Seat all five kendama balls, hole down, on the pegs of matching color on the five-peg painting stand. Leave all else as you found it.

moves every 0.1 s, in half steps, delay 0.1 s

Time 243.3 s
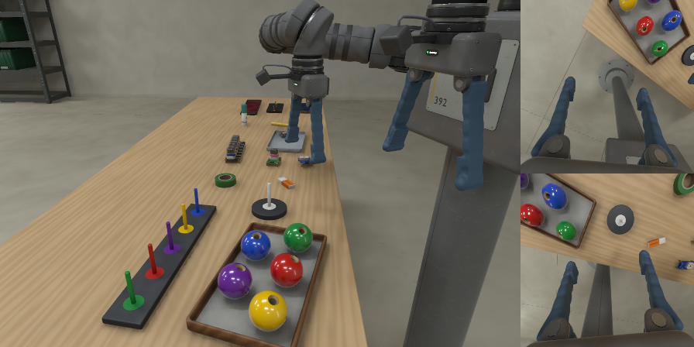C525 R524569430500600500469500595124e512512512 L557548357500600500468500595124e603501290

hold
L500502500
L504506502504496497500
L508514506510490494500e512506495
L513524514517480489500e521508491
L518534521525470484500e530510487
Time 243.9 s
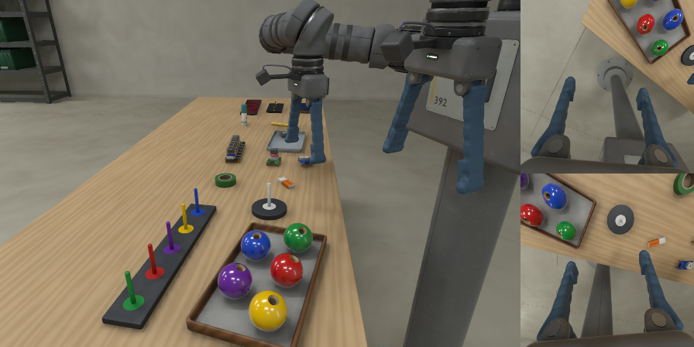C525 R524569430500600500469500595124e512512512 L557549358501600502466498594124e604502290

L524540531534460479500e538516484
L527542539541450474500e549520481
L525538550548438469500e557524478
L519530558555424461500e563528479
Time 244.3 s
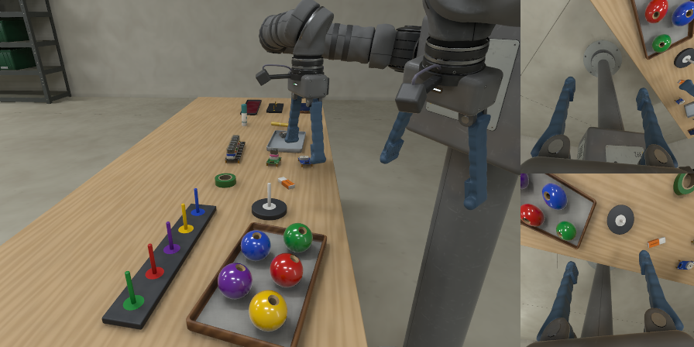C525 R524569430500600500469500595124e512512512 L562556364512596525442486580124e609504287

L509518564560412455500e569532480
L493506560564402448500e574534481
L473496551567396443500e577534483
L453490534568390437500e580534486
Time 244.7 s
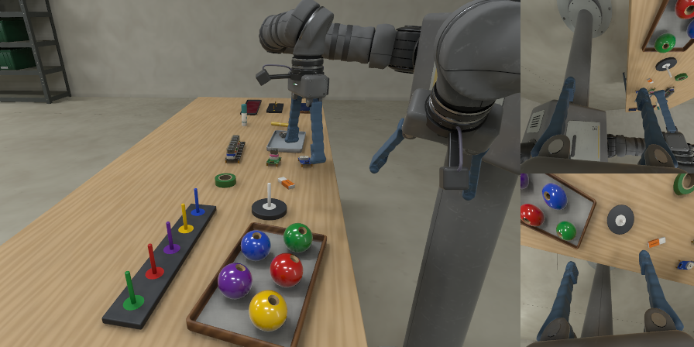C525 R524569430500600500469500595124e512512512 L563559374513577563407488533124e620508284

L435490511567388434500e578534490
L423492486565390430500e576534493
L420500464561396433500e572532498
L422510447556406437500e564528498
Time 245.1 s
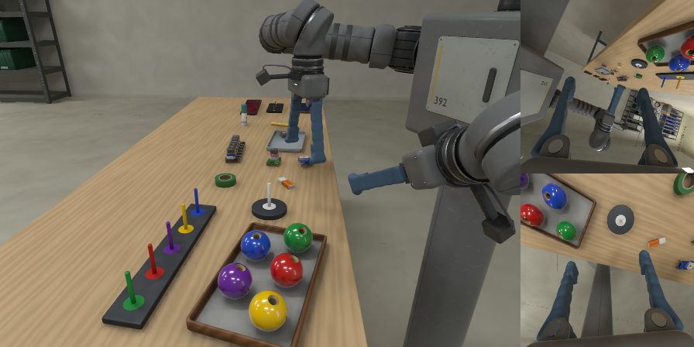C525 R524569430500600500469500595124e512512512 L552558376486546588408528471124e633514282

L431520438551416443500e558524502
L445526437542430452500e548520503
L460526444532446461500
L474520459521462473500
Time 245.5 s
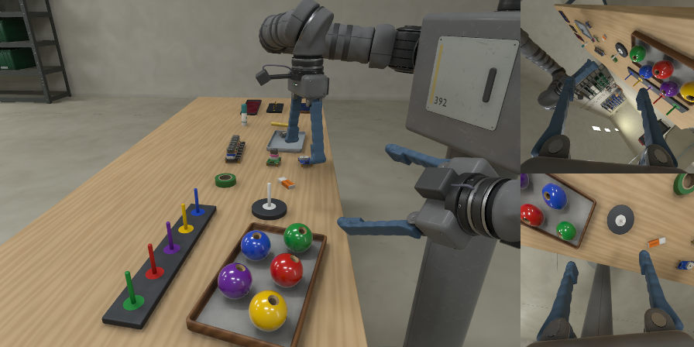C525 R524569430500600500469500595124e512512512 L541561366456530585446566448124e643518281

L485514476512478486500
hold
hold
hold
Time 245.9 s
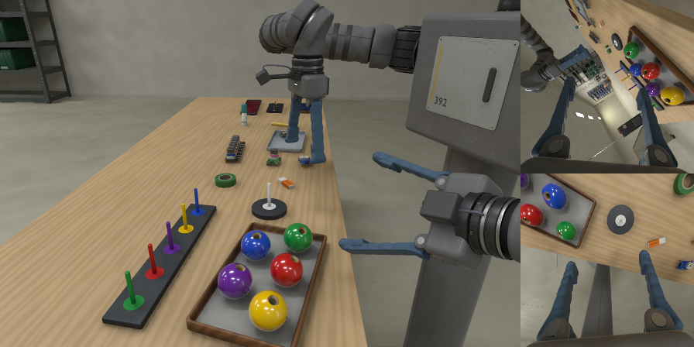C525 R524569430500600500469500595124e512512512 L538563362448528581459575448124e646520282

hold
L498498499
L492496498501498498500
L479494498505494496500
L462488498506488492500
L445484500510482490500
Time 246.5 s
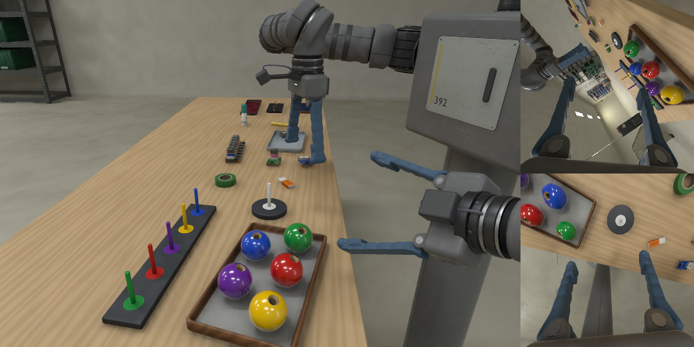C525 R524569430500600500469500595124e512512512 L537563362448528580460575447124e645520282

L428478498514476487500
L412476498518470483500
L400472496523464478500
L387470499528460477500
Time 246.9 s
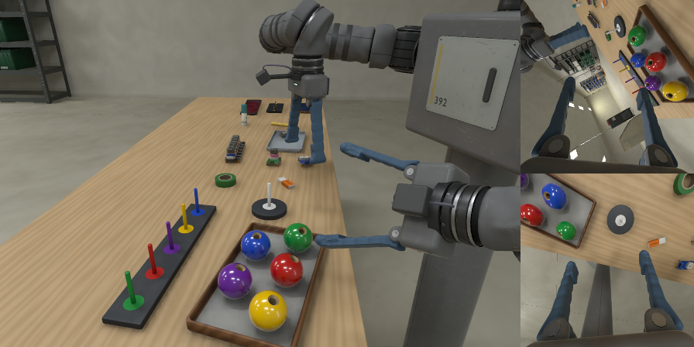C525 R524569430500600500469500595124e512512512 L525559362440527575473582449124e638518281

L380472499533454472500
L376476504535450469500
L375482508539448464500
L378490512543444462500
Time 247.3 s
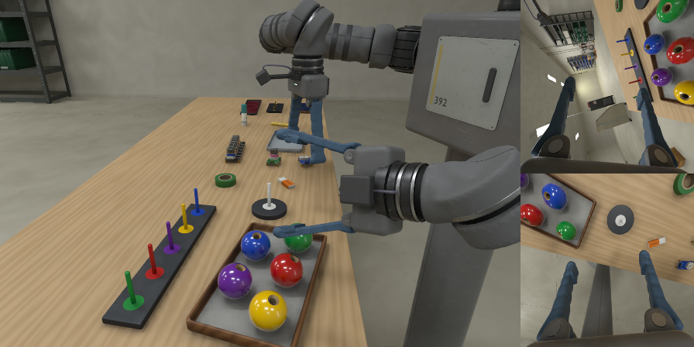C525 R524569430500600500469500595124e512512512 L507555362428525565496591460124e623515282

L386502518546442457500
L396514524548440453500e389504538
L414530517551436448500e396510542
L438554494552430442500e414516538
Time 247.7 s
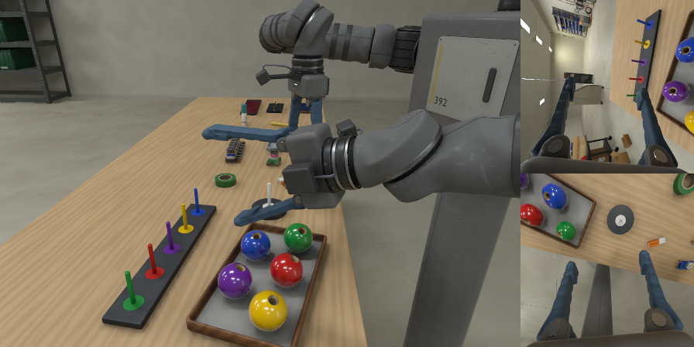C525 R524569430500600500469500595124e512512512 L484554365416532544532594493124e604513288

L466572470552426437500e435514533
L492586460550426436500e449514527
L511588458546428436500e457512525
L529586459536432437500e461508522
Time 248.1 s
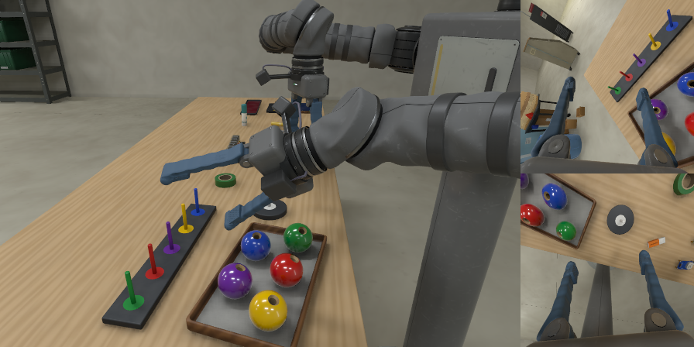C525 R524569430500600500469500595124e512512512 L476563363417550524555576534124e591516294

L545574454526436439500e466502521
L559564454518440441500e472498519
L566552461512446443500e474496518
L569540469509454446500e475494516
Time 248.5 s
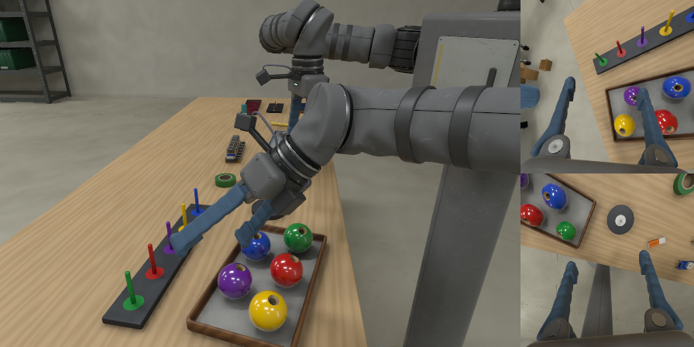C525 R524569430500600500469500595124e512512512 L482579355437578504554540574124e586517297

L570530479506460451500e478494515
L568520484506466455500e481494515
L562514490503472461500e482496513
L555508495502478467500e484496512
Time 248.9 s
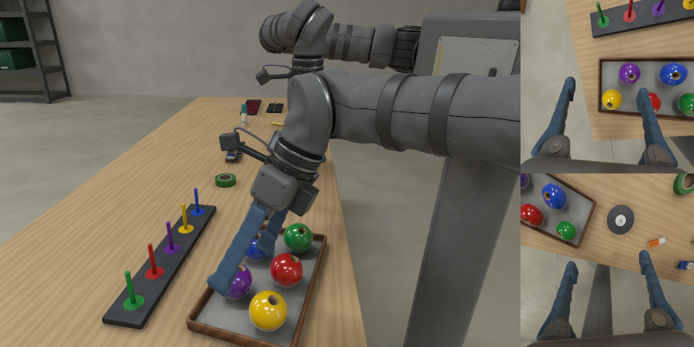C525 R524569430500600500469500595124e512512512 L495585350463593495542521588124e582517300

L546504500502484471500e485498510
L535500498501488478500e489498508
L526498498500492484500e492498507
L516500500498496490500
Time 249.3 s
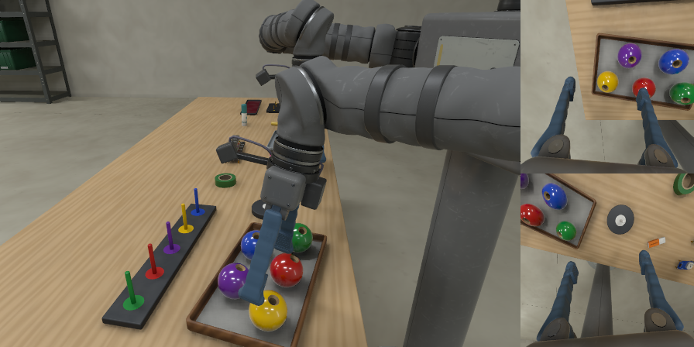C525 R524569430500600500469500595124e512512512 L503586349481598494534513593124e580516301

hold
hold
hold
L496516498500500500460
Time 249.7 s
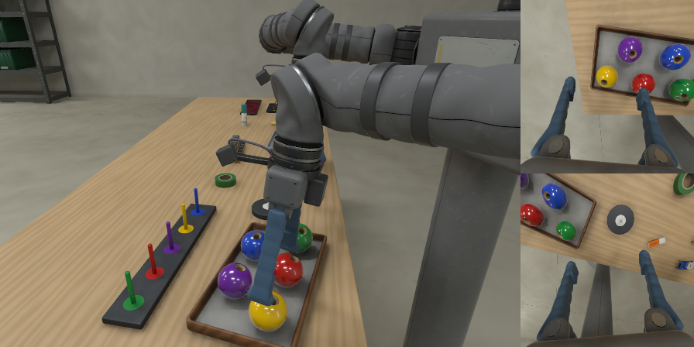C525 R524569430500600500469500595124e512512512 L505586349486599493533512594124e580516302

L493534496500500500460
L491556495500500500460
L489568494
L489570494500500500463
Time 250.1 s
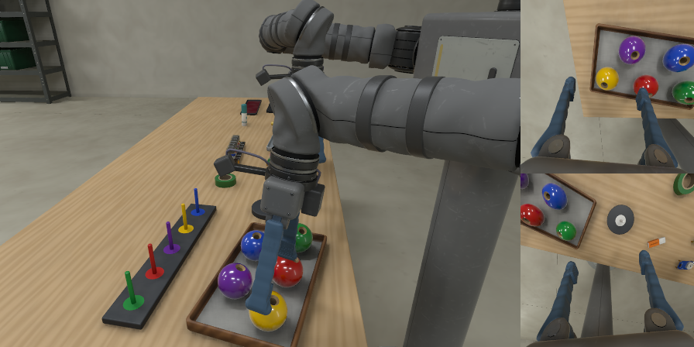C525 R524569430500600500469500595124e512512512 L504591349486599493533512594115e579519302

L489562494
L493548496
L496536498
L496522498
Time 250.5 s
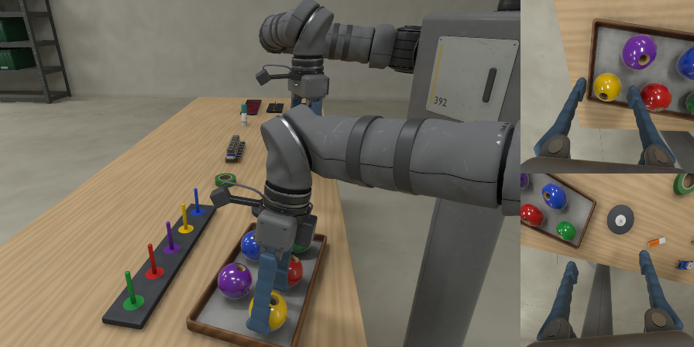C525 R524569430500600500469500595124e512512512 L503602348486599493533512594084e578526303

L498514499
hold
hold
hold
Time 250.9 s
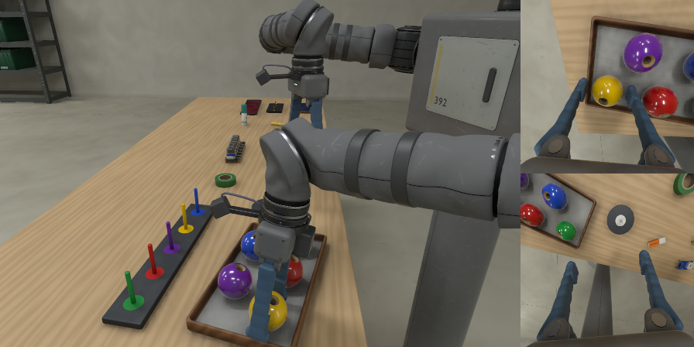C525 R524569430500600500469500595124e512512512 L502605348486599493533512594078e578528304

L500500500500500500468
hold
hold
hold
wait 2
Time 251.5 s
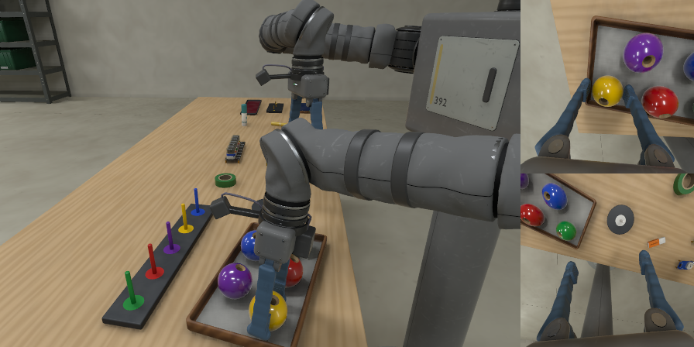C525 R524569430500600500469500595124e512512512 L502605347486599493533512594058e578528303

R500500500498500499460 L500498500502500501500
R499500497495502497460 L499486502507500504500
R497500494489504492460 L499472502515500510500
R492502489481508485500 L499452506525502516500
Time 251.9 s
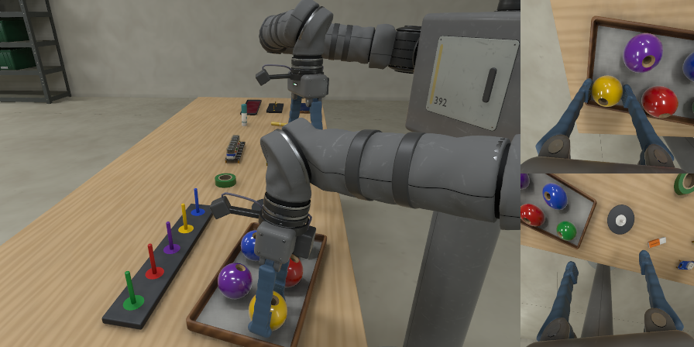C525 R524569430500600500469501595124e512512513 L502605348486599493533511594058e578528303

R489502483472512480467 L501440512534504521500
R483502477467514478500 L500432525538504523500
R478500473465514477500 L503436538540504523500
R475500471468514476500 L504448552541504524500
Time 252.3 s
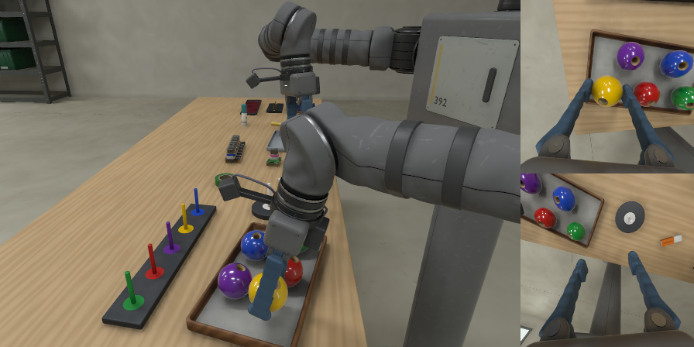C525 R522569427510598484476518595084e514520520 L502595350475596512534498594058e588528296

R473502470467514478500 L505462562541504524500
R474502468467514478500 L508472570541504524500
R471502469465514477500 L508474574541504524500
R471500469465514477500 L509474575541504524500
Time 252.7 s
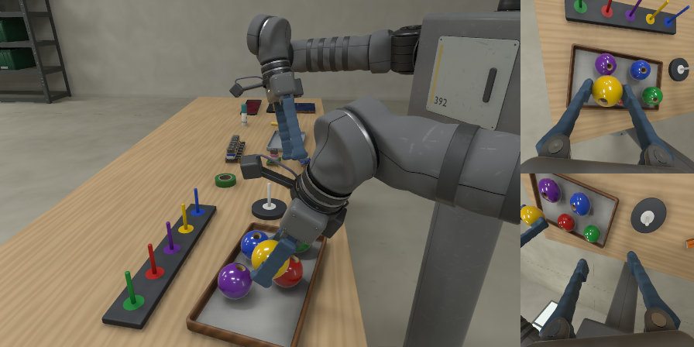C525 R518570422521591463488540591080e517529526 L503587360462586535538480590058e597532291

R471500469467514478500 L510474575541504524500
R473500470467514478500 L509474575542504527500
R474500468467514478500 L510474574542504527500
R472500467465514477500 L510472574541504524500
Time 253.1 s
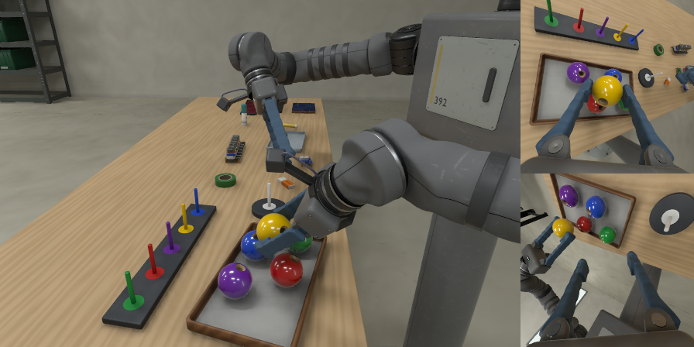C525 R513569417528579446500556583080e520538530 L505583372453571553543466584058e604540289

R472500467465514477500 L510472574541506524500
R476502464465514477500 L510472574541506524500
R483504464467514478500 L510474571540504526500
R492504464467514478500 L510476562540504526500
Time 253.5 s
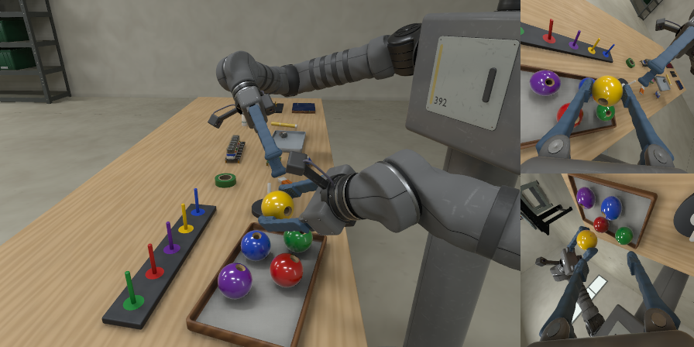C525 R508570410534560427517572567080e523548531 L507578386446545571552452571058e609549290

R496504469467514478500 L508478552541504524500
R500502475472512480500 L506484535534502521500
R500502484478510486500 L503488524527502517500
R500500491487506491500 L501494512515500510500
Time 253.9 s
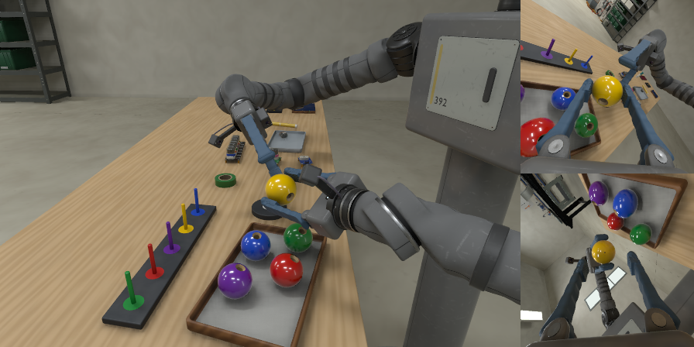C525 R507570405534542416530580552080e528559531 L508575395443522579560446558058e613563295

hold
hold
L502500501502500501500
hold
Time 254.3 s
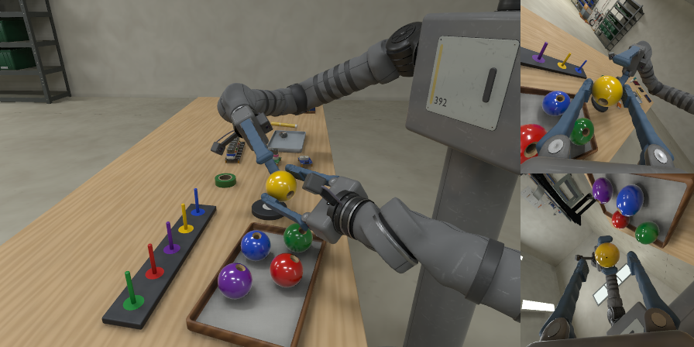C525 R507570404533533412537582544080e530562531 L509574397442511581564444553058e616569298

hold
hold
R509508484502500501500
R515514467
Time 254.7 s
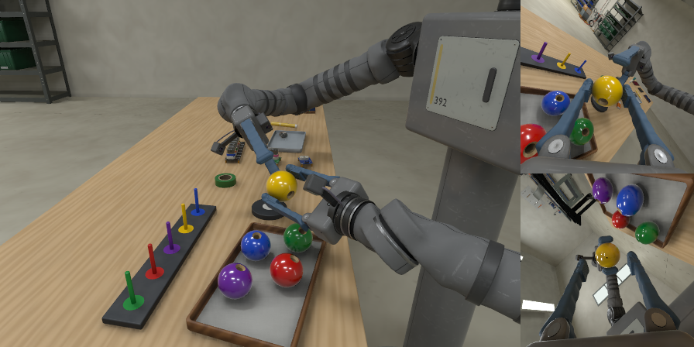C525 R507570404533533412537582544080e530562531 L509574397442511581564444553058e616570298

R521520452502498501500
R520520450
R515516458
R512512470
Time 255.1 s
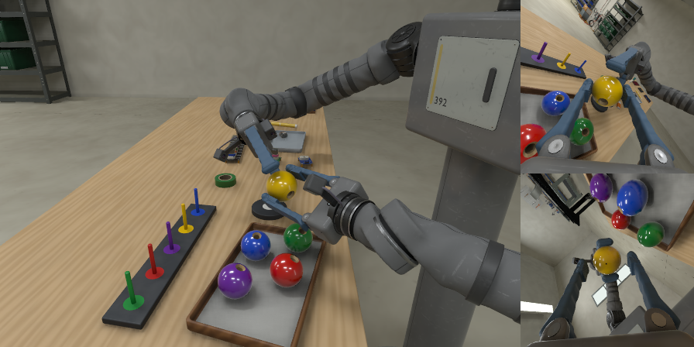C525 R510573397534534412536582545080e528564526 L509574397442511581564444553058e616570298

R506506485
hold
hold
R500500500500500500466
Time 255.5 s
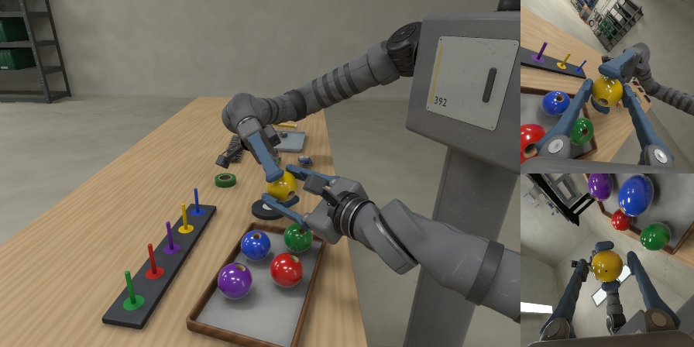C525 R511575393534534412536582546080e528565523 L509574397442511581564444553058e616570298

hold
hold
hold
hold
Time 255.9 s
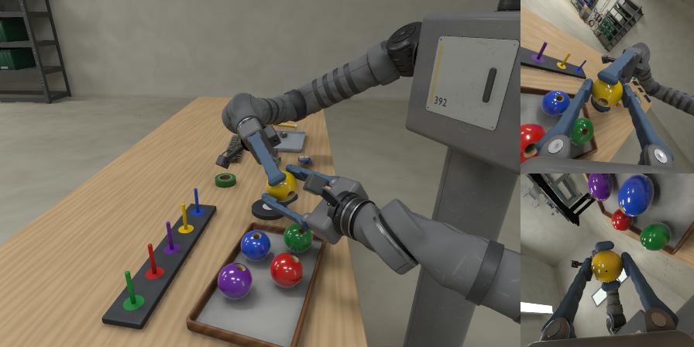C525 R511575393534534412536582546056e528565523 L509574397442511581564444553058e616570298

hold
L498498499500500500520
hold
hold
hold
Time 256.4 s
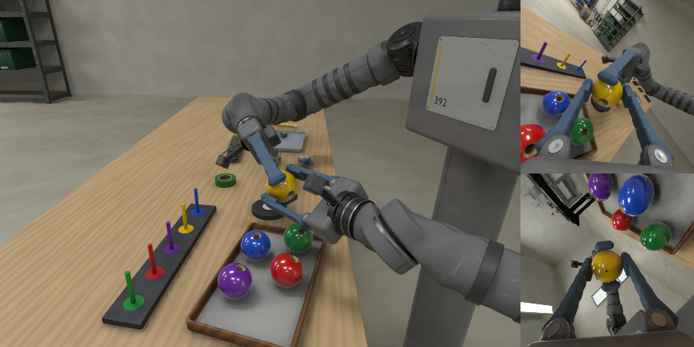C525 R511575393534534412536581546056e528565523 L509573397442511581564444553067e616570298

R500498500502500501500 L502502501498500499500
R497498505507500504500 L505502496493502496500
R494496515513502509500 L511500488486502492500
R485494528524502515500 L519500478478504486500
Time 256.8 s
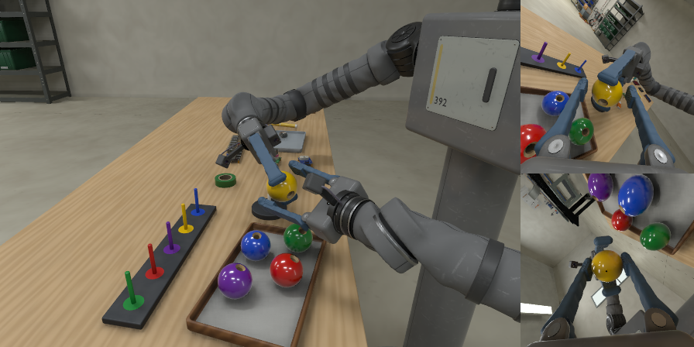C525 R511575393534535412536581546056e527565523 L509574397443511581564444553078e615569298

R473492538531504519500 L525502470471506482500
R459492539536504522500 L528506469467508480500
R445496539539504521500 L526510473466508479500e483418473
R433500532541504522500 L519514485466508479500
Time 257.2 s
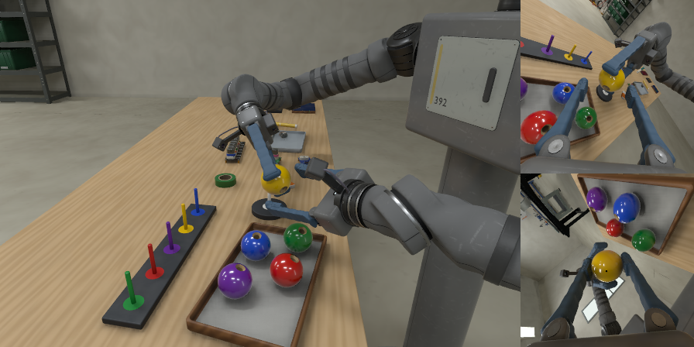C525 R507574399527552419529576559056e524555526 L512574393447529580560447560078e614555291

R422504526541504522500 L513516493464508478500
R417506519540504523500 L511518501464508478500
R415508518540504523500 L510518503463508480500
R414508517540506523500 L510520503463508480500
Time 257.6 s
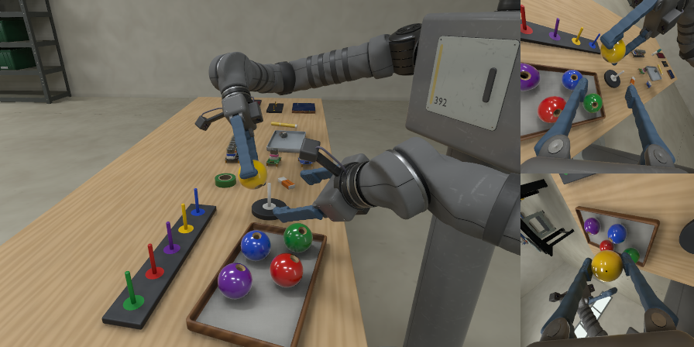C525 R495574404518573434521563575056e517542522 L515576391455551573557454567078e608544289

R414508517538506523500 L510520503464508478500
R414508517538506523500 L510518503464508478500
R413508519540504523500 L510518503464508478500
R415508518540504523500 L510520503463508480500
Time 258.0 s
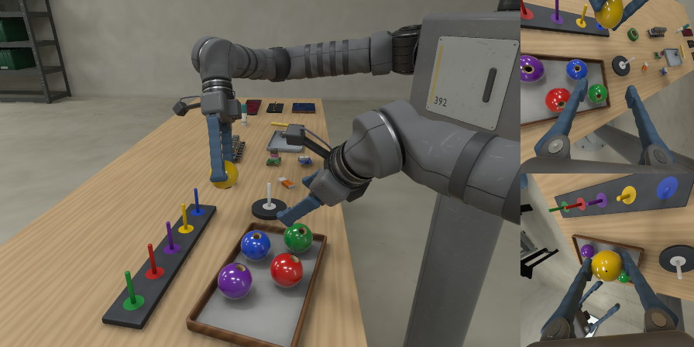C525 R479576407506588452516546587056e512531512 L517580392466571562556462574078e598537292

R415512518539504525500 L510524503463506480500
R423518517539504525500 L509530505464506478500
R431524515540504523500 L508536506466506479500
R446528512538504523500 L505540507466508479500
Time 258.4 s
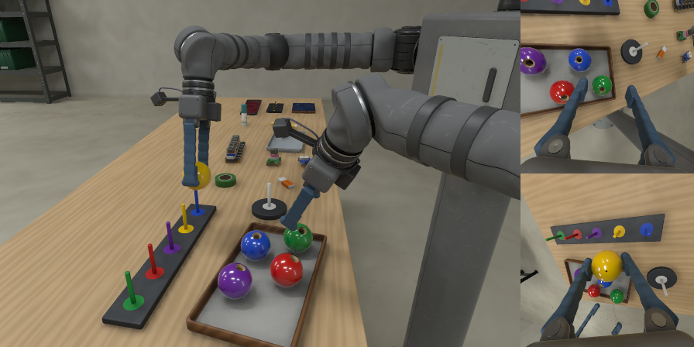C525 R466577410494596471514529595056e509521501 L519583392476584548555471579078e586529297

R460530511538504523500 L504540505465508481500
R477524508532504521500 L503532504470506484500
R490518506525502516500 L502520501475504487500
L502510501
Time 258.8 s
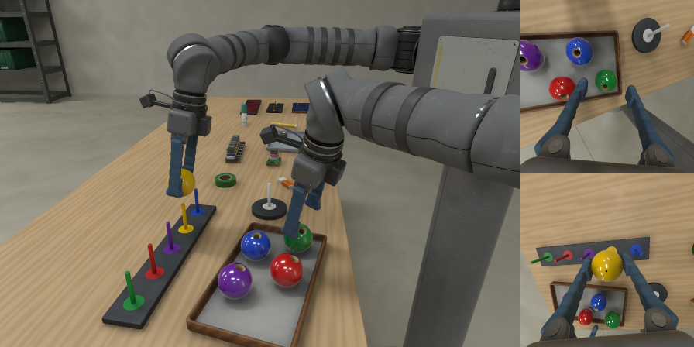C525 R457583413480598497514506599056e508516489 L520591393490596528556483581078e574524307

L500504500493502496500
R500500500502500501500
hold
hold
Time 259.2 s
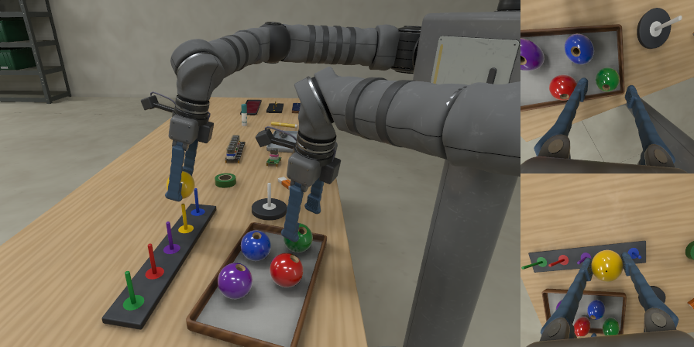C525 R456584413476597503514501599056e508515486 L520592393493597522556486581078e570522310

R500508500 L497512505
R500516500502500501500 L495524509
R499526502 L496536512
R500532500 L497540510
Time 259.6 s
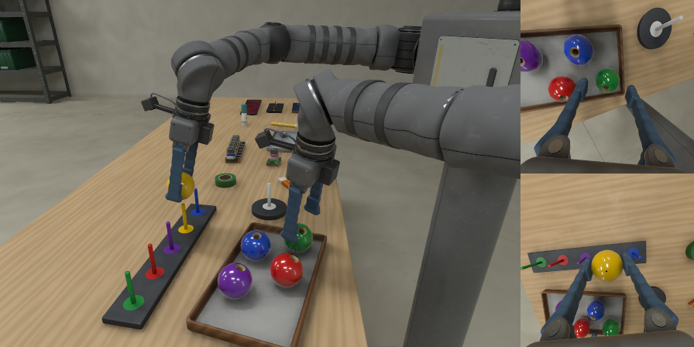C525 R456585413476597503514500599056e508516486 L519594394493597522556486581078e570523311

R502538501e500530500 L497542510
R500542500 L497540510
R500542500 L498534508
R500538500 L498526504
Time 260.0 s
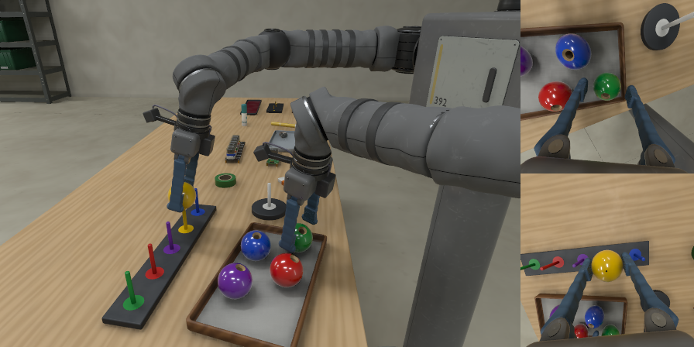C525 R456590413475597504514499599056e508520486 L519600395493597522556486581078e569527312

R501530498 L499518502
R500522500 L499510502
R500514500
L499502502
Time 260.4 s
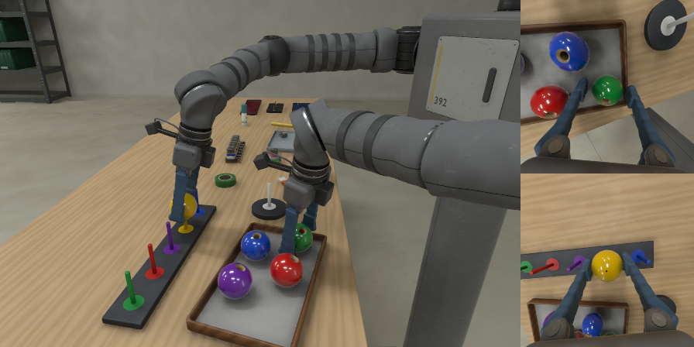C525 R456597413475597504514499599056e508523485 L519605396494597522556486581078e568530313

R500504500
hold
hold
R500500500500500500524 L500498500500500500468
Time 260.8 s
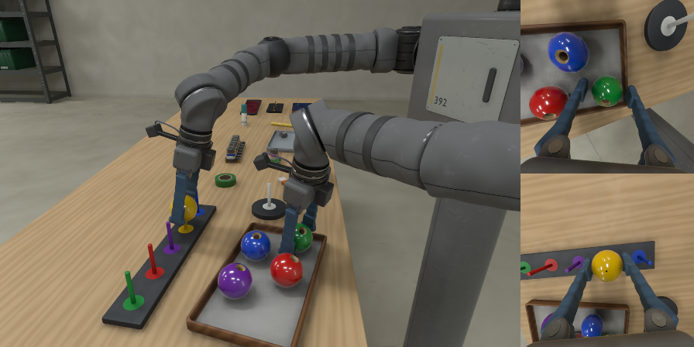C525 R456598413475597504514500599056e508524485 L518605396493597522556486581078e568530313

hold
hold
L500500500
hold
hold
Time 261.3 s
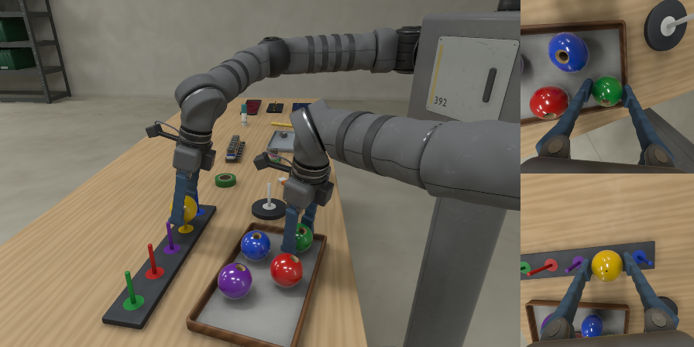C525 R456598413475597504514500599071e508524485 L518605396493597522556486581058e568530313

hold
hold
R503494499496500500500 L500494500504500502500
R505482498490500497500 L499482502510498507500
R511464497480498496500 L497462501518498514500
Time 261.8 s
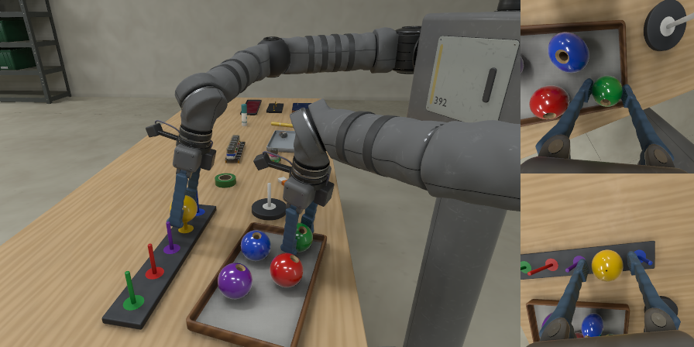C525 R456598413475597504514500599080e508524486 L519605396493597522556486581058e568530313

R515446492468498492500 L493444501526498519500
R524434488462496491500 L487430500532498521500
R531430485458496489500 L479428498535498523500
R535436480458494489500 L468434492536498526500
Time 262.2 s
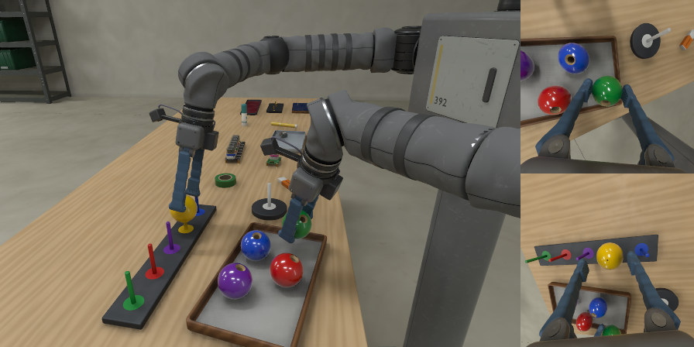C525 R459590412479597488513515598080e508524496 L517596397484592535557480580059e576531306

R536448479456496490500 L459448487536498526500
R537458477456496490500 L451458485536496526500
R537464477456496488500 L446464482536496526500
R538464475458496489500 L446464482537496529500
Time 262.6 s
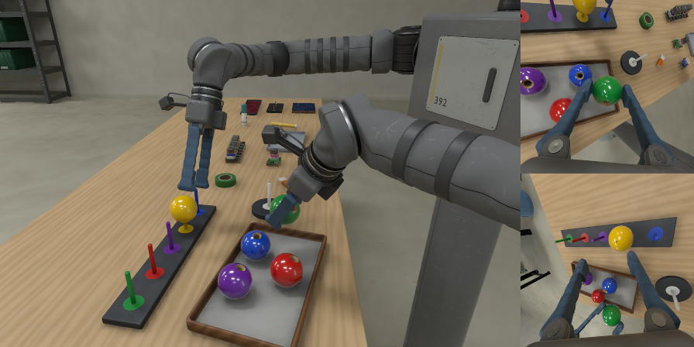C525 R466579408485590459512542590080e510527508 L510585395468577555560471575058e586536298

R538464475458496489500 L445464480537496529500
R540462476457494491500 L447462481537496529500
R537462477456494490500 L445462480536496526500
R538462475456496490500e528560537 L445462480536496526500
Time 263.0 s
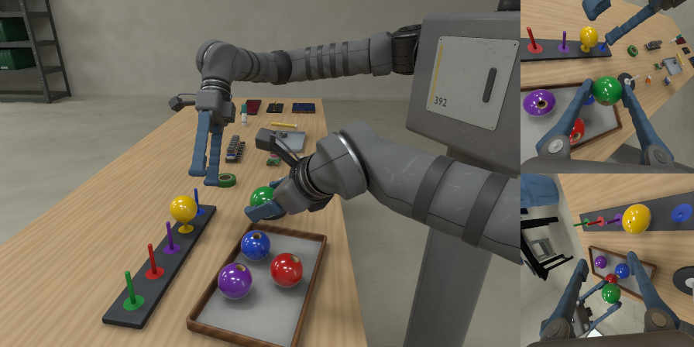C525 R473573403491578438513563577080e514535517 L500579392456557569564465569058e594545296

R539462473456496490500 L445462480536496526500
R538464471456496490500 L445462480535496528500
R535470469456494490500 L447462481535496528500
R529478468456494488500 L451464481535496528500
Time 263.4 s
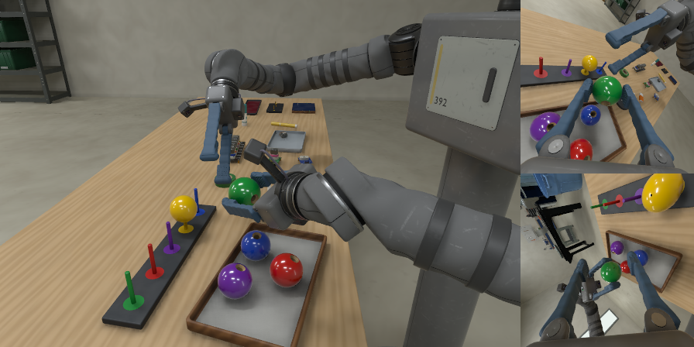C525 R480566398497559419515580558080e518545523 L490572388448534579568461562058e598555298

R522484467457494491500 L459468483536496526500
R513490471462496491500 L468476487532496524500
R507496479468498492500 L478482490528496520500
R502498488478498495500 L487490495519498515500
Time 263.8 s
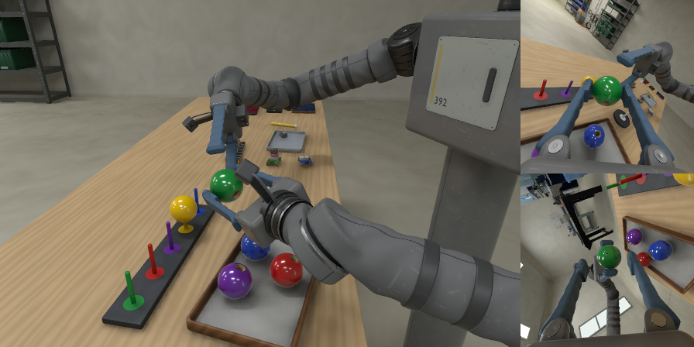C525 R483563393502538407518591538080e523556523 L483567386444509582573460555058e599569305

R500500496488500498500 L495494497
R501500498
hold
hold
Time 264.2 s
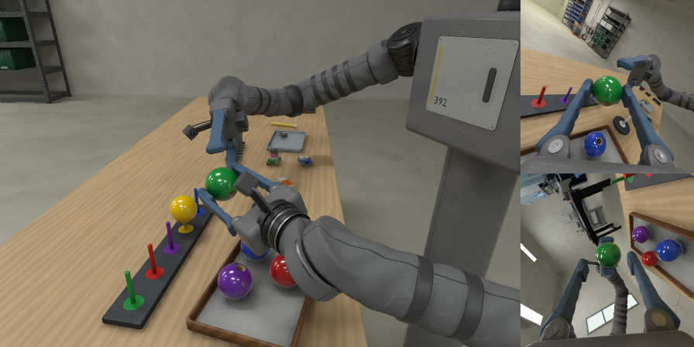C525 R483563392503531405520593531080e525561523 L482566385443501582575460553058e600576310

hold
R500506484504496502500
R500514466507492504500
R501520451511490506500
R501522448511492506500
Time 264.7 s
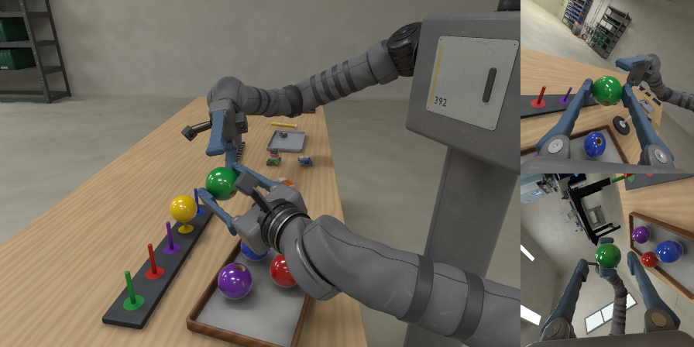C525 R483564390505532405518593532080e524561520 L482566385443501582575460553058e600576310

R502516458509494505500
R500512470
R501508485
hold
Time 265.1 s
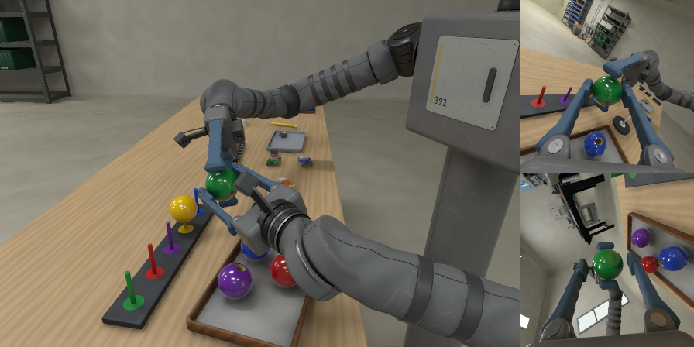C525 R483567382508537408514591538080e520560512 L482566385443501582575460553058e600576310

hold
R499498502500502500466
hold
hold
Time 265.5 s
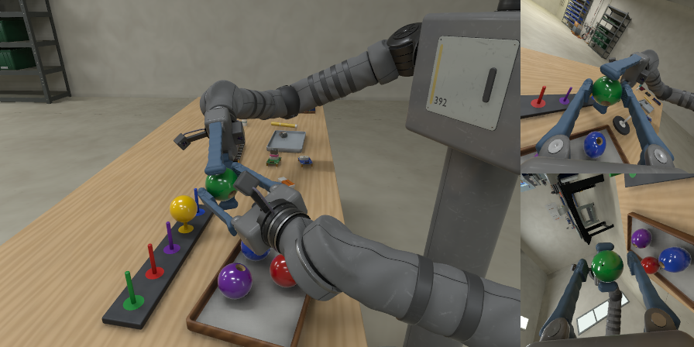C525 R483568381508538408514591538080e520560512 L482566385443501582575460553058e600576310

R500500500
hold
hold
L500502500500500500520
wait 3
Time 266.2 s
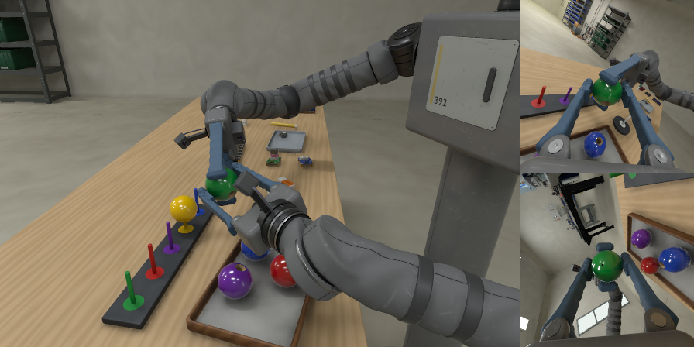C525 R483568381507538408515591538055e520560512 L482566385443501582575460553058e600576310

hold
R500500500
hold
R499498506504498505500 L505500496496498495500e505478478
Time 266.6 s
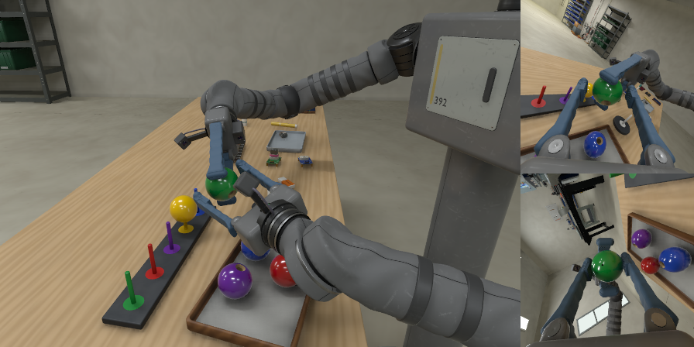C525 R483567381507538408515591538055e520560512 L482566385443501582575460553078e600576310

R497496514510498512500 L509502487487494491500e510456460
R492492523518498521500 L519504478479490484500e516426436
R486494526526498528500 L526510473471488478500e520404429
R473496517530498529500 L534516475469486474500e518388428
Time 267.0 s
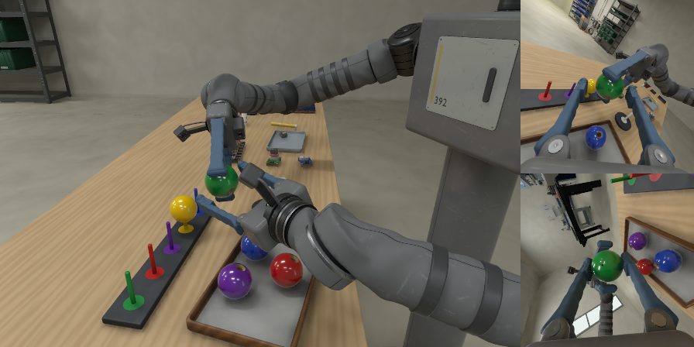C525 R483567384505544410507589544055e519557513 L484567383440512579570460559078e601570304

R460502499531498530500 L537522481467486473500
R446510473531498530500 L537528495467486473500
R436516454530498532500 L535532507467488473500
R431520443530498532500 L534536516465486472500
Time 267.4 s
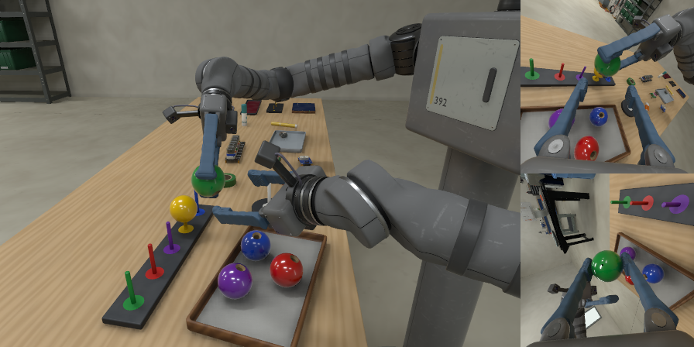C525 R475568383497560420491579560055e514546510 L490571380437536569558463572078e603551293

R431520438531498535500 L533538518465486472500
R429520437531498535500 L533536520465486472500
R429520437531500535500 L531536519467486473500
R429524437530500532500 L531536519465484472500
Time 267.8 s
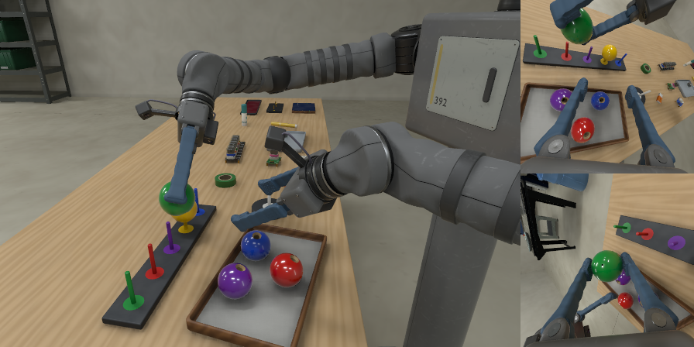C525 R464571373487571431477566572055e509537493 L496576383439556556548470582078e599540292

R429526437530500532500 L531540519464484474500
R435532440529498534500 L526544519464484474500
R438536446529498534500 L520550518467486473500
R452540458529498534500 L511550513467486473500
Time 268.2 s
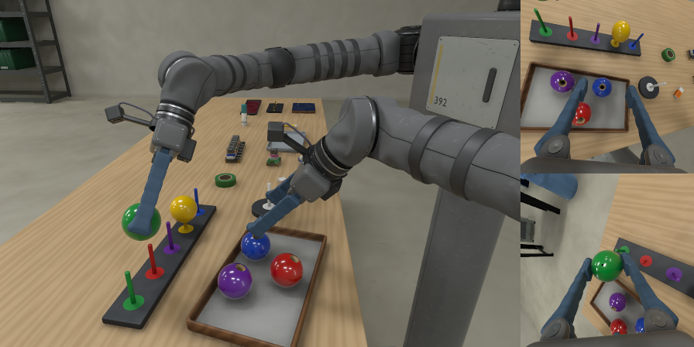C525 R451576362472580446464543583055e510529472 L502584387446577534535484592078e588535297

R464538469529500534500 L504548509467486473500
R480530482525500529500 L500536504471488478500
R490518493520500522500 L499522502477490483500
R496508498511498513500 L498510499485494490500
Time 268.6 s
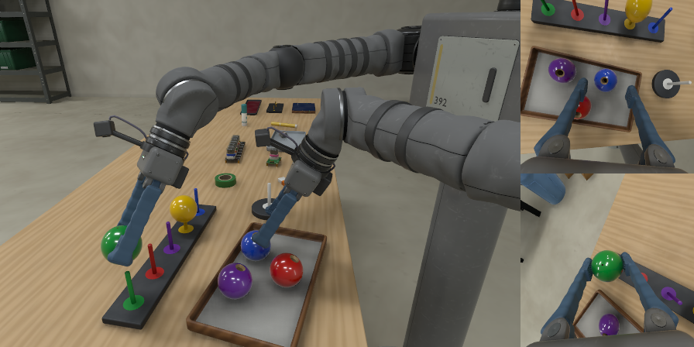C525 R445582357459581459458523588055e514527456 L502592388455588517527495596078e575530306

hold
hold
hold
R500510500 L495510502
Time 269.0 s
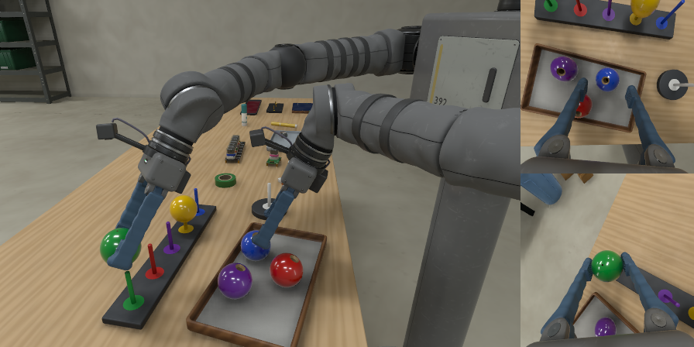C525 R444583357454581462456516588055e514526454 L502593388459591510524501597078e571528310

R500518500 L486522504
R500528500 L482534504
R500532500 L482540504
R500538500 L484540505
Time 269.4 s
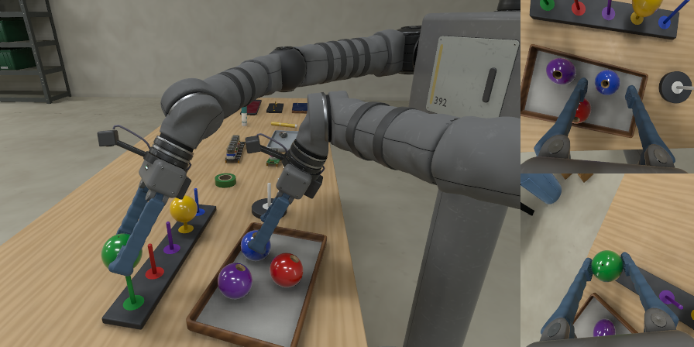C525 R444586357455581462456516588055e514527454 L500597389459591510524501597078e570530311

R500542500 L484538505
R502544501 L486530504
R500540500 L487524502
R500532500 L492516502
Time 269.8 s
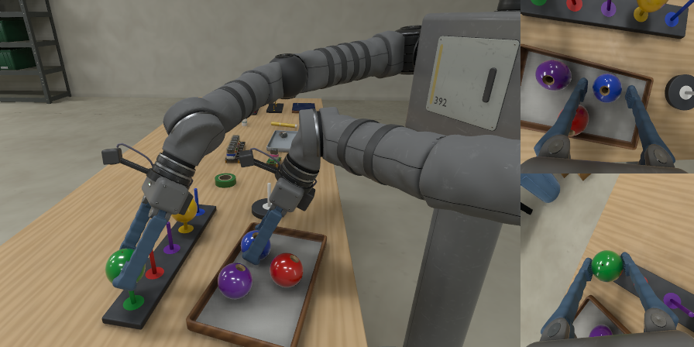C525 R444593357455581462456516588055e515531453 L497603389459591510524501597078e569534313

R500524500 L495510502
R500514500
R500508500
hold
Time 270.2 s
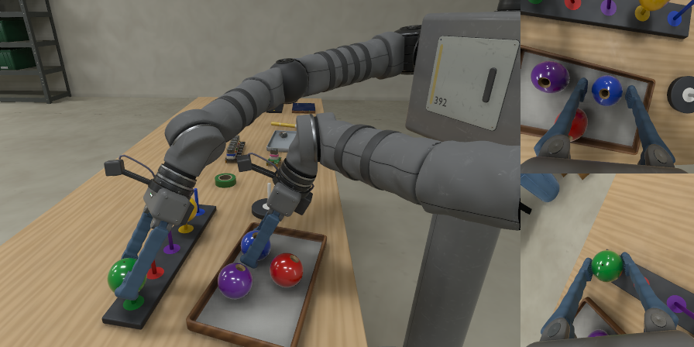C525 R444597357454581462456516588055e516534453 L496605390459591510524501597078e568536314

hold
hold
R500500500500502500524 L500500500500500500468
hold
hold
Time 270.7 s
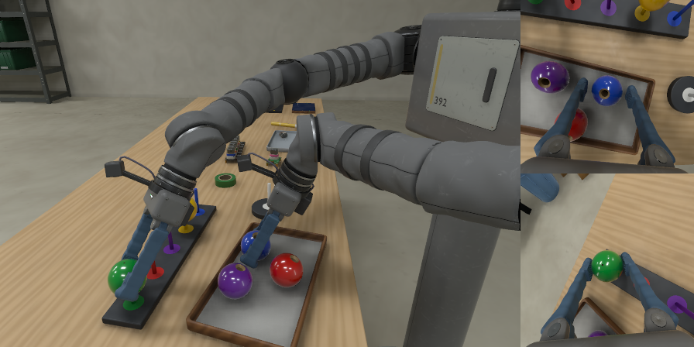C525 R444598357454581462456516588055e516534453 L496605390459591510524501597078e569536314

hold
hold
hold
R504494502497500496500 L500492500504500502500
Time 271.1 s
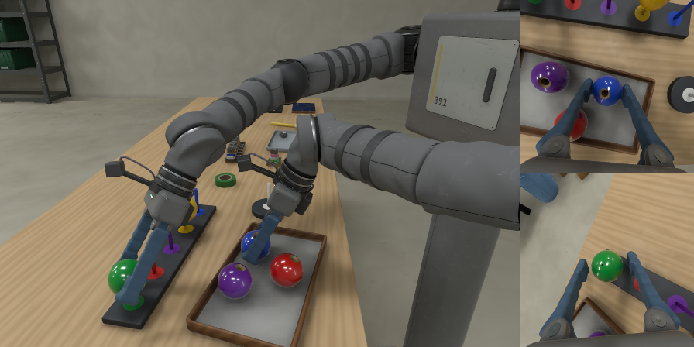C525 R444598357454581463456516589079e516534453 L496605390459591510524501597058e569536314

R511486506494502490500 L499480502511500506500
R520470513490504481500e486496535 L499462502521502511500
R530454521484506471500 L498442499530502516500
R540440526481508463500 L498428495537502520500
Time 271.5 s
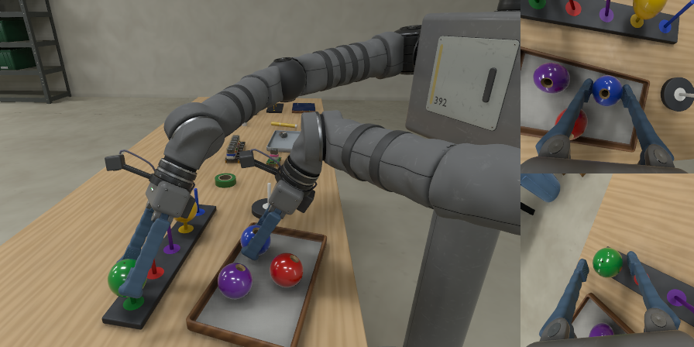C525 R446596358458582461458521588079e515534455 L496602390456589515524496597058e571536311

R548432528481508460500 L494422490541502522500e573506439
R552430526481508460500 L493426483543502521500
R552434521479508459500 L493436476543502521500
R553438519479510459500 L494444469542502523500
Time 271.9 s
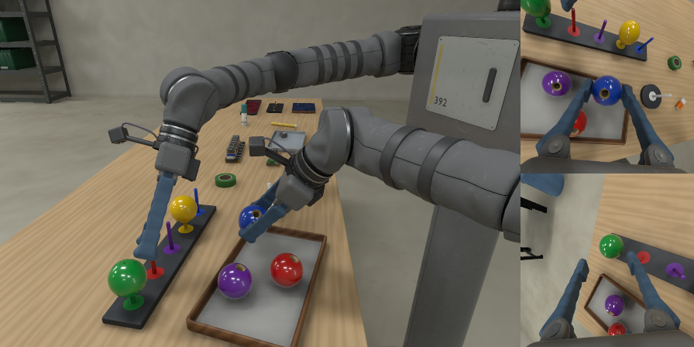C525 R454585362474584452469539587079e511531466 L496589389447577535527477593058e583537301

R554440518480508457500 L492446464542502523500
R556438519480508457500 L491444461542502523500
R556438519479508459500 L491442461542502523500
R556438519479508459500 L491442461542502523500
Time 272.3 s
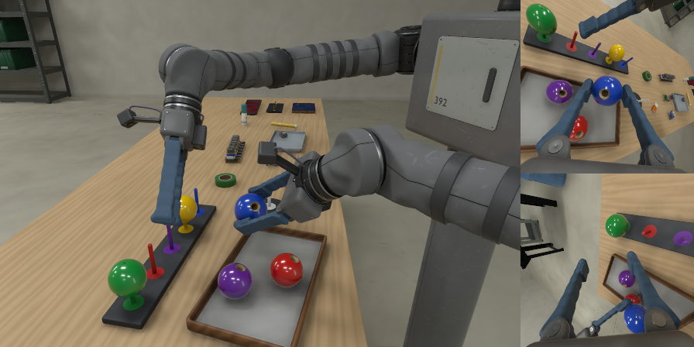C525 R464572366493581441488558581079e509530475 L494578382438556555533455583058e597541293

R556438519479508459500 L491444461542500523500
R554438518479508459500 L490444459542500523500
R554438518479508459500 L490444459541500524500
R555438516479508459500 L492442460541500524500
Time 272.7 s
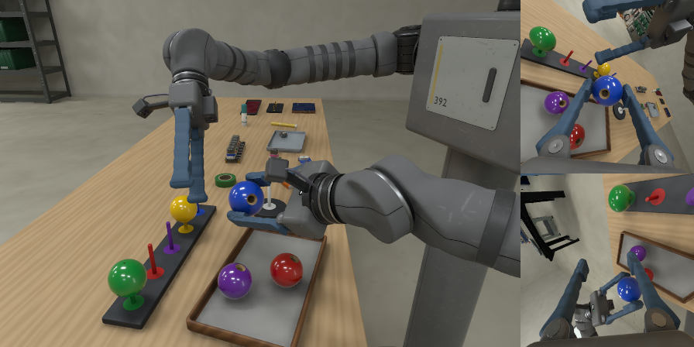C525 R474561369507572431508568573079e509532484 L493568375433532567540440569058e607545290

R553438515479508459500 L492442460541502524500
R551442511479508459500 L492442460542502523500
R547452505479508459500 L493444462542502523500
R540464497481508460500 L494448465542500523500e512616567
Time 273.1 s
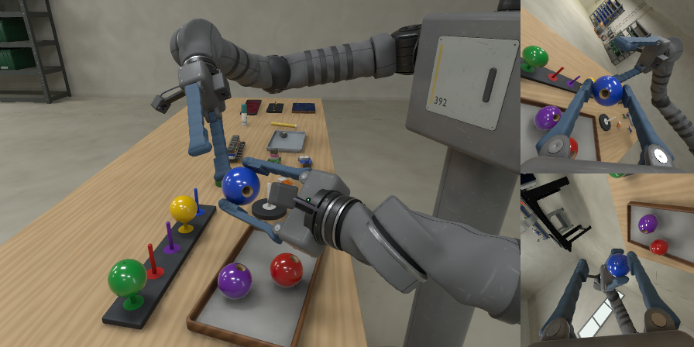C525 R483550371519559422529573562079e509536491 L491558368431506572549431553058e614560293

R533476488479508459500 L495456470541500524500e504624586
R524486485481508463500 L497466476538500523500e496618596
R514494487485506469500 L499478481532500517500e493596589
R506498492488504480500 L500488491523500512500e493566569
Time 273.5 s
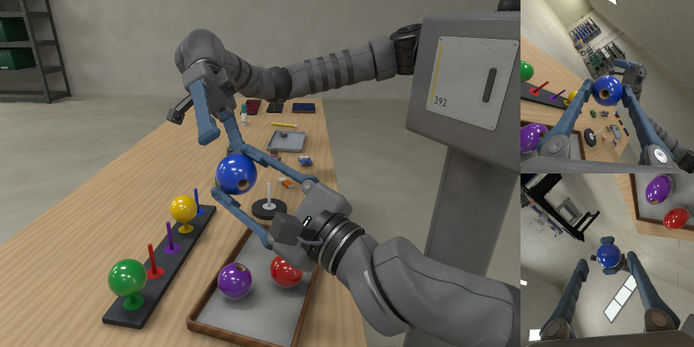C525 R488547369526546415547571553079e511544493 L490551363432483571557427537058e616579306

L500494496e494536540
Le496514516
hold
hold
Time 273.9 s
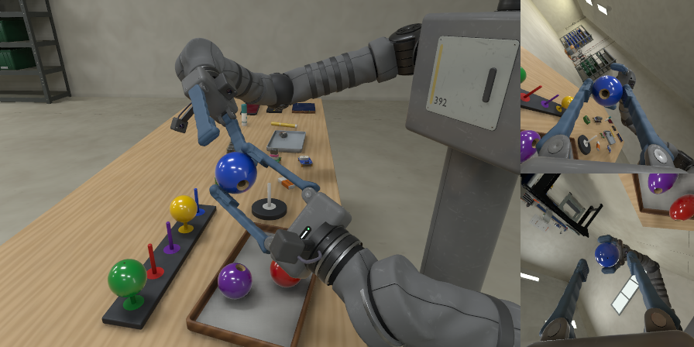C525 R489546368528539412554569548079e512548493 L490549362433472569561427530058e615588315

hold
R506508480502502501500
R511516463504504502500e502508471
R517522448
R517524448
R513520459
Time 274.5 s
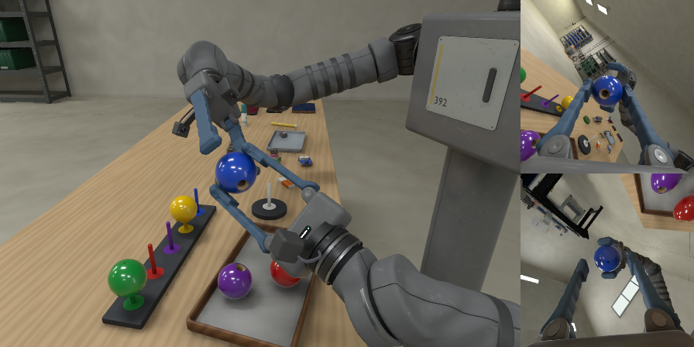C525 R491548363527540413554569548079e512549489 L490549362433472569561427530058e615588315

R509514471
R504506484
hold
hold
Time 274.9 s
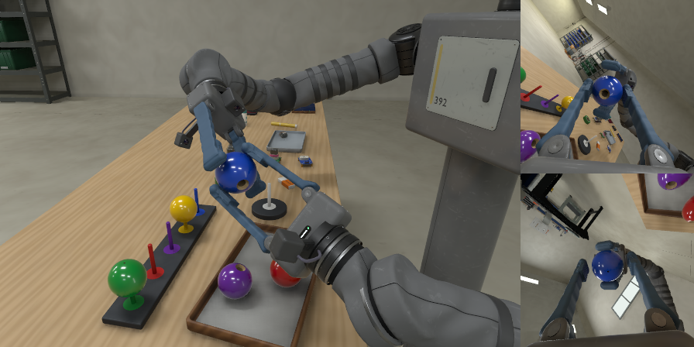C525 R492551357527540412554569548079e513550485 L490549362433472569561427530058e615588315

R500500500500500500466
hold
hold
hold
hold
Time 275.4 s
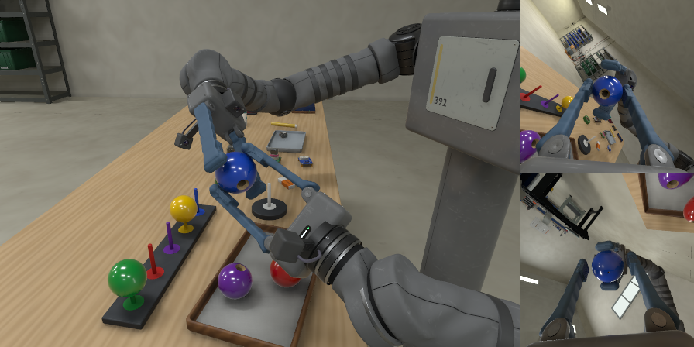C525 R492551357527540412554569548072e513550484 L490549362433472569561427530058e615588314

hold
hold
hold
L501500503500500500520
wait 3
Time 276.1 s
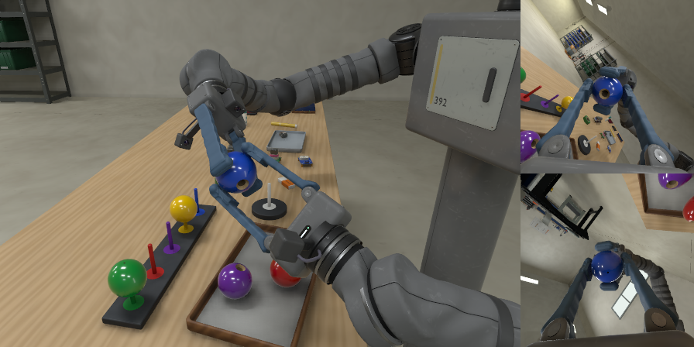C525 R492551357527540413554569548055e513550484 L490549362433472569561427530058e615588315

hold
hold
R499500502502502501500 L501500498
R498498508506504501500 L506504494493502496500
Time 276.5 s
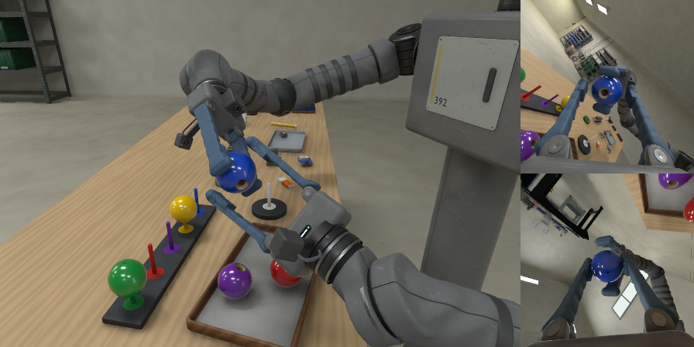C525 R492551357527540412554569548055e513550484 L490549362433472569561427530078e615588315

R493494517513508500500 L511508488486502492500e511478472
R491492529523512499500 L518512483475504487500e516460454
R485492542530516498500 L523520478469506481500e520444441
R478496558537518499500 L523526478462506477500
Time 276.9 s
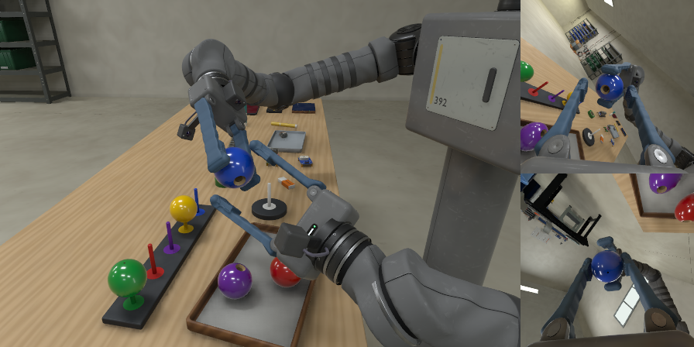C525 R491551359523546414556566550055e512547487 L492551360433479571559427534078e616585311

R471504566538520497500 L521530482459506478500
R468516573539520498500 L512534490459506478500
R466528577538520497500 L504538500461506479500
R463534582538520497500 L497540505462506477500
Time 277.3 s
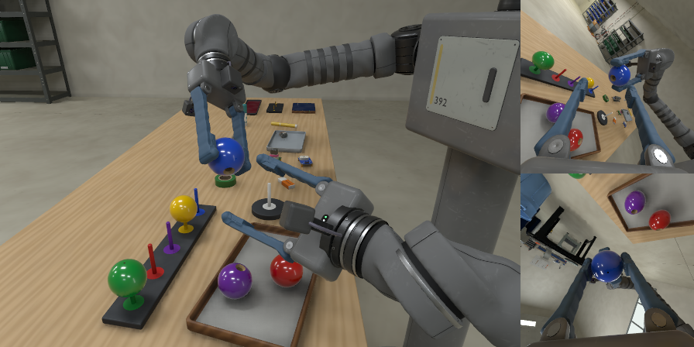C525 R486552372513566426564551557055e509536493 L495556357435508575551430551078e619572299

R461538586538520497500 L495544509460506477500
R457538588538520500500 L494544508460506477500
R457540588538520500500 L494544508459506478500
R459540589539520498500 L495544509459506478500
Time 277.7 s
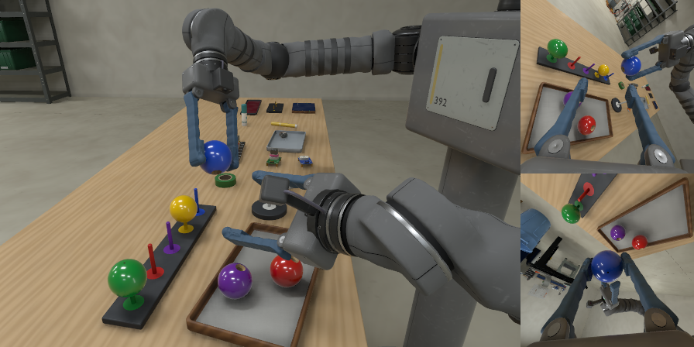C525 R480559387506581441572537558055e509528499 L495564359440534573544438565078e614561294

R461540590538520497500 L495544509459504478500
R461538590538520497500 L495544509460504477500
R458538591539520498500 L496544507460504477500
R458538591538520500500 L494542506460506477500
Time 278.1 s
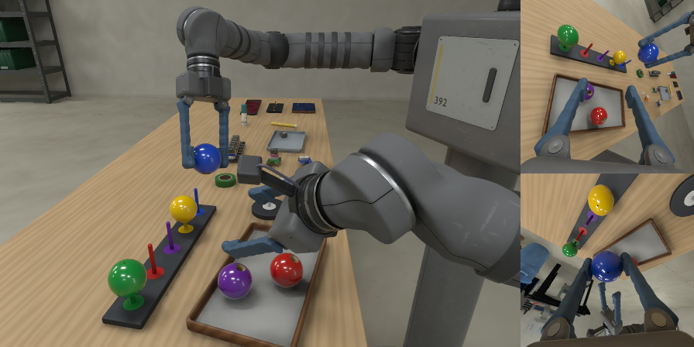C525 R473566403501592460580523556055e509521502 L494572360448558563539450577078e606554293

R459538589538520500500 L494542506459506478500
R462538588538520500500 L494542506459506478500
R461538586538520497500 L496546507459506478500
R467542575538520497500 L494548506460506477500
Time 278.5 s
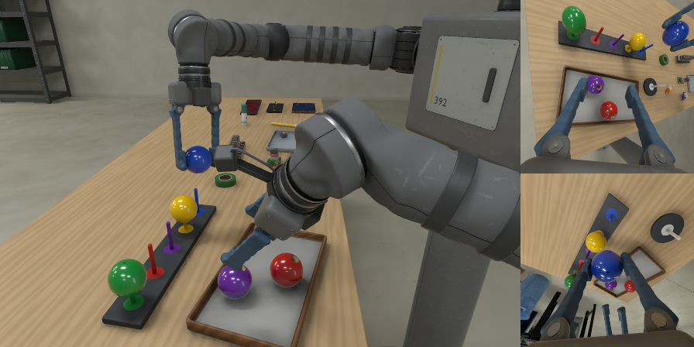C525 R467572417499598480586512550055e509516502 L493578361458575551536463585078e595547296

R472546565539520498500e497492464 L494552506462506477500
R481544549538520500500 L493552505462504477500
R487540534537518499500 L494548503461504479500
R493530521532516499500 L496536503467504482500
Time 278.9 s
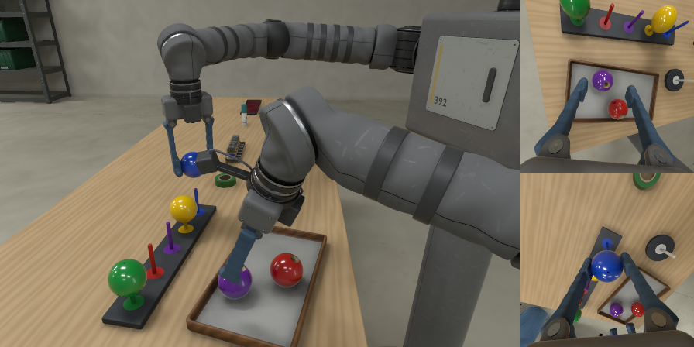C525 R461580430500600505592498539055e509514497 L492588362472591530535481592078e584543302

R497518510525512500500 L497522501474504486500
R501508503515508501500 L500510500484502491500
R500502500
hold
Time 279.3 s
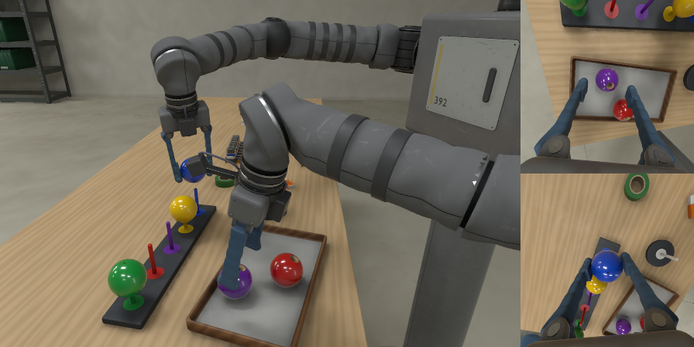C525 R461584432501598519594493532055e508513488 L491592363479596517536492593078e575539308

L500500500
hold
R500500500 L500502500
R500508500502500501500 L496512503
R502516501503500504500 L492524502
R502526501 L490536506
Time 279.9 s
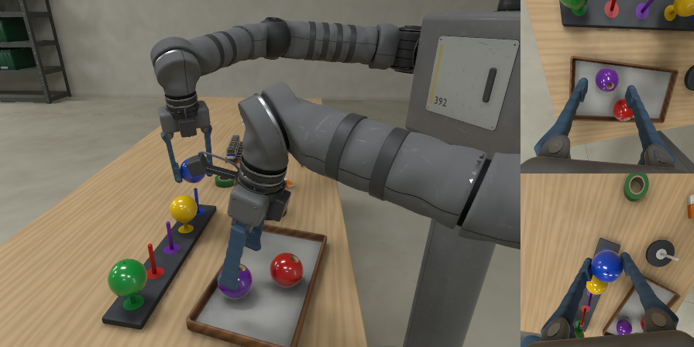C525 R461584432501598519595493532055e508513487 L491592363479597516536492593078e575539308

R499532502 L490540506
R499538502 L492542507
R500542500 L492540507
R501542498 L493534505
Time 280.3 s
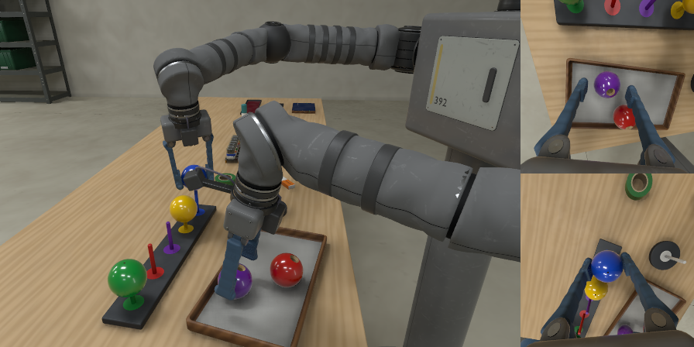C525 R461588432499598521595494532055e508516487 L490598364480597516536492593078e574542310

R500540500 L494524503
R498532499 L496518503
R500522500 L497510501
R500514500
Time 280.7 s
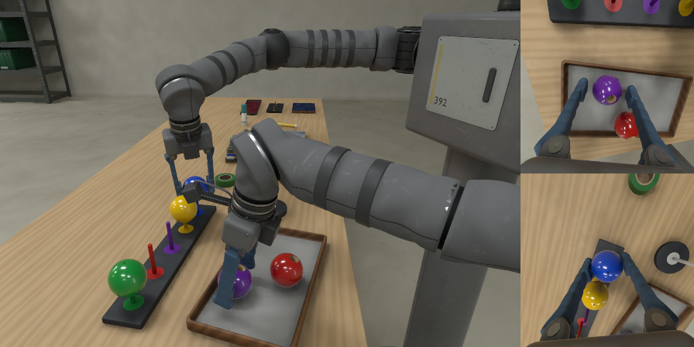C525 R461596432499598521595494532055e508520487 L488604365480597516536492593078e573545312

R500508500
hold
hold
R500500500500500500525 L500500500500500500468
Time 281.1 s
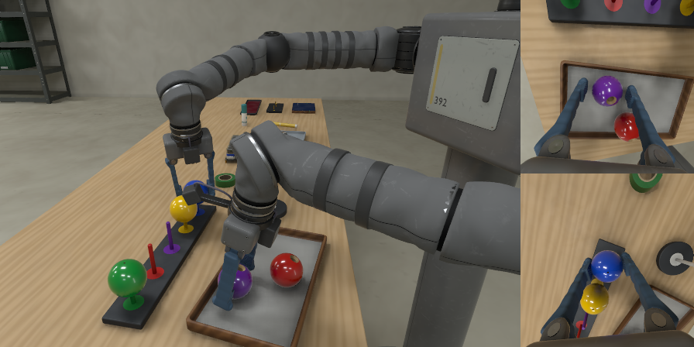C525 R461598432499598521595494532055e508521487 L488605365479597516536492593078e573546312

hold
hold
hold
hold
hold
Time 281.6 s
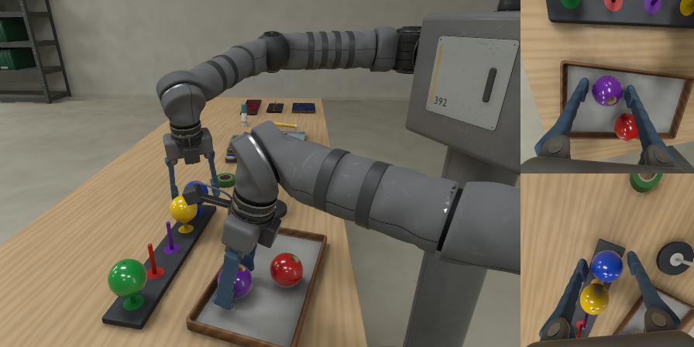C525 R461598432499598521595494532080e508521487 L488605365479597516536492593074e573546312

hold
hold
R501498498 L500498500
R502488496497504494500 L500486500501502507500
R502474492490508488500 L499472502503506515500
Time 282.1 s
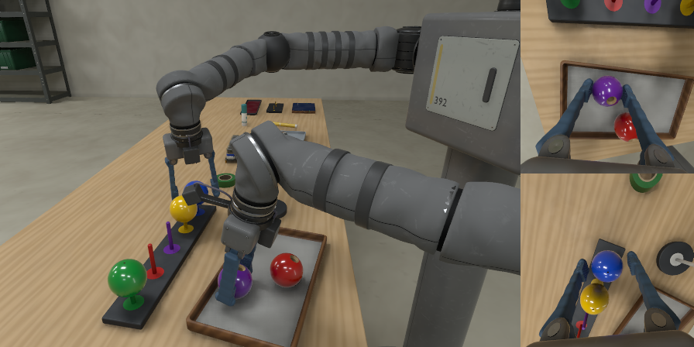C525 R461598432499598521595494532080e508521487 L488605365480597516536492593058e573546312

R505454487484512480500 L499452502507512524500
R510440481480516473500 L498438504510516532500
R517434473478520470500 L501430507511518538500
R524436468477522467500 L503432511513518539500
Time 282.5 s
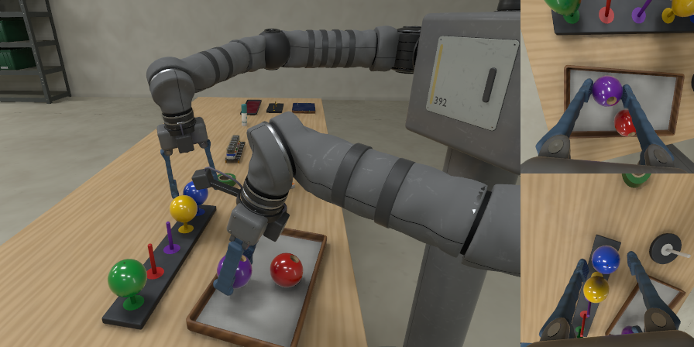C525 R461592430510599512596487527080e508519486 L488598365469593521542494590057e578546307

R531446462476520469500 L509444514513518539500
R540458460476520469500 L511458517513518539500
R545466458476520469500 L515464519511518540500
R547468455477522467500 L515464522511518540500
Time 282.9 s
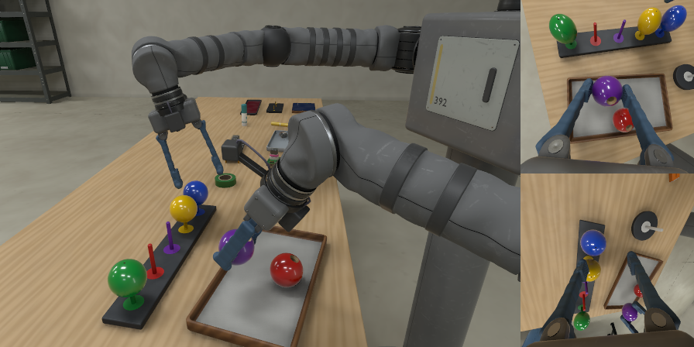C525 R465582425527596498595474518080e508517485 L489589367453583530552498586057e589549300

R548466453475522466500 L517462523512518541500
R551466452475520466500 L519464524513518539500
R551466452474520468500 L519464524513518539500
R551466452474520468500e501546523 L521462525513518539500
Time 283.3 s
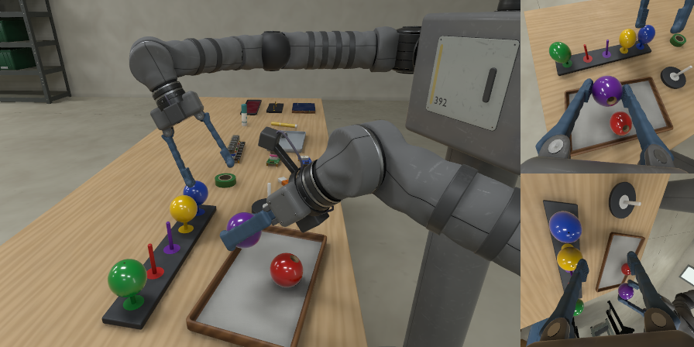C525 R475576416545586477589456511080e508521486 L492581371437565543561507579057e600555296

R548464453474522468500 L519462524512518541500
R548464453475522466500 L520462522511518540500
R548464453476520469500 L521462525511518540500
R548466453474520468500 L521460525513518539500
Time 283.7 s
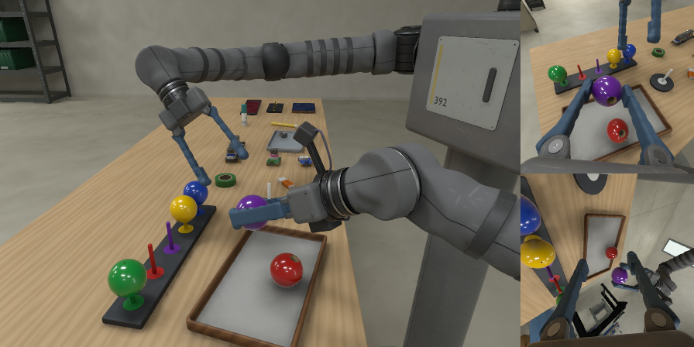C525 R483570407556572458581442508080e508529491 L496575375430546554567517572057e610560294

R548466453474520468500 L523462526513518539500
R545466454475522466500 L522462523513518539500
R543470453475522466500 L520464522511518540500
R542474455474522468500 L517466518511518540500
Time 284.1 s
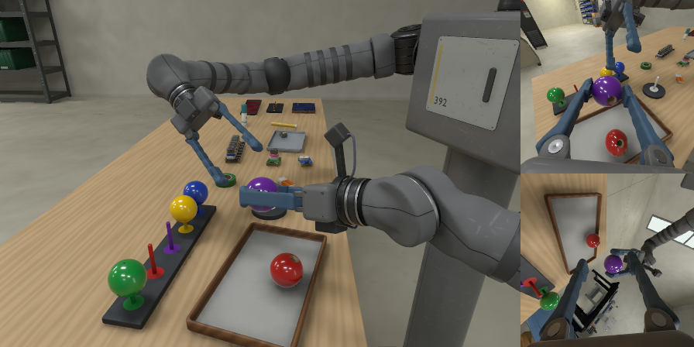C525 R492564399561553442570429508080e510539495 L499568380428525565570527566057e617562294

R535482460474520468500 L514472516511518540500
R530488466474520468500 L513476514512516541500
R519494474478518473500 L510482512511514535500
R510496485483514477500 L508486506508510527500
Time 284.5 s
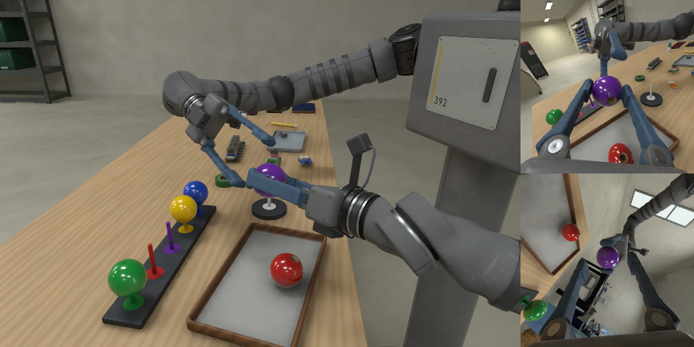C525 R498560391561531427556418512080e514552499 L502563383433504574569539561057e621573299

R504496493 L505492503505506516500
R501500498 L502496501
hold
hold
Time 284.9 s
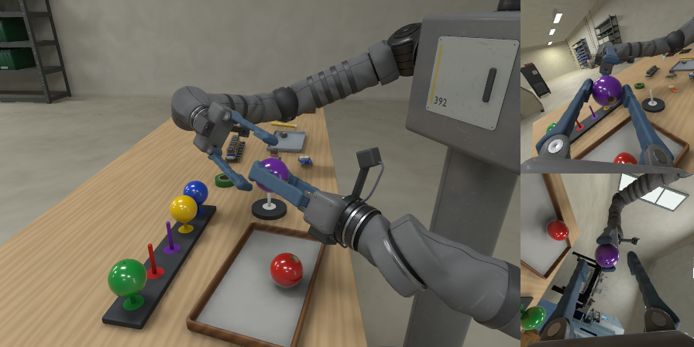C525 R499559389559520422549414515080e517559500 L503561383436493577566545560057e623583307

hold
R511504483500498500500
R521508468501494498500
R531512455
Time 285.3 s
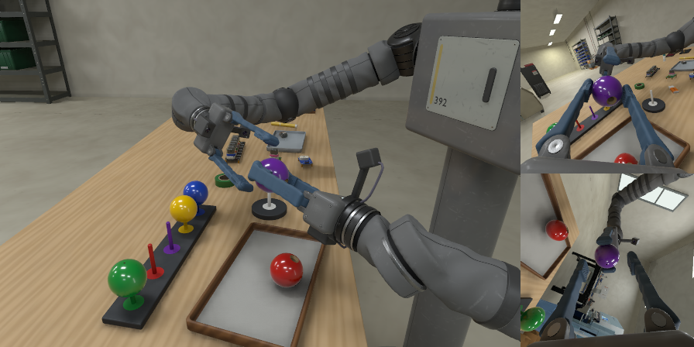C525 R500560388560520422549414516080e517559500 L503561384436492577566545560057e622583307

R533512454
R529510463
R520506475
R511502488
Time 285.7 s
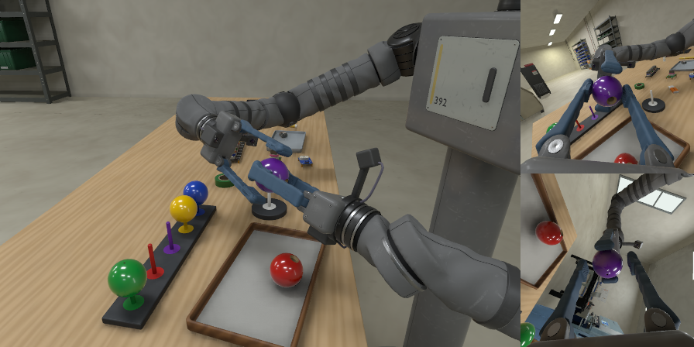C525 R506562380561519424548414516080e517561495 L503561383436492577566545560057e622583307

hold
R501500498
R500500500500500500466
hold
R500500500
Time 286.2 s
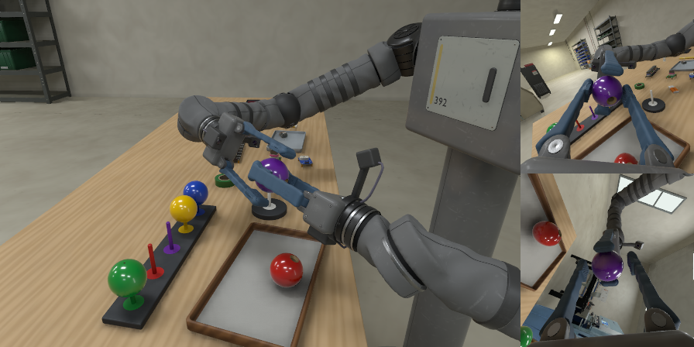C525 R506562379561519423548414516080e518562494 L503561383436492577566545560057e622583307

hold
hold
hold
L502500501500500500520
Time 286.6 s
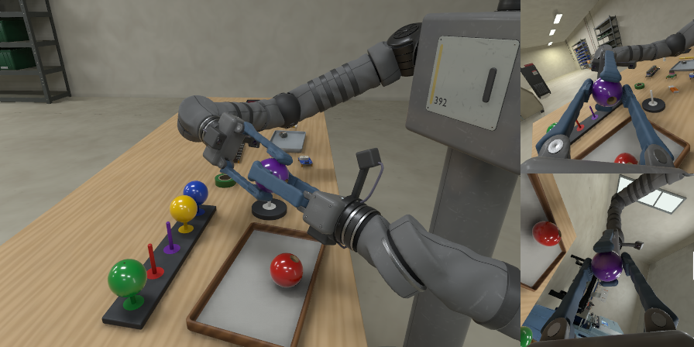C525 R507562379561519424547413516056e518562494 L503561383436492577566545560057e622583307

hold
hold
hold
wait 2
L501500498
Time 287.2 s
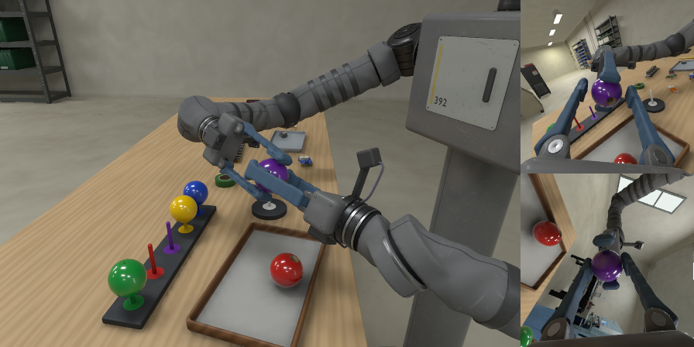C525 R506562379561520423548414516055e518562494 L503561384436492577566545560078e622583307

R494498506503500506500 L504502493497498494500
R488498514511502513500 L509504487492496485500
R474500523519502524500 L517508477485492474500
R463502530527504530500 L525512470481490467500
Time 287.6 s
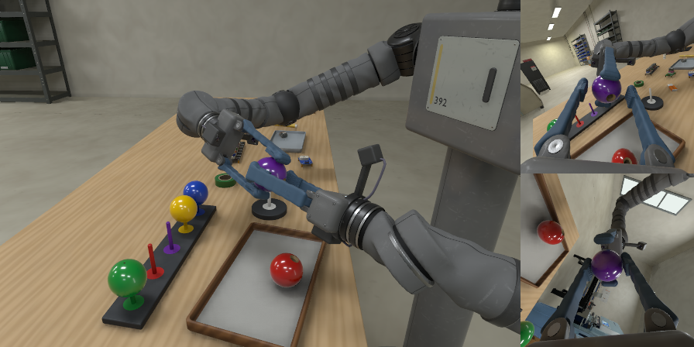C525 R506562380561523424550415514055e517560495 L504561383435496576567544560078e623580304

R446506532529504536500 L529522463478488461500
R430512533532504538500 L531528462479488459500
R418522526532504538500 L526536469477486458500
R413526519532506538500 L520540475477486458500
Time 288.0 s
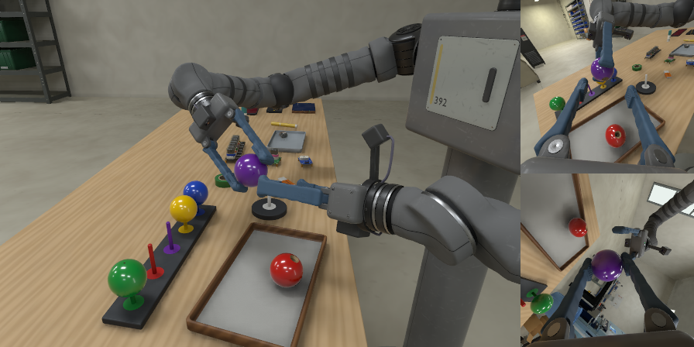C525 R495563386551549429568427497055e513549498 L509565376432522570572535559078e625558290

R413530515532506538500 L514542478477486458500
R411530514532506538500 L513544480477486458500
R411530514532504538500 L513544480477488458500
R411528514531504539500 L515544481477486458500
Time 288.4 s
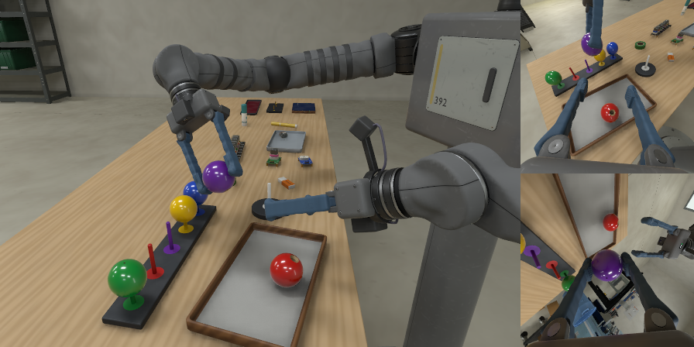C525 R480569389535572440582445483055e509536493 L512573373435548559575525561078e623548287

R411530514531506539500 L513544480477486458500
R411532514531506539500 L515546481477486458500
R414538513532506538500 L513552484477488458500
R421542512531506539500 L508556489477488458500
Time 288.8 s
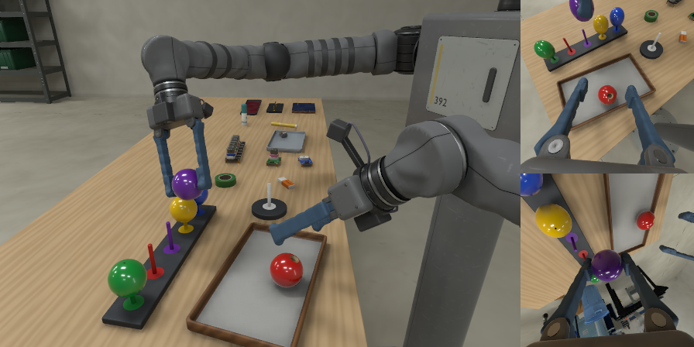C525 R464574392516588454591469472055e508527486 L514581369445570546574516565078e616545287

R436544509531506539500 L503558495477488458500
R455542508529504538500 L499552497478486461500
R473532504526504532500 L499538502479488466500
R487520502519502524500 L499524502485492474500
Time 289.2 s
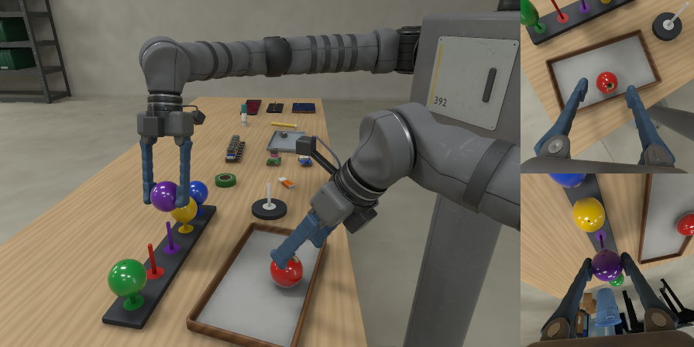C525 R454582394494596472594496466055e508523479 L515591368461587532572507569078e603543291

R496510503513502514500 L499510502491496484500
R499504502
hold
hold
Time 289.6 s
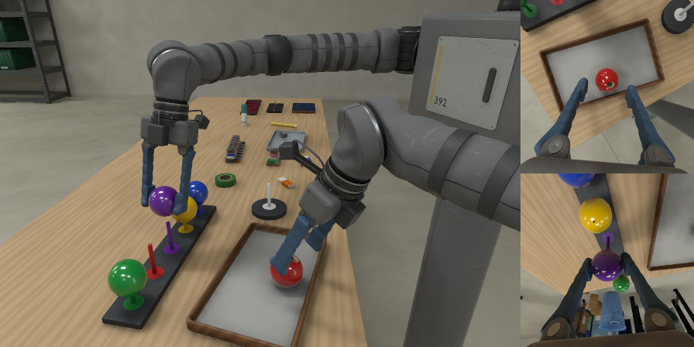C525 R453584394486597479593506465055e508522477 L515593368469592526571504571078e595540294

L500500500
R501502498 L500502500
R501508498 L495512504
R501516498 L492522507
R500526500 L487534511
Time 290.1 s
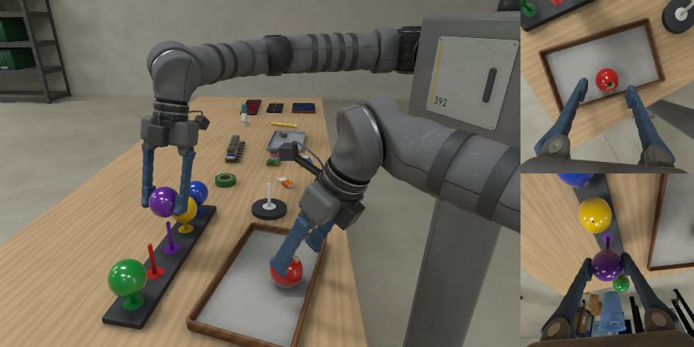C525 R453584394486597479593506465055e508522477 L515594368469592526571504571078e595541294

R500534500 L487540511
R500540500e503530499 L487542511
R500544500 L485538510
R500542500 L488530510
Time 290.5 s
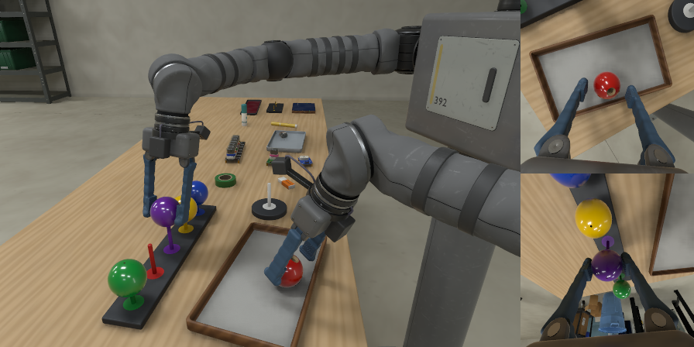C525 R453590394486597479594506465055e509525477 L512601370469592526571504571078e593544296

R500540500 L492524507
R500530500 L494516503
R500524500
R500514500 L499504502
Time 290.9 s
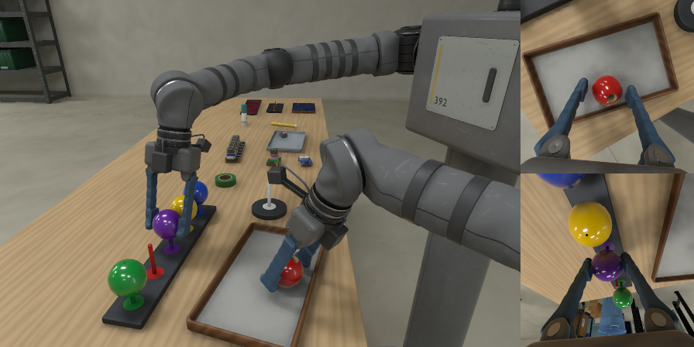C525 R453597394486597479594506465055e509530476 L511605371469592526571504571078e592547298

R500508500
hold
hold
R500500500500500500524 L500500500500500500468
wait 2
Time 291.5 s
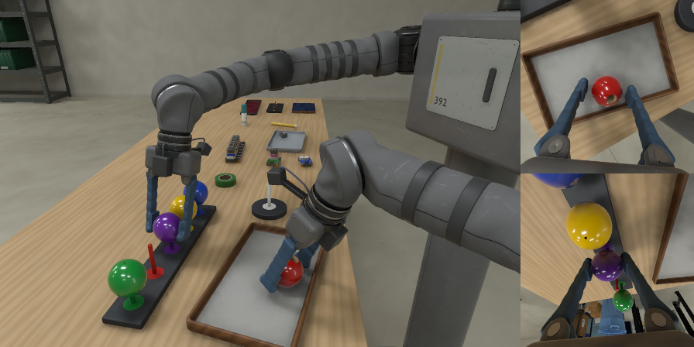C525 R453598394486597479593506465055e509531476 L511605372469592526571504571078e592547298

hold
hold
hold
R502498501498500499500 L500498500
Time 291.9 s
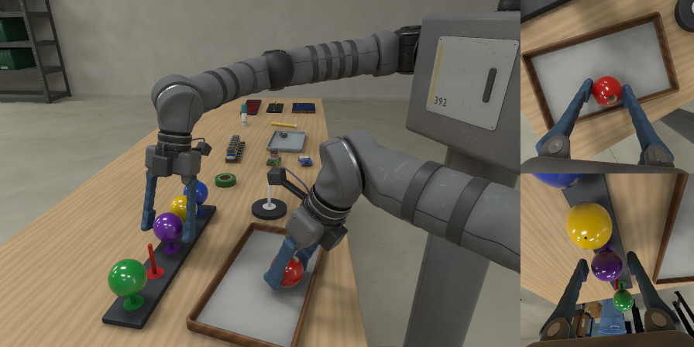C525 R453598394486597479593506465080e509531476 L511605372469592526571504571058e592547298

R504488502495500493500 L499486502503502506500
R504474505489500487500 L499472502509504514500
R510454507482502479500 L496450503515508522500
R516438509476502473500 L490434502521510529500
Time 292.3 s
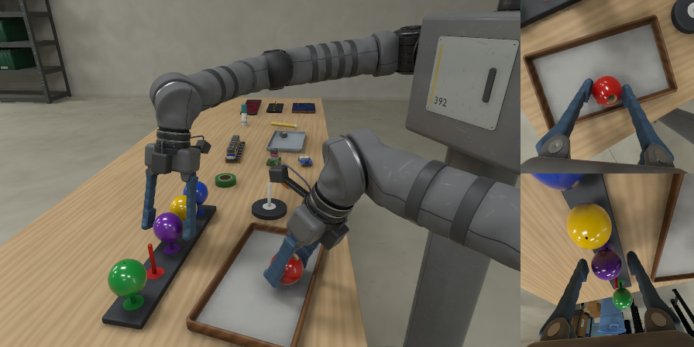C525 R453597394489597476594502465080e509531477 L511603372467590528571505570058e593547297

R520426509471502469500 L483424507525512534500
R524424506470502468500 L476424510524512536500
R528432503471502466500 L467430512526512537500
R532444499469502465500 L461440513526514537500
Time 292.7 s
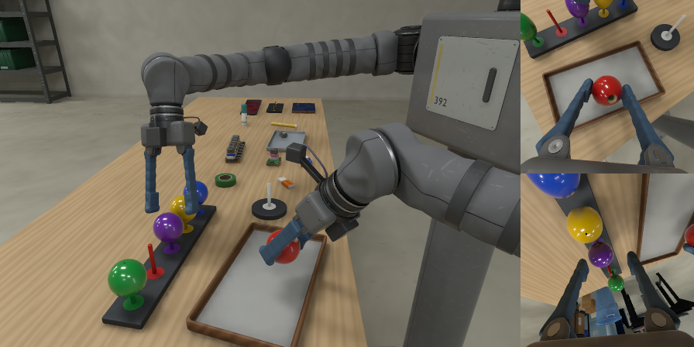C525 R456585395504592461592481465080e508529484 L508591373454578542574509566058e602548293

R532450495469502465500 L456448515526514537500
R533452493469502465500 L454450514525512538500
R532452495471502466500 L454448514523512537500
R532452495471502466500 L454448514524512536500
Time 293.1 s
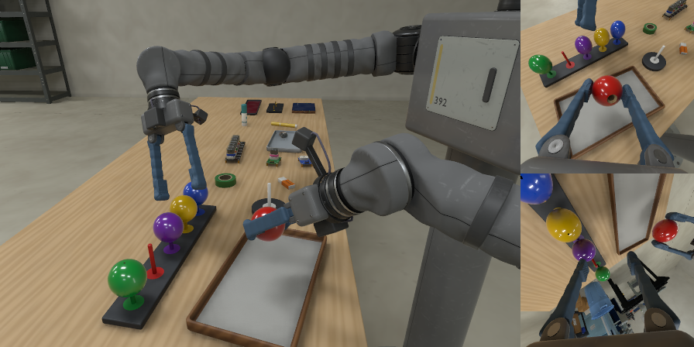C525 R462575395521580445585456470080e508531488 L501581376443559557577516561058e607552292

R532452495471502466500 L454448514524512536500
R531450496470502468500 L453448516526512537500
R532450495468502467500 L454448514525510538500
R533450493468502467500 L454448514525510538500
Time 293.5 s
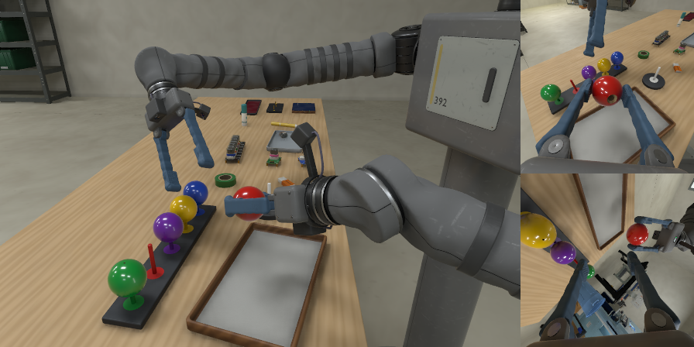C525 R467568394533566433575438477080e509535491 L494573378438540567578522559058e607559295

R533456488469502465500 L455448512526510537500
R532460483471502466500 L457450513524512536500e471574562
R528470481471502466500 L462456511524512536500e468574572
R525478479470502468500 L469462511524512536500e470572577
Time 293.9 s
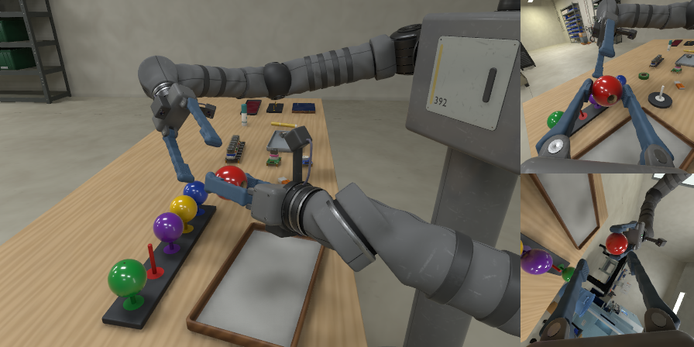C525 R473558392544542420559420491080e511542494 L485563381437512577576531557058e603571304

R518488483474502472500 L478472507521510532500
R511494488480502478500 L486480504516506525500
R504498493487502486500 L495490502510502515500
hold
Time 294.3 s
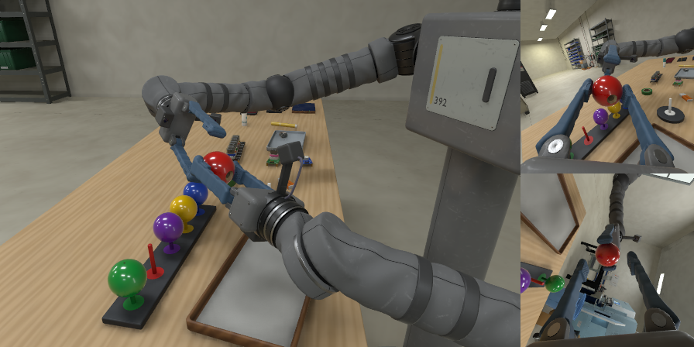C525 R477555389549521415544410504080e513550493 L480557382442490581573538556058e598582316

R500500500
hold
hold
R509504484
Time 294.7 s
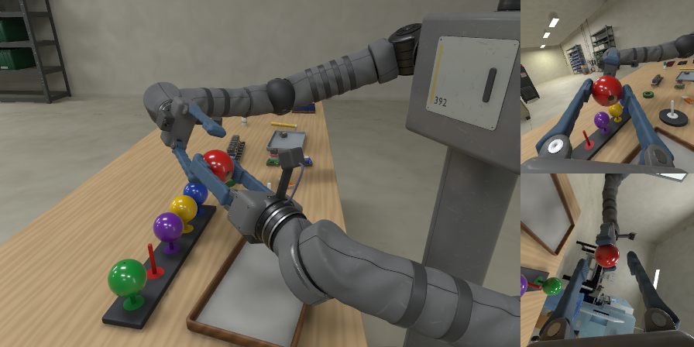C525 R477555388549516414542409506080e513551493 L480557382443487581572539557058e598583318

R518506467502498501500
R527508453
R529508450
R523508460
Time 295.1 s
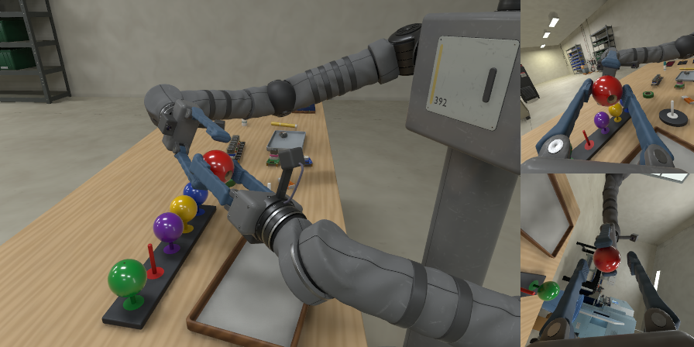C525 R480556383549517415542409506080e513552490 L480557382443487581572539557058e598583318

R517506473
R508504486
R503502495
hold
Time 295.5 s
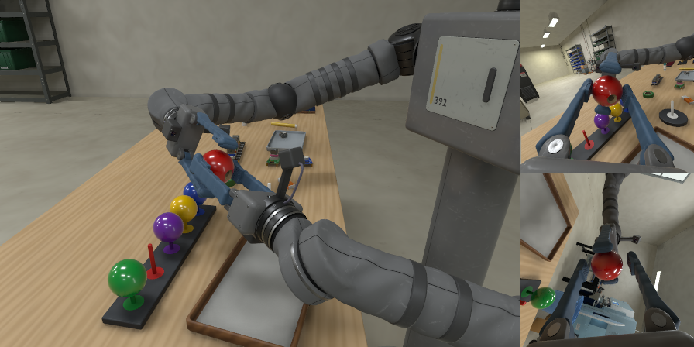C525 R483557378549517415542409506080e514554488 L480557383443487581572539557058e598583318

R500500500500500500466
hold
hold
hold
hold
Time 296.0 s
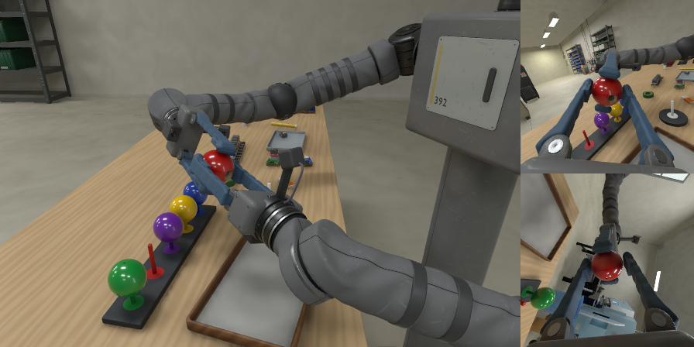C525 R483557378549517415542409506057e514554488 L480557382443487581572539557058e598583318

hold
L500500500500500500520
hold
hold
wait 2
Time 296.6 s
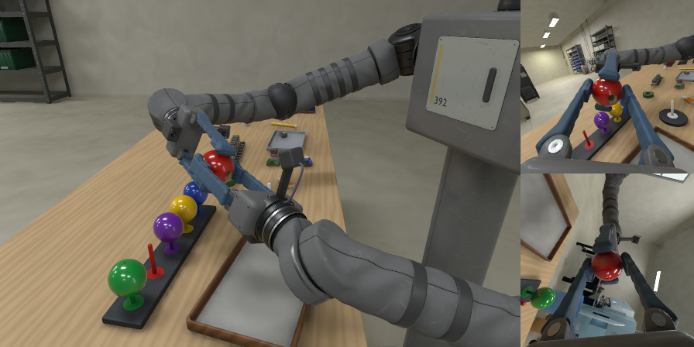C525 R483557378549517415542409506056e514554488 L480557382443487581572539557058e598583318

hold
R499500502
R496500507506502506500 L505500491
R490500515511504513500 L513502480
R483500523521506520500 L525506466
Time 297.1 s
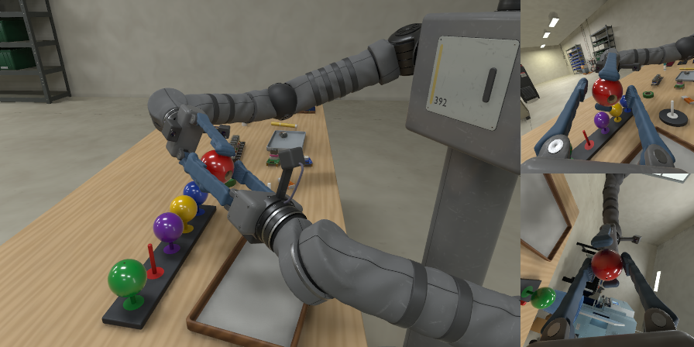C525 R483557378549517415542410506056e514554488 L480557382443487581572539557078e599583318

R476502528527506526500 L533508456
R465506527531506530500 L536508449
R460514519531506530500 L536508449
R454522505533508531500 L533506456
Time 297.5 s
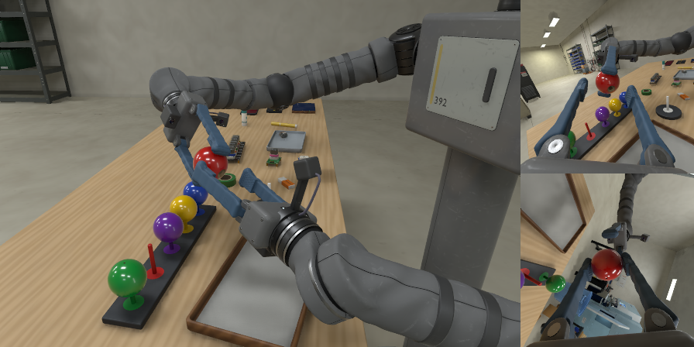C525 R479558383542537417555417491056e512547493 L485558375443487581572539557078e604584315

R454530493533508531500e488456476 L524506468e526494482
R452532483533508531500 L515502481
R453534482532508533500
R450534482532508533500
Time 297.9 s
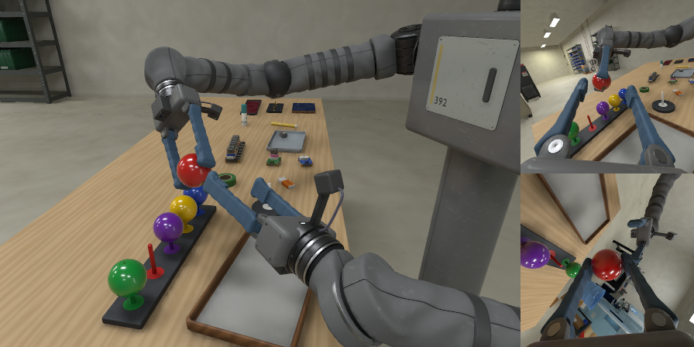C525 R471563383530559425568432473056e510538490 L490559369443487581572539557078e609583312

R452534483532508533500
R450534482532508533500
R451532481533510531500
R451534481533510531500
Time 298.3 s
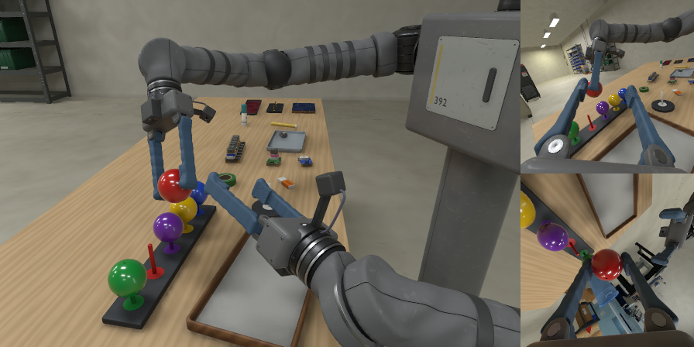C525 R462569380514577438578453459056e509531482 L490559368443487581572539557078e609583312

R453536482532510533500
R456540485532508533500
R459544487532508533500
R466544491532508533500
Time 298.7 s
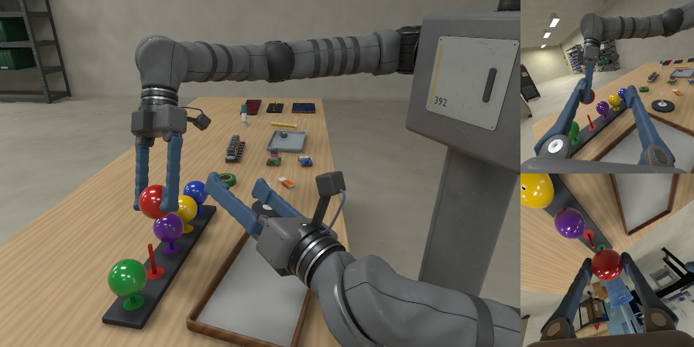C525 R454575377495589454582477447056e509525471 L490559368443487581572539557078e609583312

R476542494531508530500
R487530500526506528500
R493518501521504520500
R497508501513504514500
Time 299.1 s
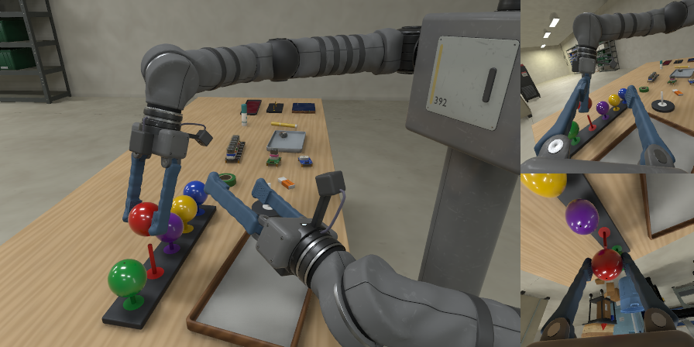C525 R449582376477593472581503442056e511523463 L490559368443487581572539557078e609583312

R500502500506502506500
hold
hold
hold
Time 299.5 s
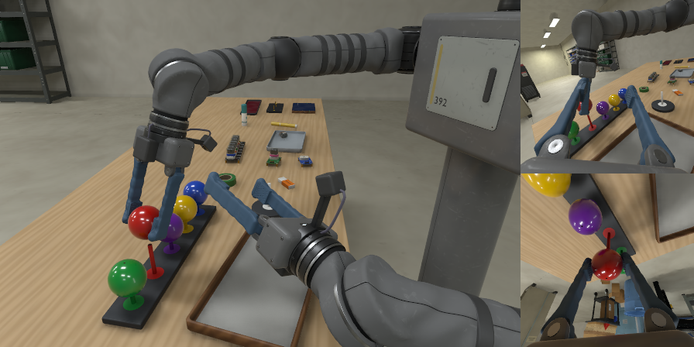C525 R449583376471593478580511441056e512522461 L490559368443487581572539557078e609583312

R498508499
R498516499499500497500
R499528497
R501532498
R501540498
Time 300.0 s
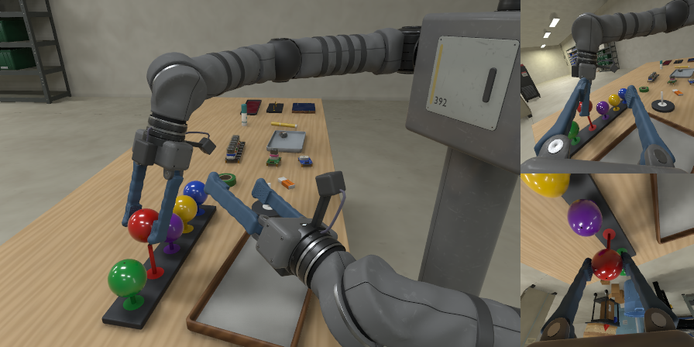C525 R448585376472593477580510441056e512523460 L490559368443487581572539557078e609583312

R500542500
R500542500
R500538500
R500530500
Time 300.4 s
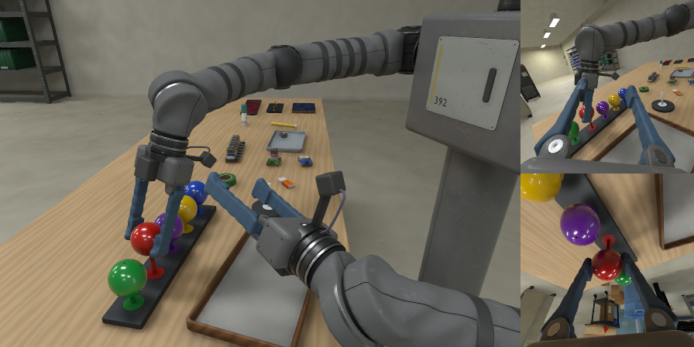C525 R448593375472593477580509441056e512528460 L490559368443487581572539557078e609583312

R500522500
R502514501
R500508500500500500524
hold
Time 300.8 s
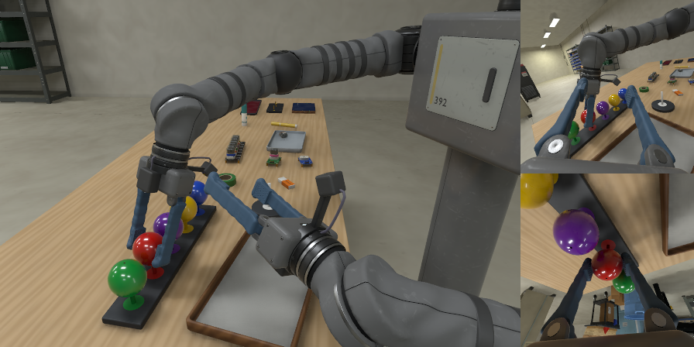C525 R448597375472593477580509441056e513530460 L490559368443487581572539557078e609583312

hold
hold
hold
hold
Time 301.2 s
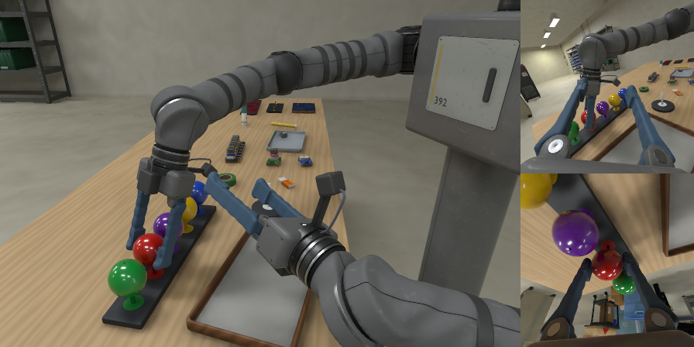C525 R448598375472593477580509441072e513530459 L490559368443487581572539557078e609583312

R502496501
R510472507
R518442514
R526408523
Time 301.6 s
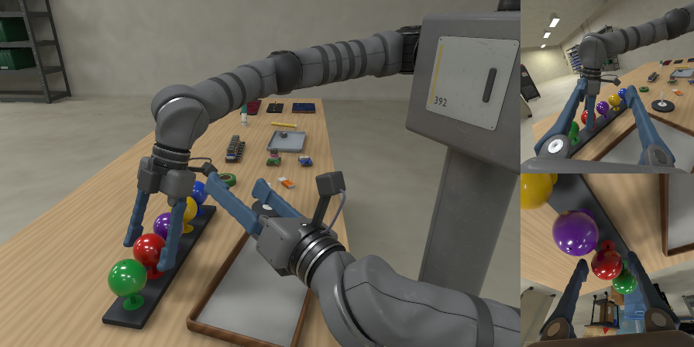C525 R449597376472593477580509441080e512530460 L490559368443487581572539557078e609583312

R532392529
R532392529
R528408524
R519442515
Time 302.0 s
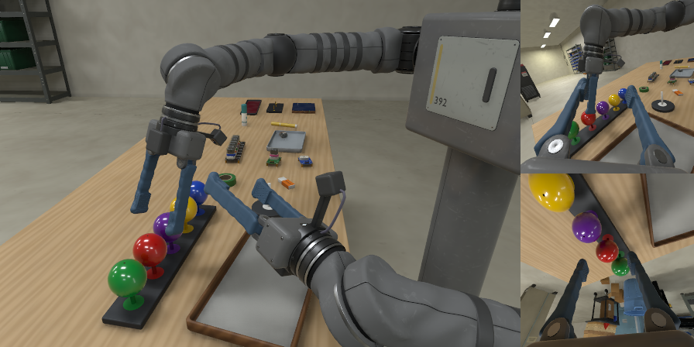C525 R454579380471593477580510441080e510519470 L490559368443487581572539557078e609583312

hold
hold
hold
hold
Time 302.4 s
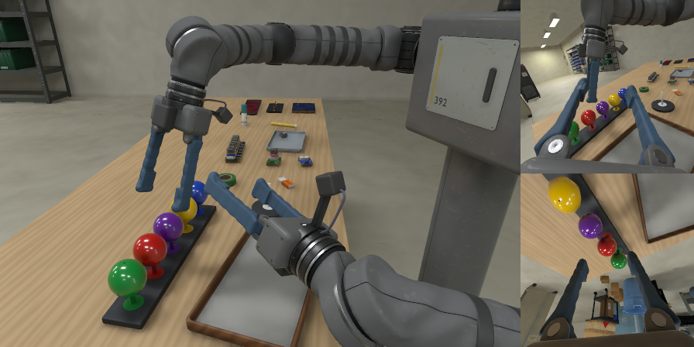C525 R456572382472593477580510441080e509515473 L490559368443487581572539557078e609583312

hold
hold
hold
hold
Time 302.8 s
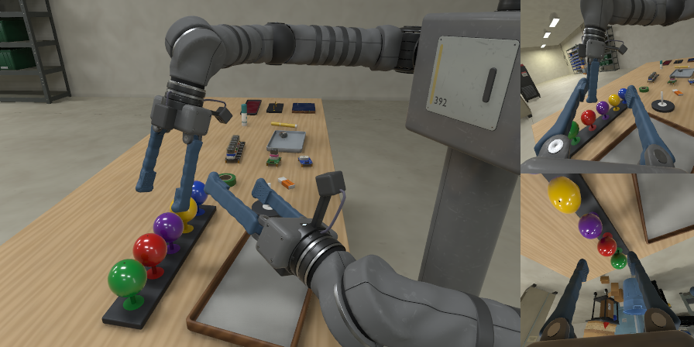C525 R456572382472593477580509441080e509515472 L490559368443487581572539557078e609583312

hold
hold
hold
hold
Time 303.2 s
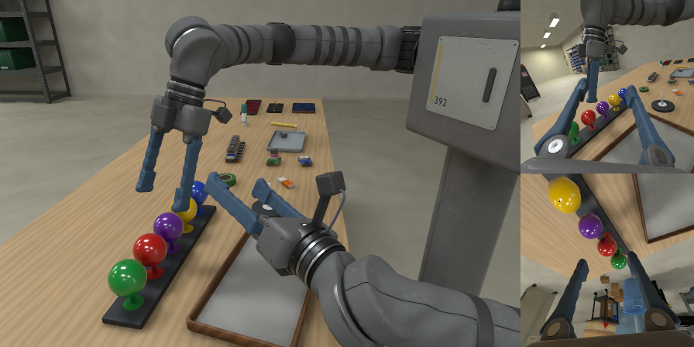C525 R456572382472593477580509441080e509515472 L490559368443487581572539557078e609583312

done
